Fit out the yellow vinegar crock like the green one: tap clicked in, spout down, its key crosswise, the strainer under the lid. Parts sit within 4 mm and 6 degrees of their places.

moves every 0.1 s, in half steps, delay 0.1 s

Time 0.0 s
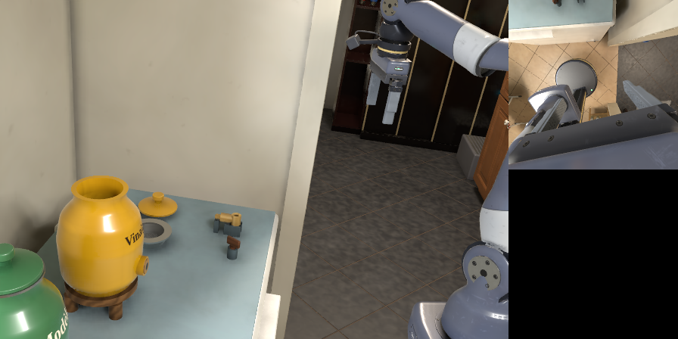C526 R581597540500600499490500599110e630551473

hold
B505499500
B518496500
B533493500
B543490501
B545490501
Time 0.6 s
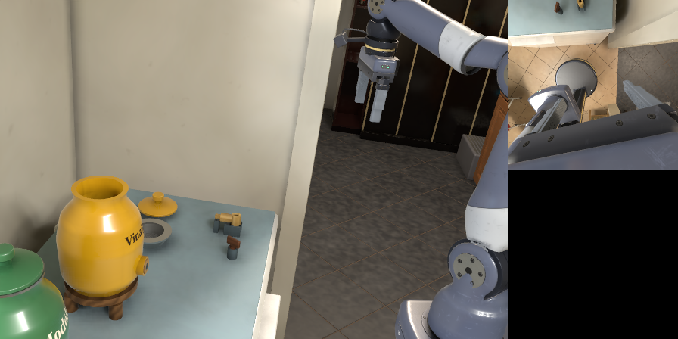C526 R572597541499600499490500599110e622551474

B540491500
B528494500
hold
hold
R506500498501500502460 B500500500
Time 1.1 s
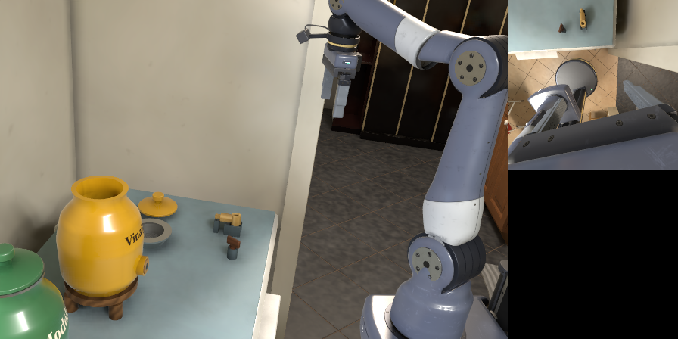C526 R556598543500600499489501599110e605551476

R491512497501502502460
R478524497499502504460
R473538494499504509460
R466552492500506513460
R453568490501508515466
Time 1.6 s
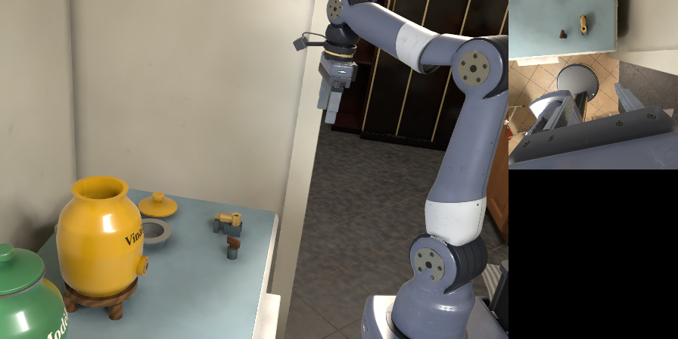C526 R551604542495600499492500600075e605551475

R443580487502508518500
R439588486501508521500
R439590486501510521500
R437594487501510521500
R435594488501510521500
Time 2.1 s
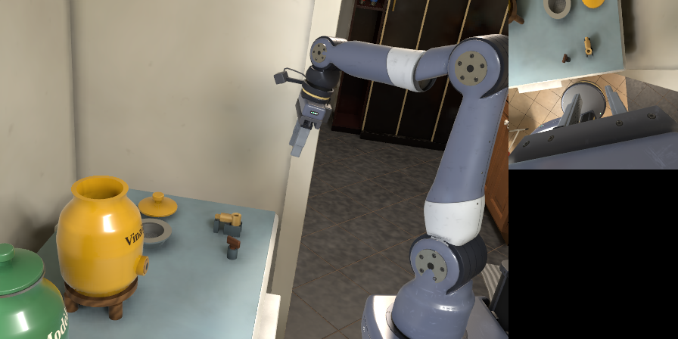C526 R536627539478598501501499600045e603551476

R437592489501510521500
R440590490500510519500
R445588493501508516500
R453582497502506514500
R464566499501504510500
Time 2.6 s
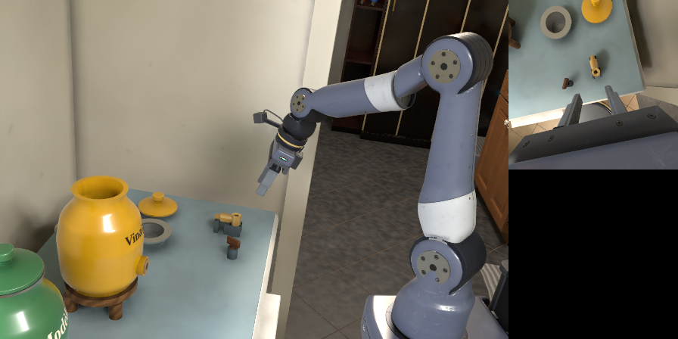C526 R521649536464593504509500600045e594553484

R473552501500502506500
R482538502499500504500
R488526502
R494514500501500502500
R496508499
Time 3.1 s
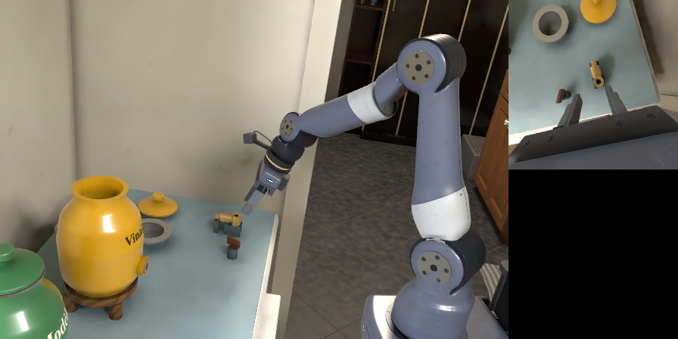C526 R513663537459591504511500599045e586556491

R498504501
R498502501
hold
hold
hold
R495502510
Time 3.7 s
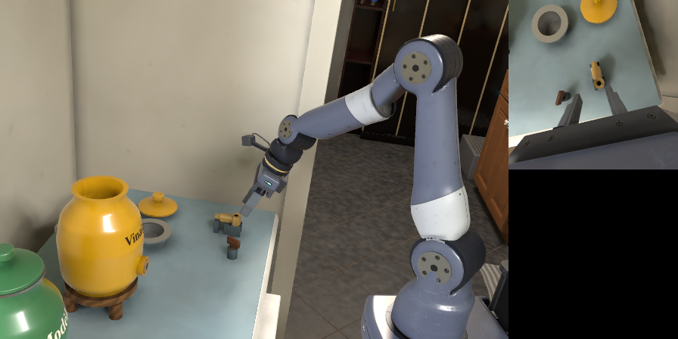C526 R513664537458591505511500599045e585556491

R490508520
R484522522
R480534515501500502500
R478540509
R480538504
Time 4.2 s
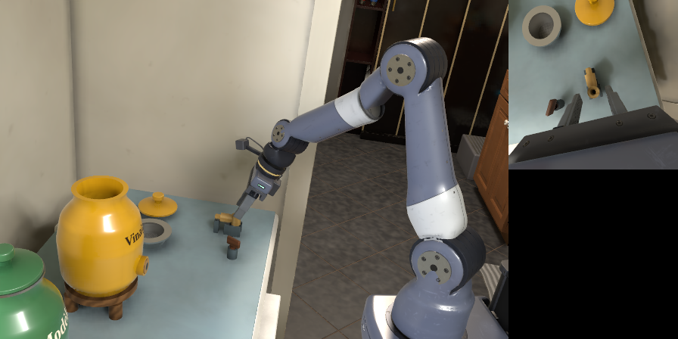C526 R508670541458590505511500599045e580559496

R485530501
R492520501
R496510499
hold
hold
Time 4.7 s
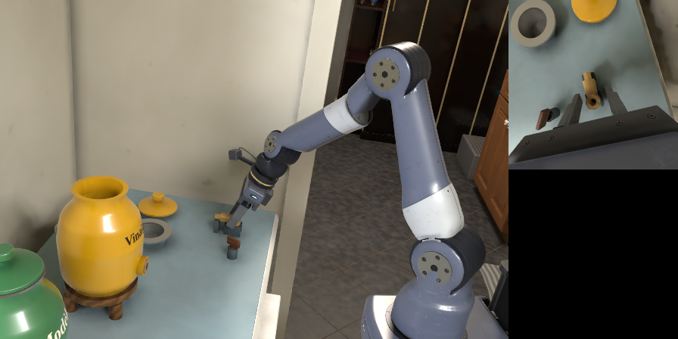C526 R505676541457590505511500599045e574563500

hold
hold
hold
R502498499
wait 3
R502500499500500500466
hold
hold
R500498500
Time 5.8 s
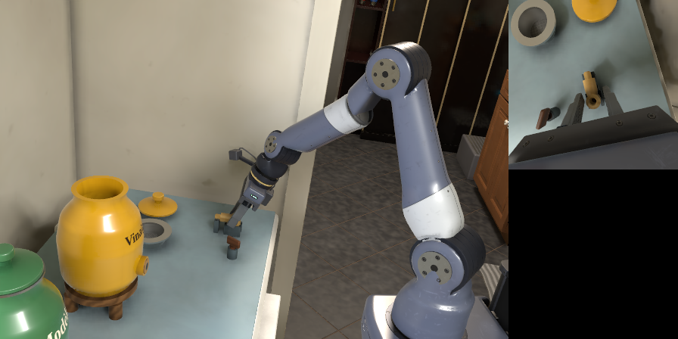C526 R506676541457590505511500599033e574563500

hold
hold
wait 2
R500486500
R500470500
R502452499
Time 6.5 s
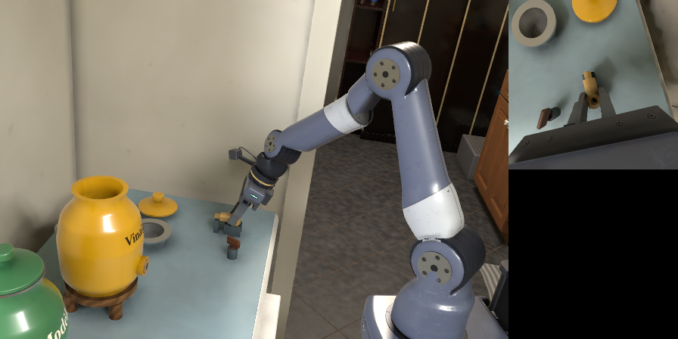C526 R505675541457590505511500599023e575562499

R501440497
R499436490
R492440477
R486456458
R482474439
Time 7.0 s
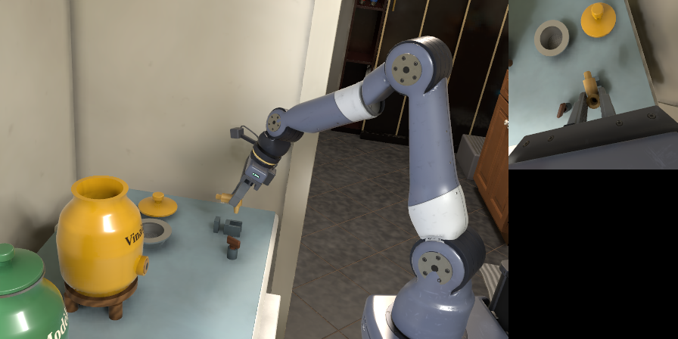C526 R505660539458590505511500599023e582558492

R476490420
R469498407
R468502397500502500500
R468502395
R468502395501500502500
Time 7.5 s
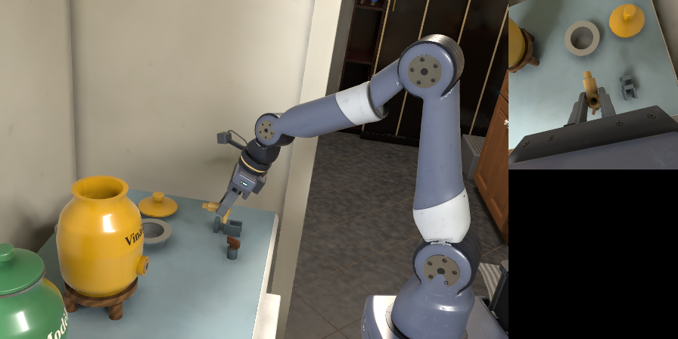C526 R498657517458591506512499599023e583555483

R468502395
R468502395
R468504397
R470506402
R473508410
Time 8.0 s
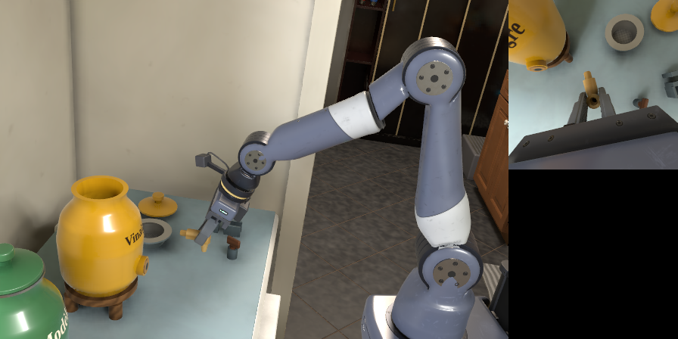C526 R489658489458590507512498599023e580555474

R479508425
R485508442
R488506458
R492504469
R495502478500502500500
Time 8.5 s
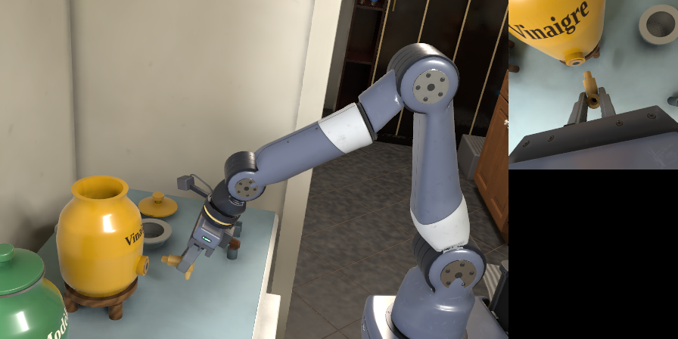C526 R483660470458590507512498599023e575557468

R498502486
R499502492
R499500496
R499500498
R499500498
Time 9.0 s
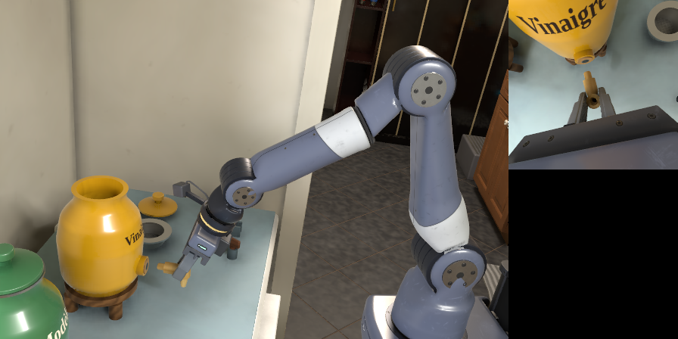C526 R482661466458590507513498599023e574558467

hold
hold
R503498501
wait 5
R501500502
hold
hold
R503498501
R501500502
R495502504
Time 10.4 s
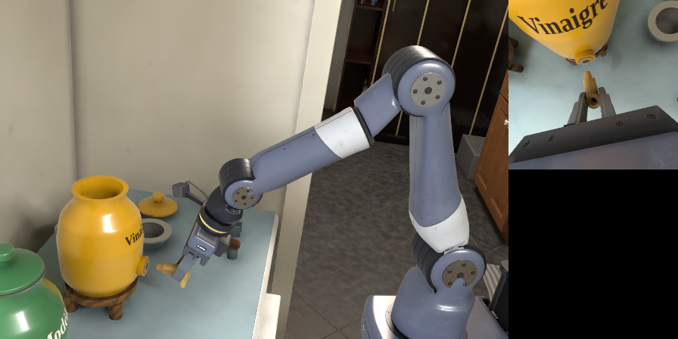C526 R482661466458590507513498599023e574558467

R491502505498500501500
R491502505
R491504505499498503500
R491504505
R493502504
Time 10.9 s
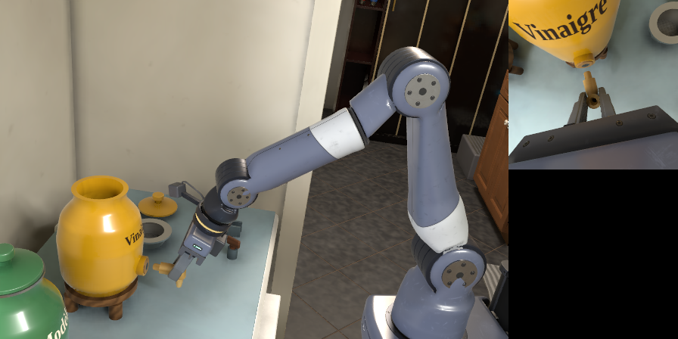C526 R480662467457590506513499599023e572558467

R492502503
R491500503
R491500503
R491500503
R491498503
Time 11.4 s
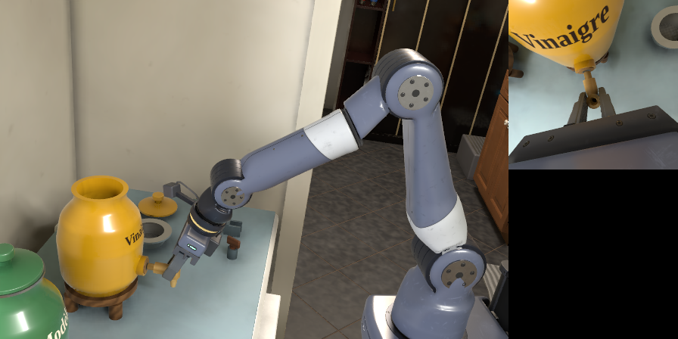C526 R477663467457590506512500599023e569560467

R489498504
R487500504
R489500504
R491500503
R491500503
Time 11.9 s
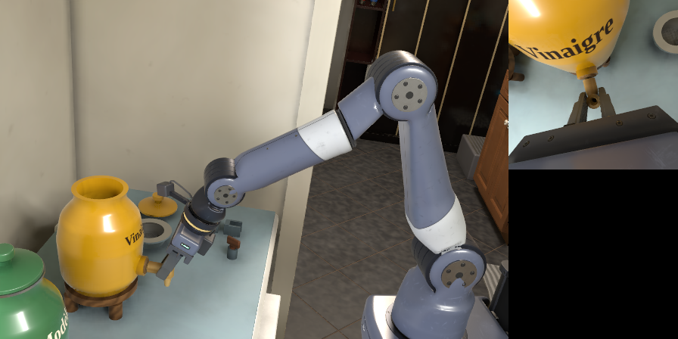C526 R474663467457590505512500599023e567561467

R487500504
R485500505
hold
hold
R493502504
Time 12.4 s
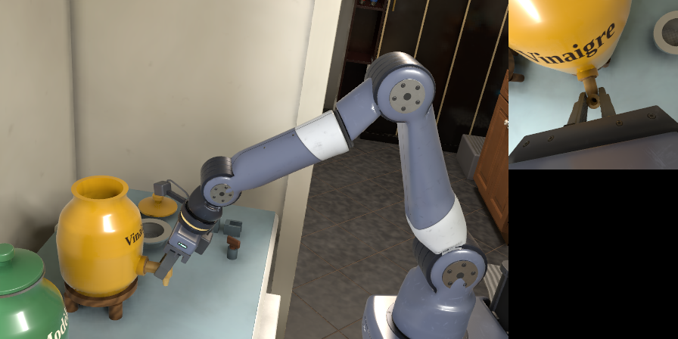C526 R473663467458591505512500599023e566561467

R499502503
R503502503
R507500502
hold
hold
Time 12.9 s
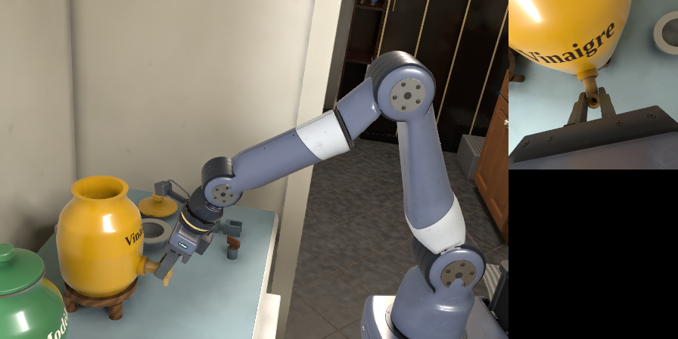C526 R473663467457590505512500599023e567561467

R503498501500500500500
hold
hold
hold
R503498501
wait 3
R503498501500500500515
hold
hold
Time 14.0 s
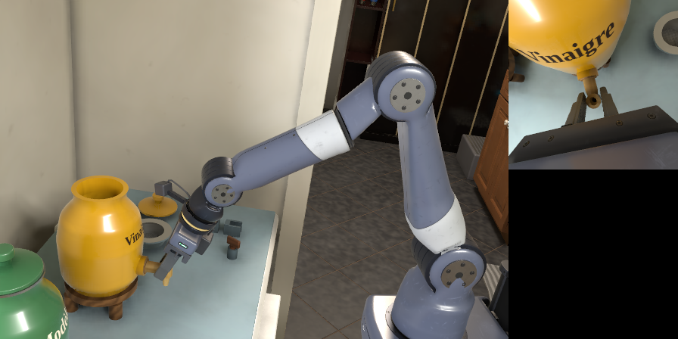C526 R474663468457590505512500599032e567561467

hold
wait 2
R509490501500500500518
R517478501
R523462501
R526454502
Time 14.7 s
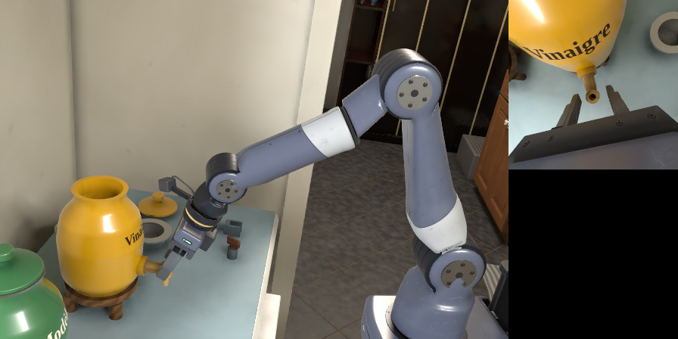C526 R476660468457590505512500599054e569560468

R528460508500494500500
R526470517500490500500
R525488530500484500500
R525502538500480500500
R529510549500474500500
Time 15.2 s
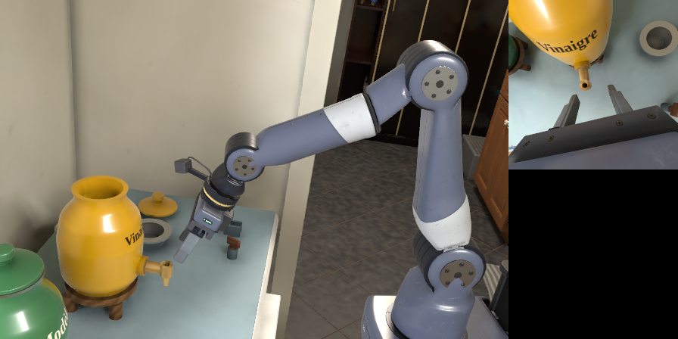C526 R483652472457590501503500600056e579555469

R531514557500468500500
R534518565500466500500
R536518566502464499500
R538518565502462499500
R538520565501462497500
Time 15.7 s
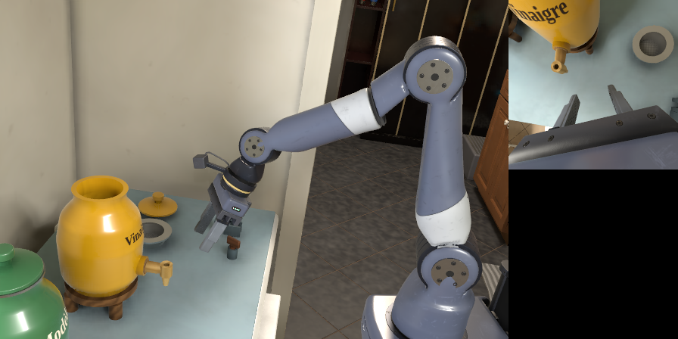C526 R492656488458590488472500596056e582555476

R538520565501462497500
R538518565502462499500
R538518565500464500500
R536518564500464500500
R534518558502466499500
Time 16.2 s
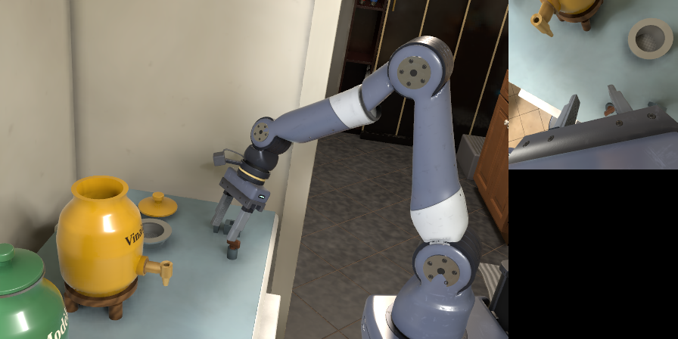C526 R502661506465590474441500581056e580557486

R530514551502472499500
R524510541501478497500
R521510531499482498500
R514506523500486500500
R509504516500492500500
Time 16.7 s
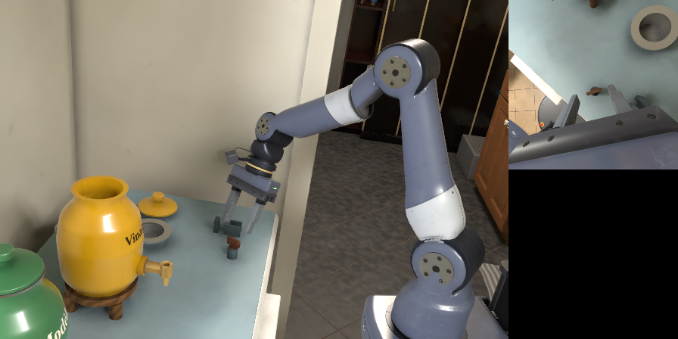C526 R508665517472590468425500566056e577560495

R507502508502494499500
R504502505
R503500503
hold
hold
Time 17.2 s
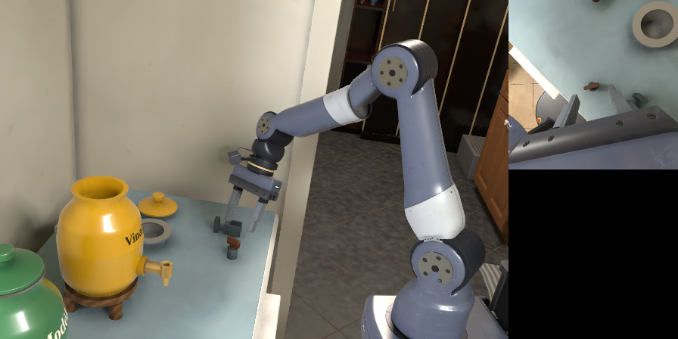C526 R510666519473591467422500562056e576561496

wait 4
R499498498
hold
R500500500
hold
R500500500500498500500
R499508496
R497518491500498500500
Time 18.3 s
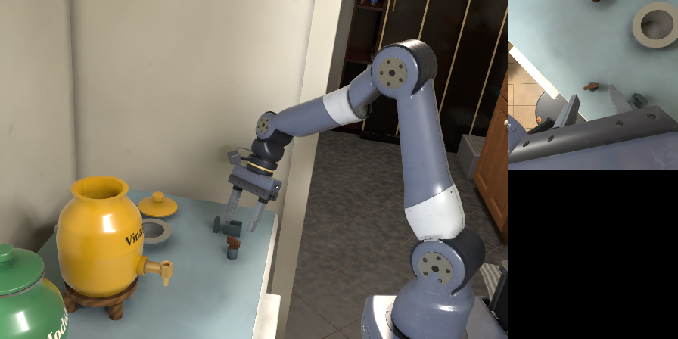C526 R509666519474591467421500562056e576561496

R495528485500498500500
R494536483500498500500
R492538484500498500500
R493532485
R494524489
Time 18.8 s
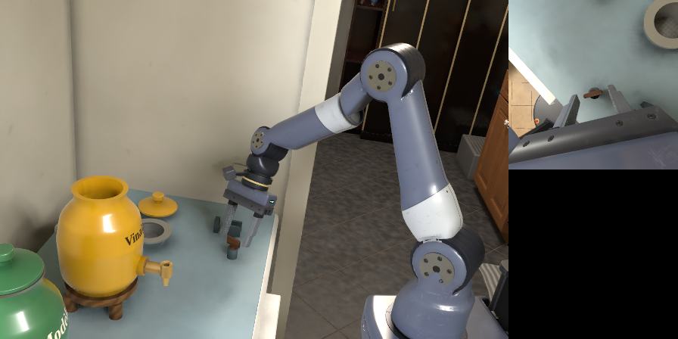C526 R507674515474591466420500560056e572563498

R496516493
hold
hold
hold
hold
R502500499500500500468
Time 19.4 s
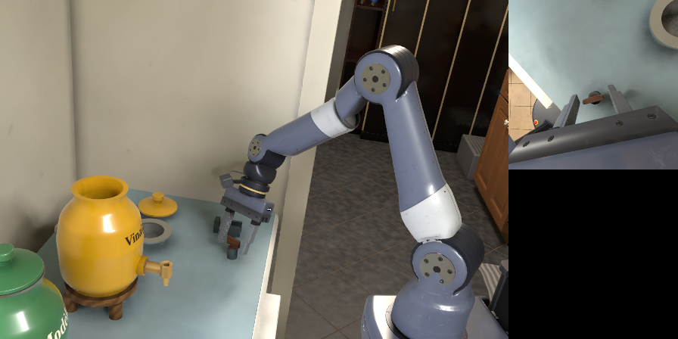C526 R506677514474591466420500560056e569565499

hold
hold
hold
hold
hold
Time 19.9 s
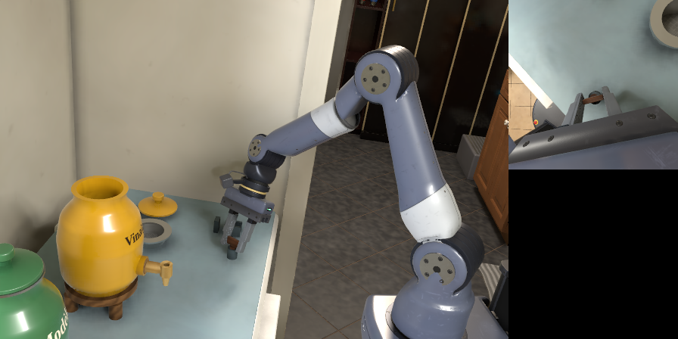C526 R507677514474591466420500560035e569565499

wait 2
R500486500
R500470500
R500454500
R499442498
R498430494500504500500
R492424488500508500500
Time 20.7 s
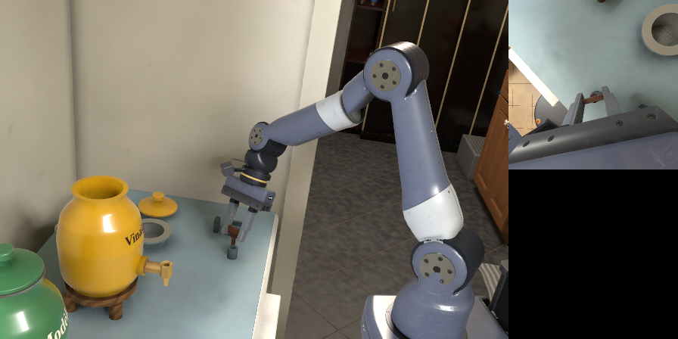C526 R506668514474591466420500561035e573562495

R485434480498514501500
R481450473498518501500
R475466464500524500500
R470478455500530500500
R467484450498534501500
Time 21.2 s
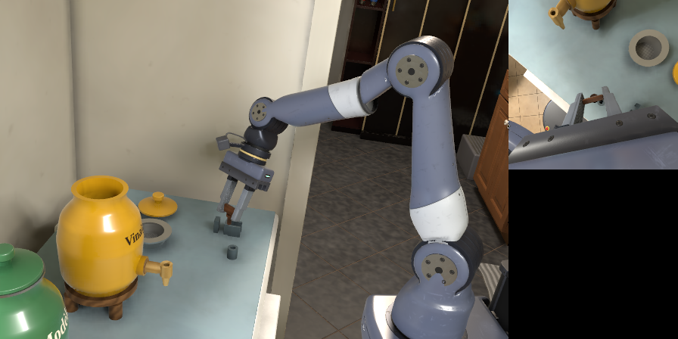C526 R502653508470591470430500572035e581557487

R464486449499536503500
R464488447499536503500
R463490445498536501500
R464488447498536501500
R464488449500536500500
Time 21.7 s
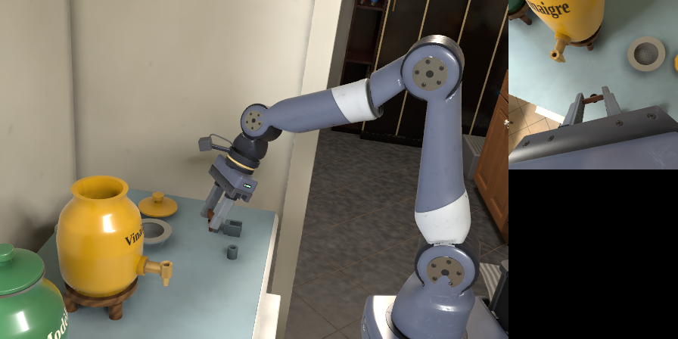C526 R492650494462590481458501591035e583555479

R465488446500536500500
R465490446499536503500
R465494446499534503500
R466498448498532501500
R470502453498526501500
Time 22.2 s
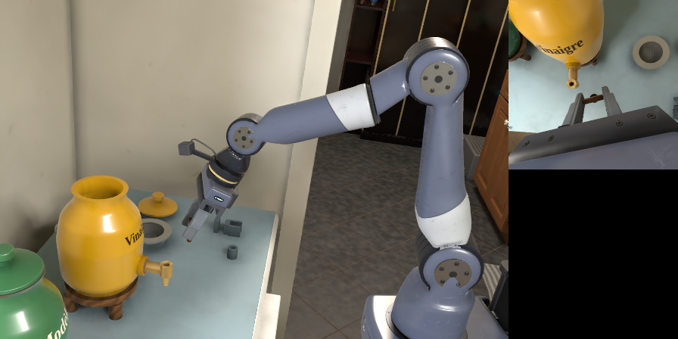C526 R482647479457590495490501599035e581555473

R476504459498520501500
R482504470498516501500
R487504479498512501500
R491502486
R494502489500504500500
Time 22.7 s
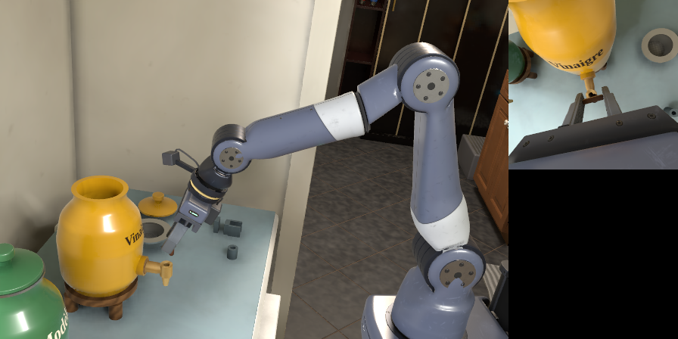C526 R476648469457590502508502600035e576557469

R498502494500504500500
R499500496
R499498498
R499498498500502500500
hold
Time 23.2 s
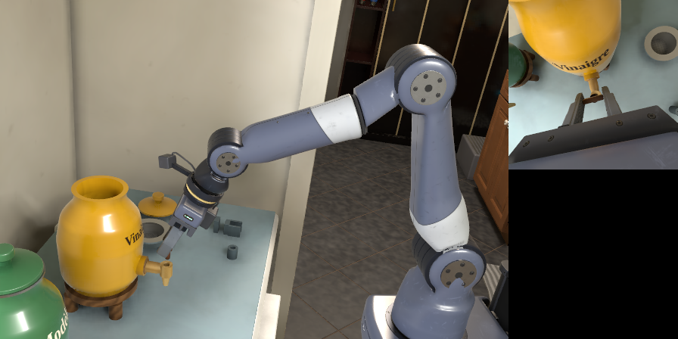C526 R475649467457590503511502599035e574557468

hold
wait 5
R503502501
R503506501502500499500
R501510502
R501510502501502497500
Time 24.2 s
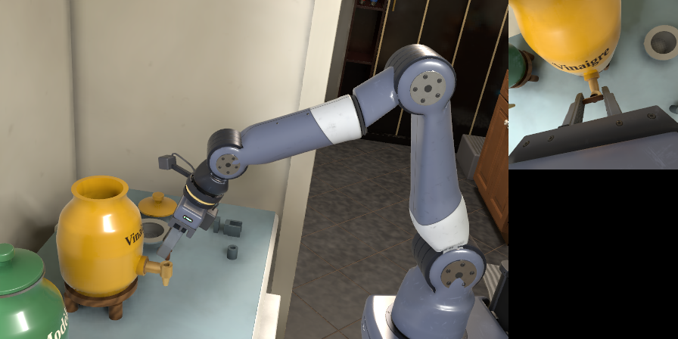C526 R475650467457590504512501599035e574557468

R503510501
R502510499
R502510499
R501510502
R501510502
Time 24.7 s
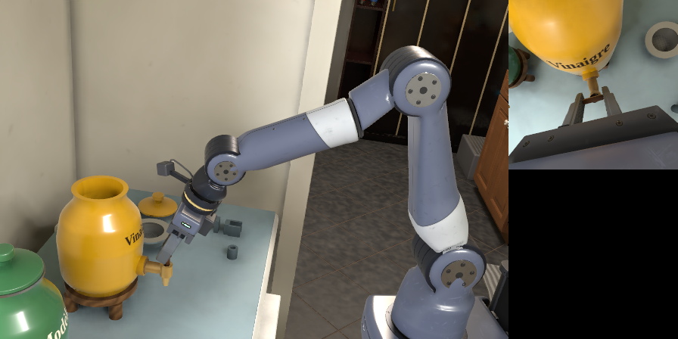C526 R475653467458591505512500599035e572558468

R503512501
R503516501502500499500
R503516501
R503518501
R503518501
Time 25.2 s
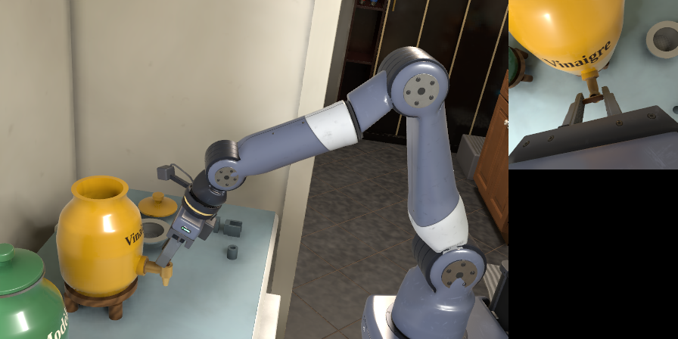C526 R474655467457590506512500599035e571559468

R503520501
R503520501
R503520501
R503520501
R503518501
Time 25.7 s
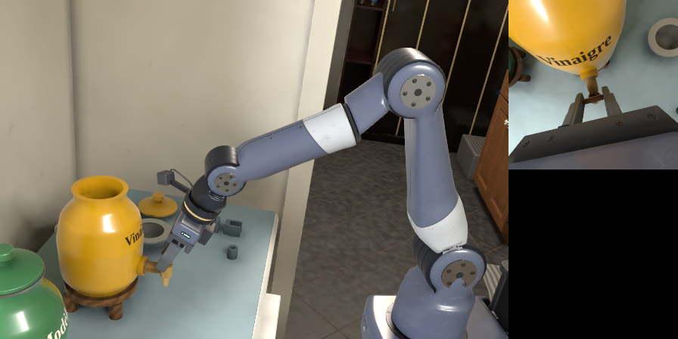C526 R474657467457590506512500599035e570559467

hold
hold
R503510501
R503504501
R503500501
R503496501
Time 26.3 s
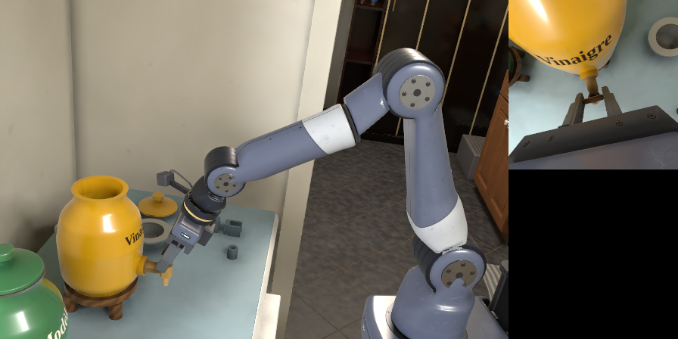C526 R474657467457590506512500599035e570559467

hold
hold
R503496501500500500515
hold
hold
hold
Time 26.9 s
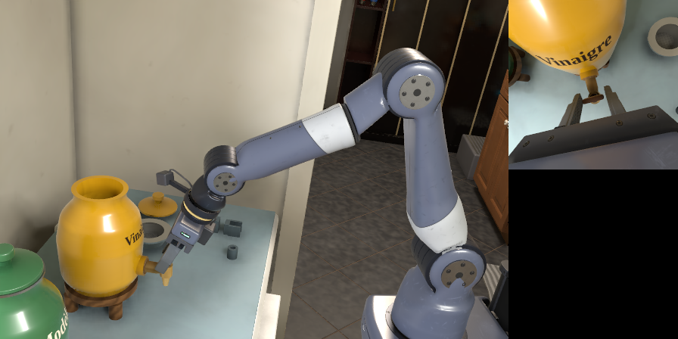C526 R474657467458591506512500599047e570559467

hold
hold
R508488499500500500540
R515474499500500500540
R520460502500500500540
R523452505500500500540
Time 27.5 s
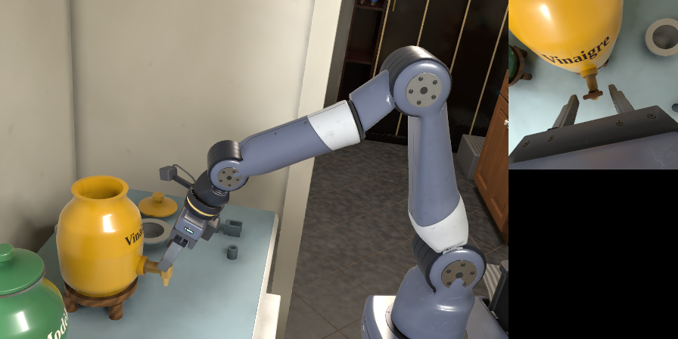C526 R476653467458591506512500599063e572558467

R523462518498500501540
R517478532498498501533
R511498551500496500500
R505512568501496502500
R502524583501496502500
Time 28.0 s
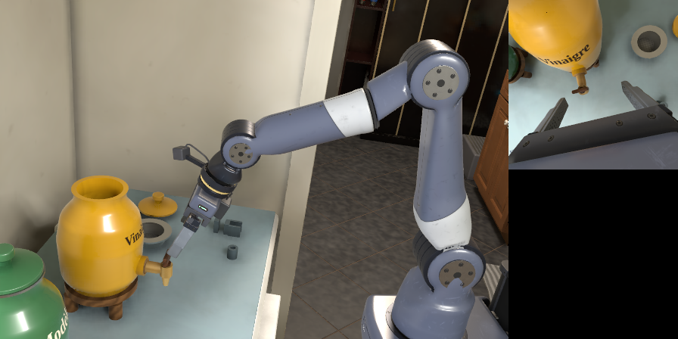C526 R481647476457590504510500599108e580555470

R502530596501496502500
R493534601501494502500
R484536600501494502500
R473540597501494502500
R463540592501494504500
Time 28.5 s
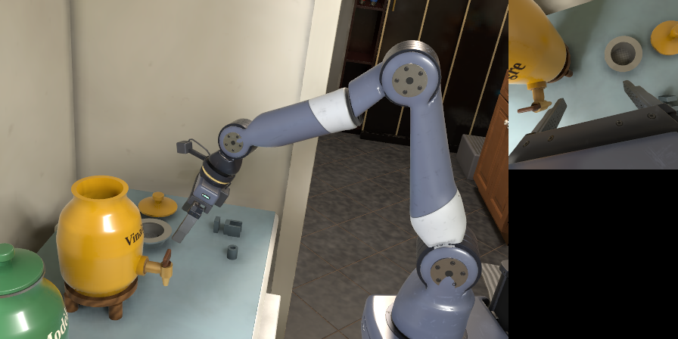C526 R478656501456590502505501600109e574558479

R457536581501494504500
R457532569503494501500
R463526554503494501500
R469520542501496502500
R478514528
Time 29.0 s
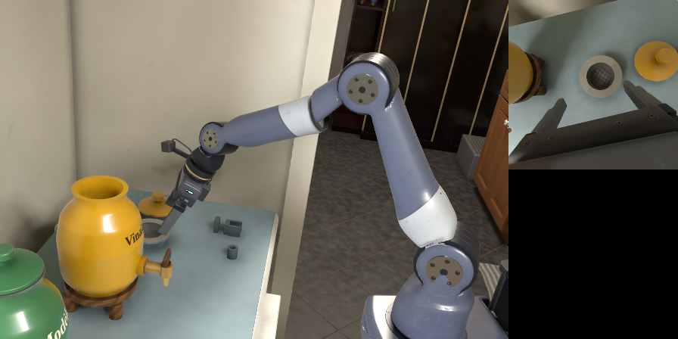C526 R468665519454589500499500600109e560568491

R485508518501500502500
R493504511
R496502508
R497500503
R498500501500498500500
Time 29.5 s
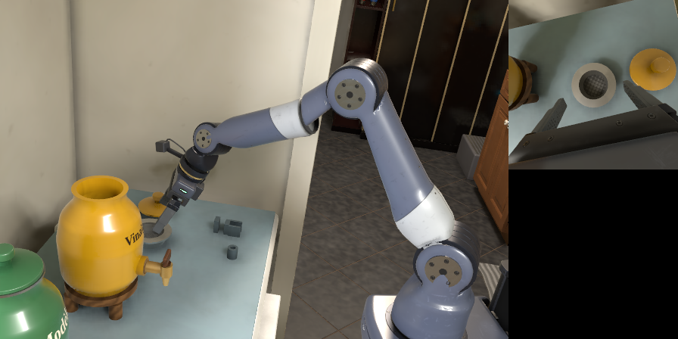C526 R464667525453588499499500600109e556571494

hold
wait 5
R504498499
hold
hold
hold
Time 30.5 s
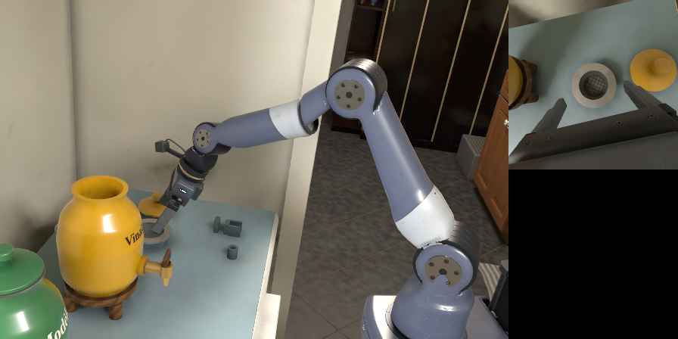C526 R464667525453588499498500600109e556572494

R496508499
R491518499
R487530498500502500500
R483538499
R481538500
R483534499
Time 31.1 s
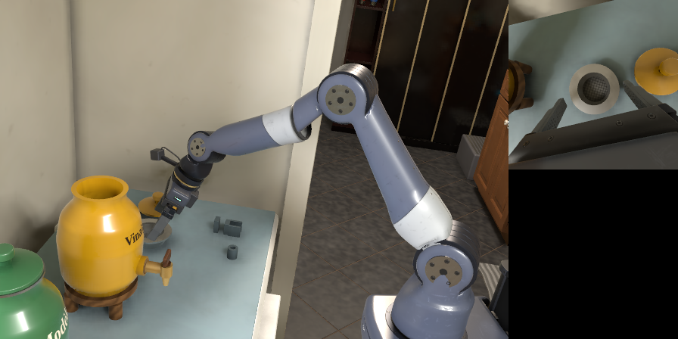C526 R461674524453588499498500600109e552575495

R487524500
R494514500
R500506500
hold
hold
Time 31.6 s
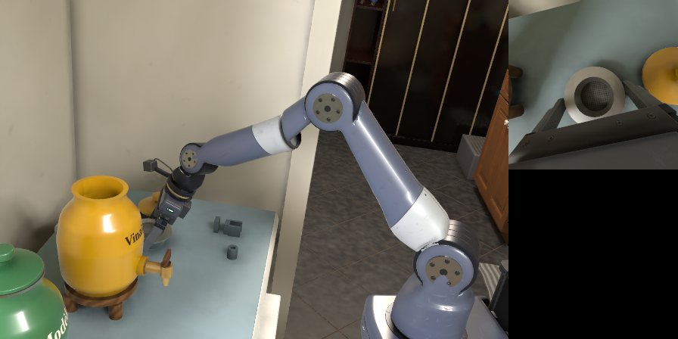C526 R457680524453588499498500600109e548580497

R502498499501500502490
hold
hold
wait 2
R500498500500500500494
hold
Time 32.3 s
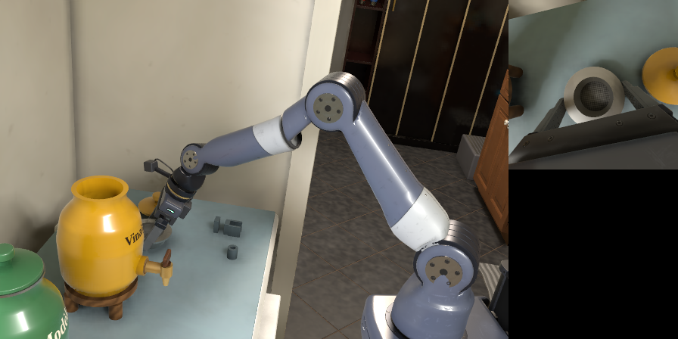C526 R457680524453588500498500600104e548580497

hold
hold
R502486499
R502470499
R502452499
R502438499
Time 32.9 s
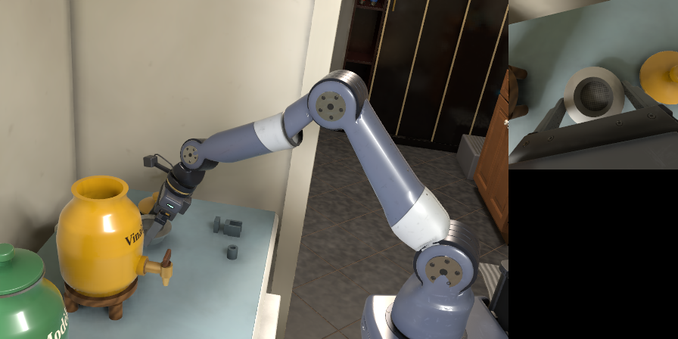C526 R457676524453588500499500600104e549578496

R500420494
R500406487
R499398479
R499396473
R498394469
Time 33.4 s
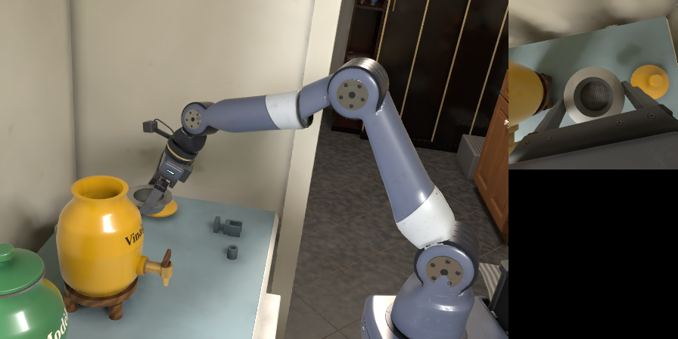C526 R457652521453588500498500600104e556571492

R498394469
R497394465
R494400458501500502500
R490408444
R486420433
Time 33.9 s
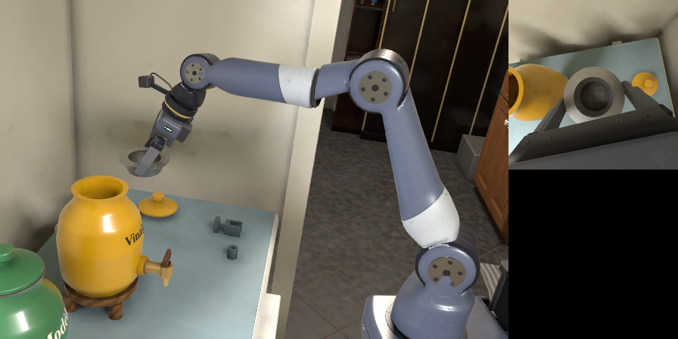C526 R456625511452588500499499600104e563564485

R481436418
R480454408
R481474409
R482488420
R484496434
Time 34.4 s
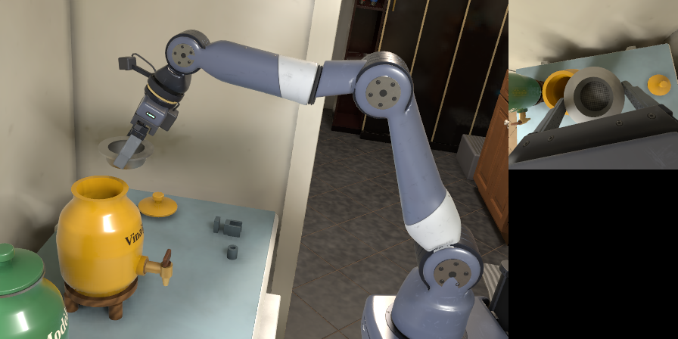C526 R451612488453588500499499600104e562564477

R487500447
R493502465
R496502476
R498500486
R499498492
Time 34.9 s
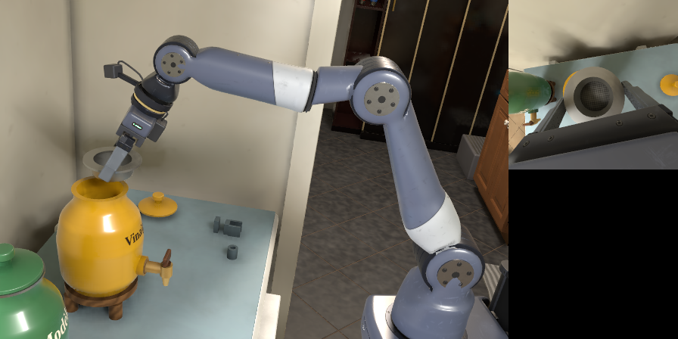C526 R448613477453588500499499600104e560565472

R501498496
hold
R502498499
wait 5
R503498503
hold
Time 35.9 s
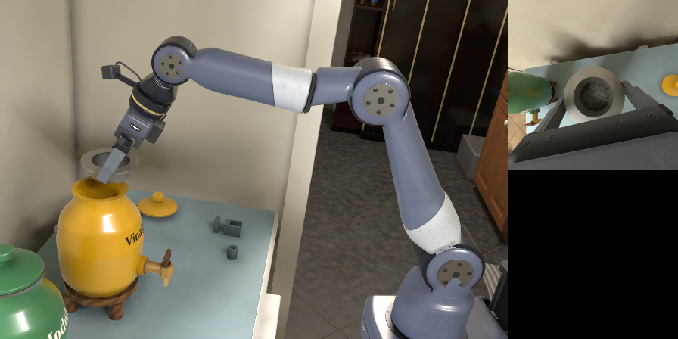C526 R447613476453588500499499600104e559565472

hold
hold
R496502493
R488504483
R484510478
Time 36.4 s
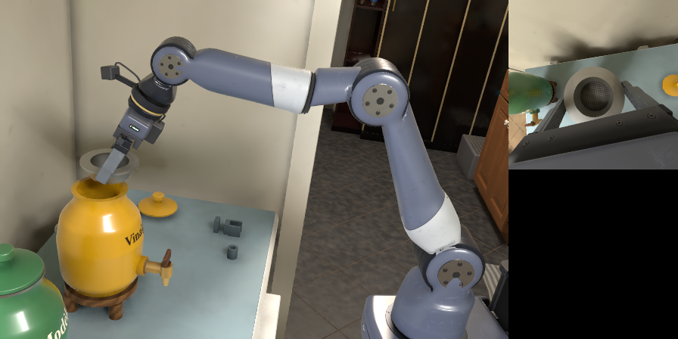C526 R447613475453588500499499600104e559565472

R485516480
R492526488
R499532496
R502532499
R503526501
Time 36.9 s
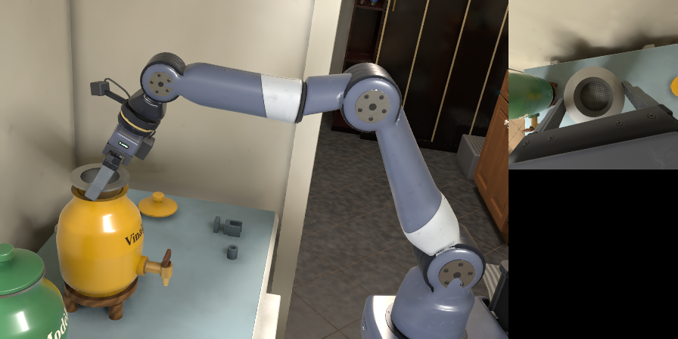C526 R444620471453588500499499600104e556568470

R503520501
R503514501
hold
hold
R503500501500500500510
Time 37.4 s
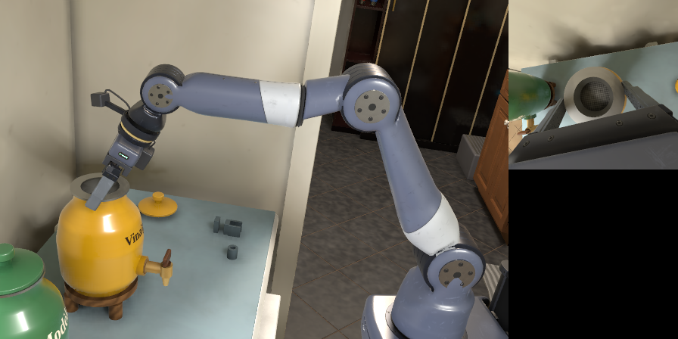C526 R444624471452588500499500600104e556568470

hold
hold
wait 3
R509488501
R515474501
R523460501
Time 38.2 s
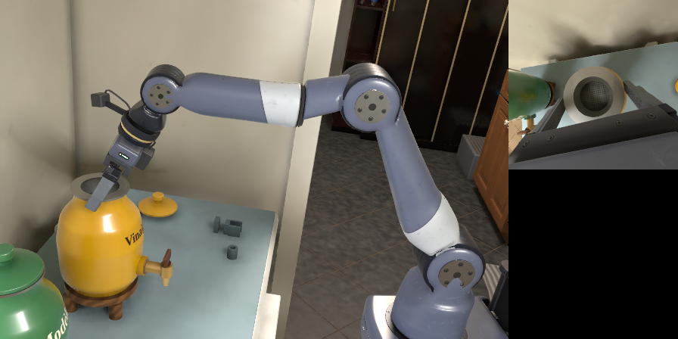C526 R444624471452588500499499600110e556567470

R527452504
R528456516
R523464532
R519480553
R516492573
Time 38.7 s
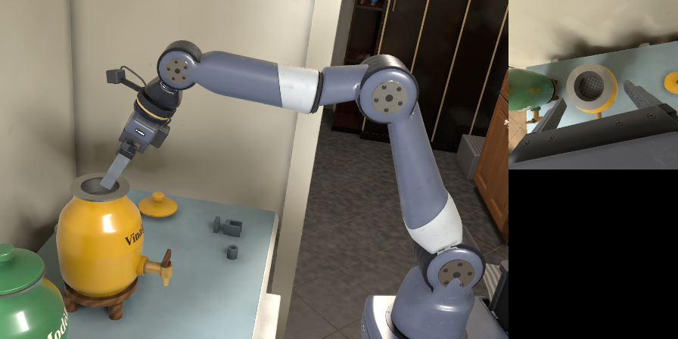C526 R450613475452588500499500600110e562563471

R517498589
R515500598
R518504606
R518512606
R517524604
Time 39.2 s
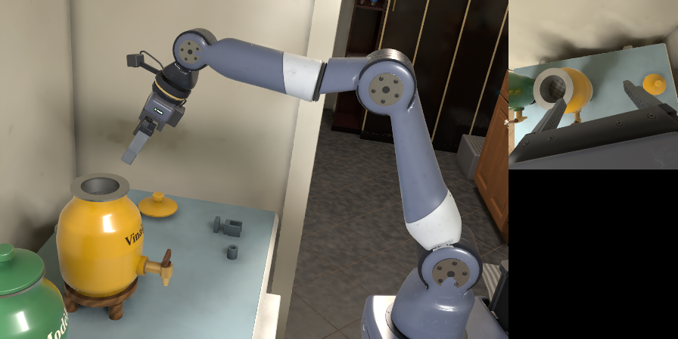C526 R454613498452588499498500600110e564563480

R516534600
R516546594
R516558587
R514568582
R514574573
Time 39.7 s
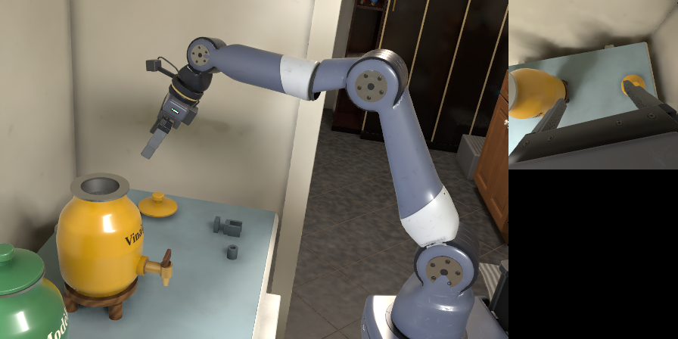C526 R458623525452588499498500600110e563566490

R512578570501500497500
R514580567
R512580568
R513578565
R511570559
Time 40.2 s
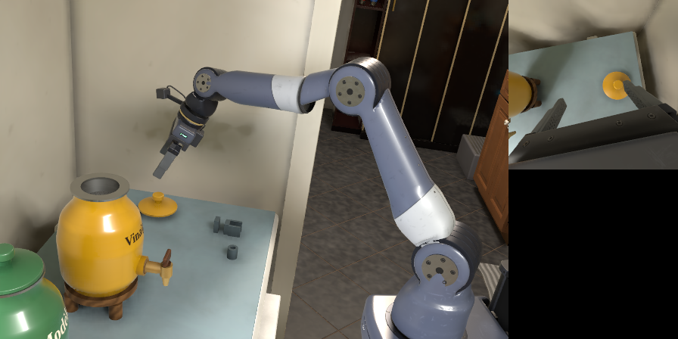C526 R461645544453588499498500600110e558573501

R511562551
R507550542
R506538532
R505526522
R505516515
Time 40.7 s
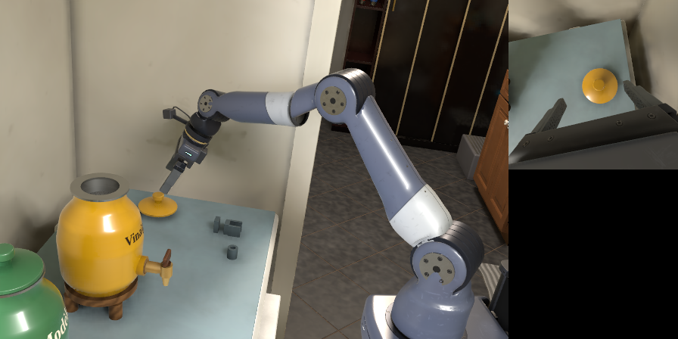C526 R463660557453588499498500600110e554581510

R504508507
R503504503
R501502502
R501502502
hold
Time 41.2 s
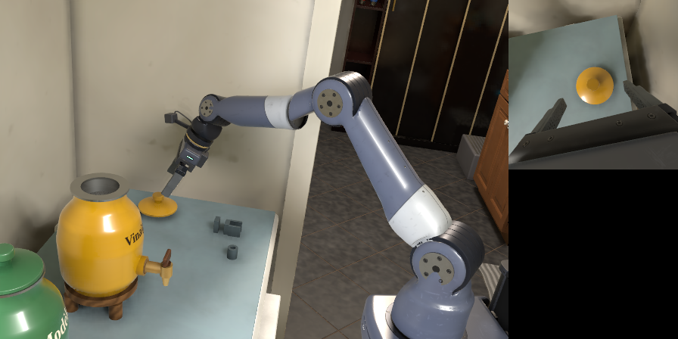C526 R464664560453588500498500600110e554583512

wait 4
R501498497
hold
hold
hold
R497506499498500501460
R491516497498500501460
R482528497500500500460
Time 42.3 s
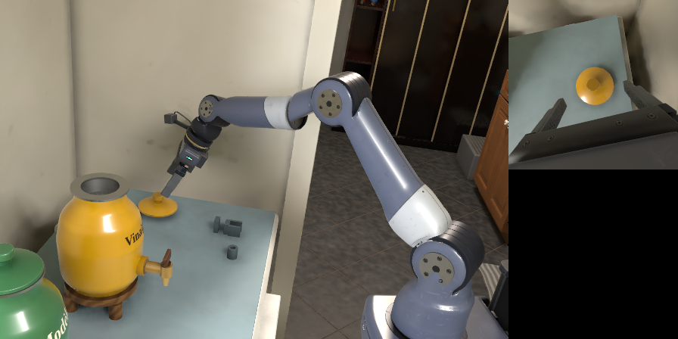C526 R463665560453588499498500600106e553583512

R478534497500500500460
R480536498500500500461
R485532499
R489524499
R491514499
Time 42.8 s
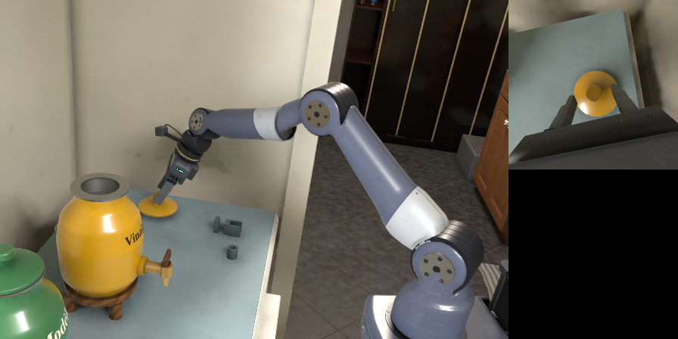C526 R458674559453588499498500600061e548590514

R497506499
hold
hold
hold
R502498499500500500468
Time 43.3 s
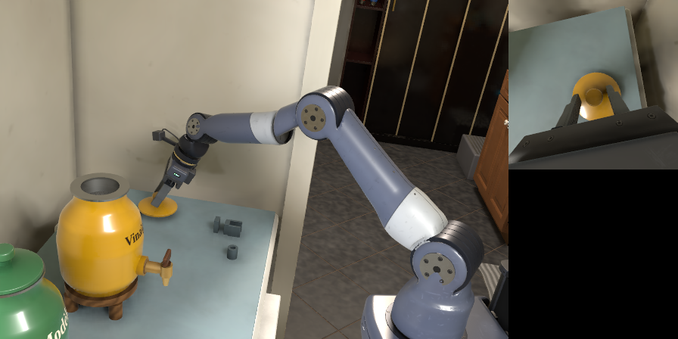C526 R457676560453588499498500600049e547592514

hold
hold
hold
hold
hold
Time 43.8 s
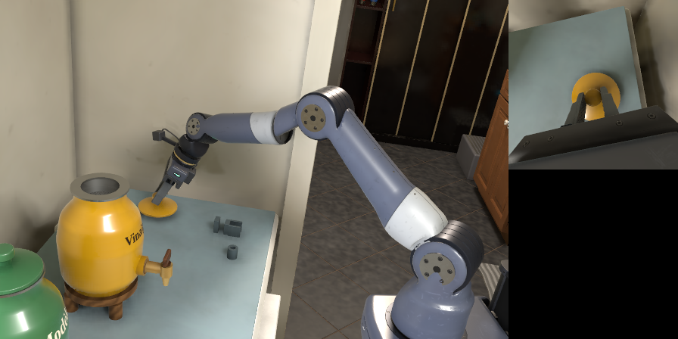C526 R457676560453588499498500600029e547592514

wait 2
R501484497
R501470497
R500450500
R501436496
R501422483
R499412466
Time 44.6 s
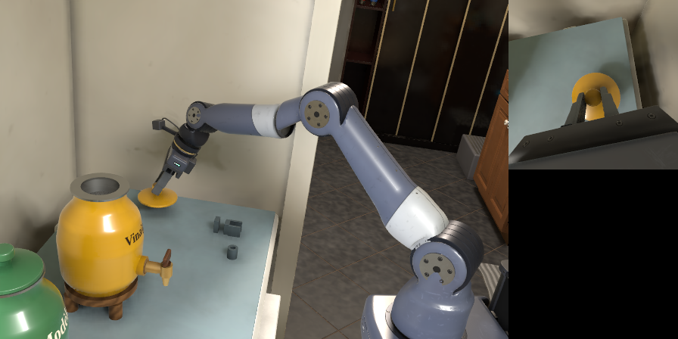C526 R457667559453588499498500600029e549589513

R498412448
R495414434
R495416426
R495416428
R495416428
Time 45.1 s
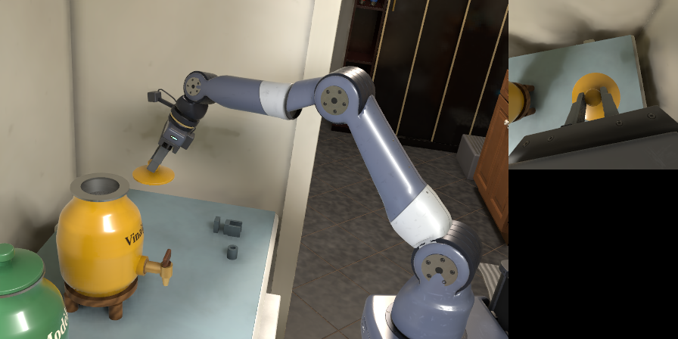C526 R455645545453588499498500600029e554577503

R496420430
R493418429
R493420427
R493424422
R494430418499500503500
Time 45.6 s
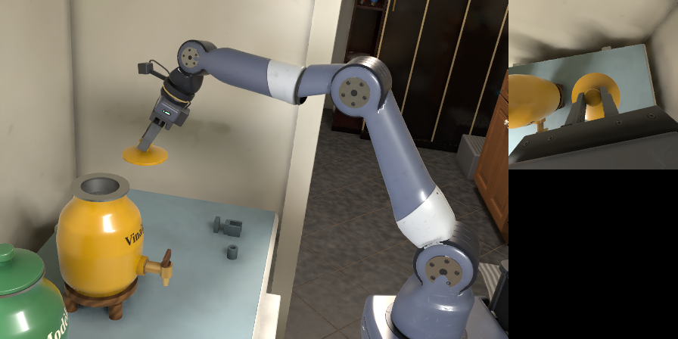C526 R453623525453589499498500600029e558569492

R492440412
R490448406
R488460401
R488472399
R488486407
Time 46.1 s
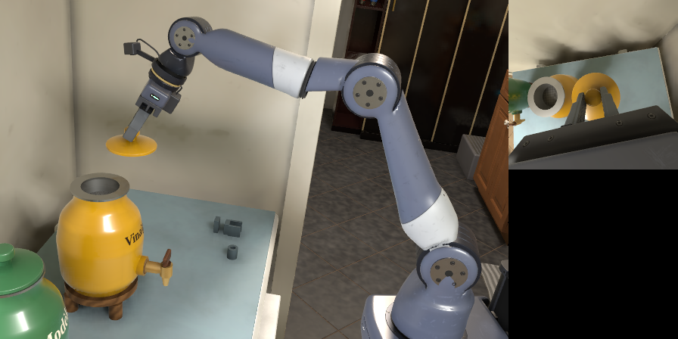C526 R451608501453588499499500600029e560566481

R491494416
R493498435
R496500449
R497500465
R499500477
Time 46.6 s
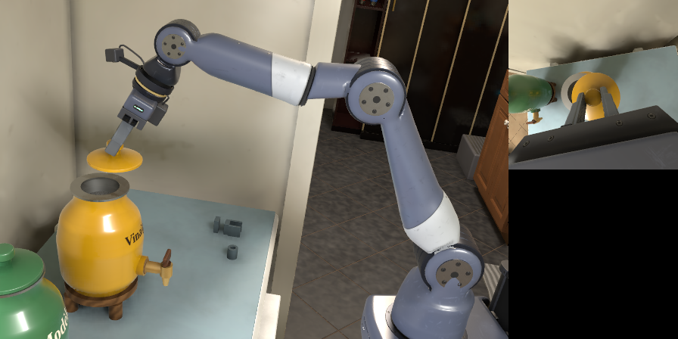C526 R448607480453588499499500600029e559566474

R500498487
R501498491
hold
R501498497
hold
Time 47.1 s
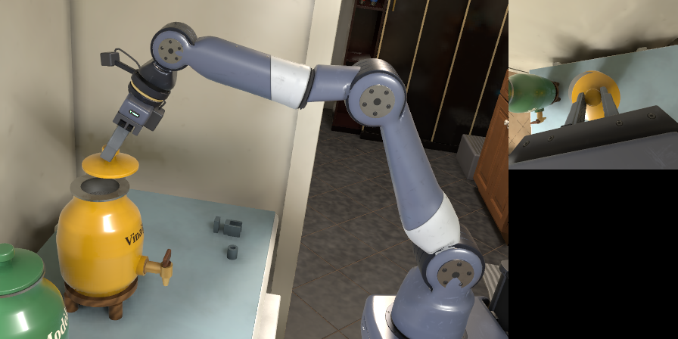C526 R447607476453588499498500600029e558566472

hold
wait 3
R505496503
hold
hold
hold
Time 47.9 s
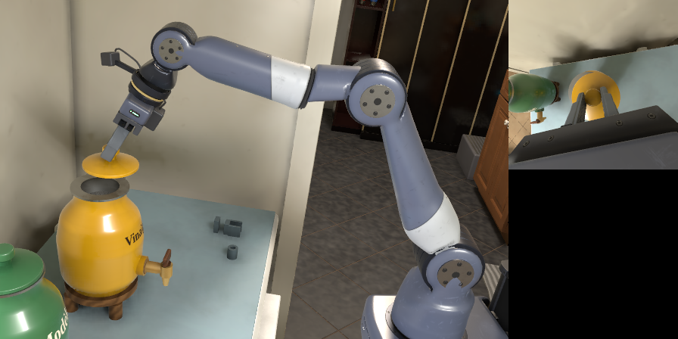C526 R447607476453588499498501600029e558566472

R495504491
R488510483
R487516479502500499500
R489518480
R494520487
R499520496
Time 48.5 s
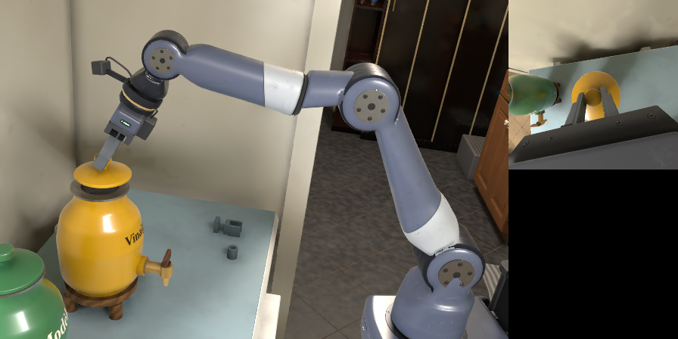C526 R444611472453588500499500600029e555568470

R503516501
R505514503
hold
R503500501
hold
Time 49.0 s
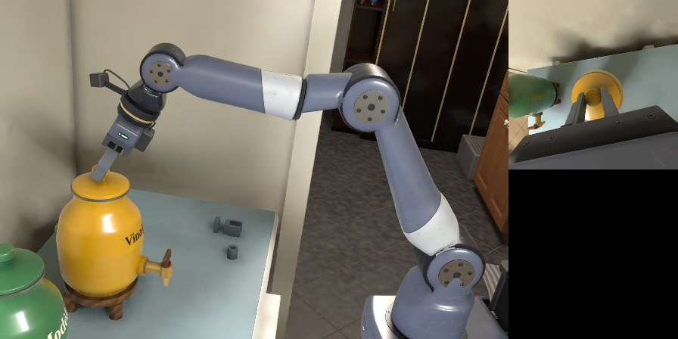C526 R444615471453588499499500600029e555568470

hold
R503500501501500502515
hold
hold
hold
hold
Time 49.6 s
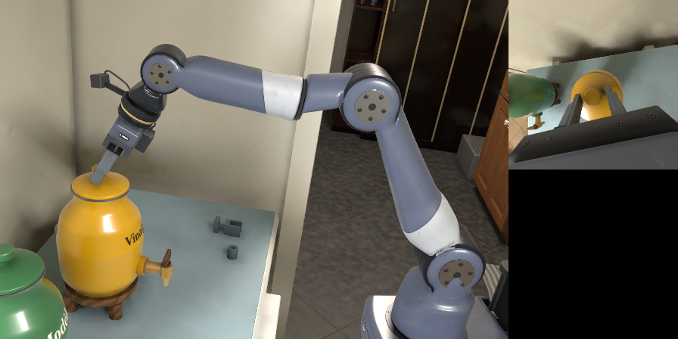C526 R444616471453588499498500600044e556568470

hold
R509488501500500500540
R515474501500500500540
R523454501500500500540
R532440502500500500540
R539432502500500500540
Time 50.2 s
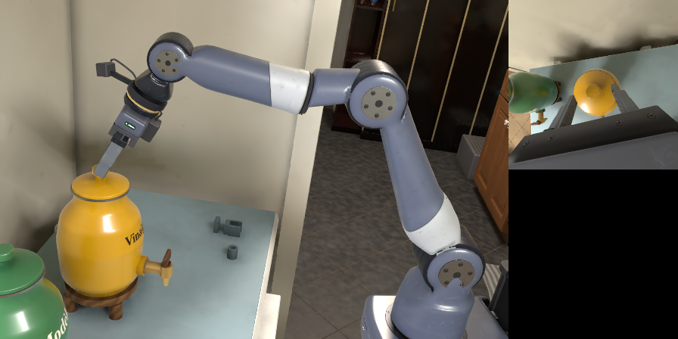C526 R447609471453588499498500600071e558566470

R539428502500500500534
R536434501
R530446501
R521462501
R513474502
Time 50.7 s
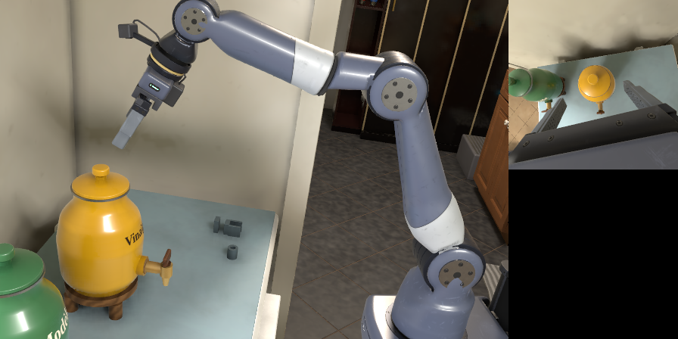C526 R456592471453588500498500600110e565562470

R509486501
R506490500
R504492501
hold
R503498501
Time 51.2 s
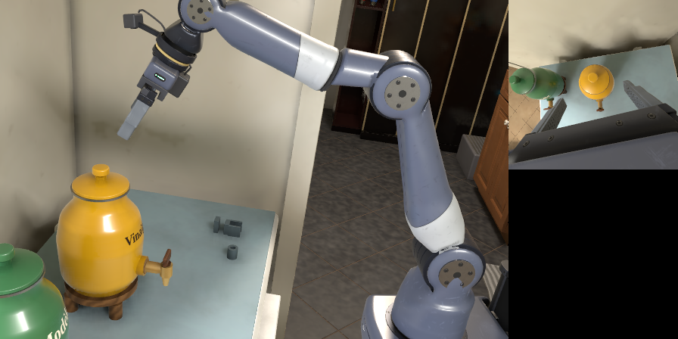C526 R458589472453588500498500600110e566561470

hold
hold
hold
hold
hold
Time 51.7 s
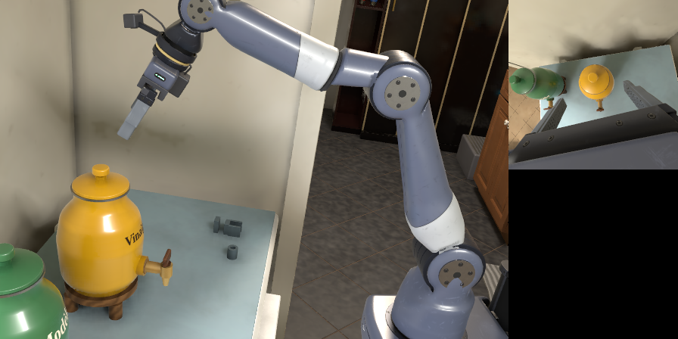C526 R458589472453588500498500600110e566561470

hold
hold
hold
hold
hold
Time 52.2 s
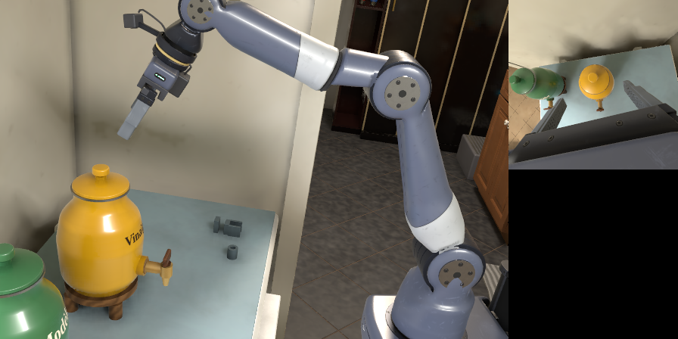C526 R458589472453588500498500600110e566561470

done
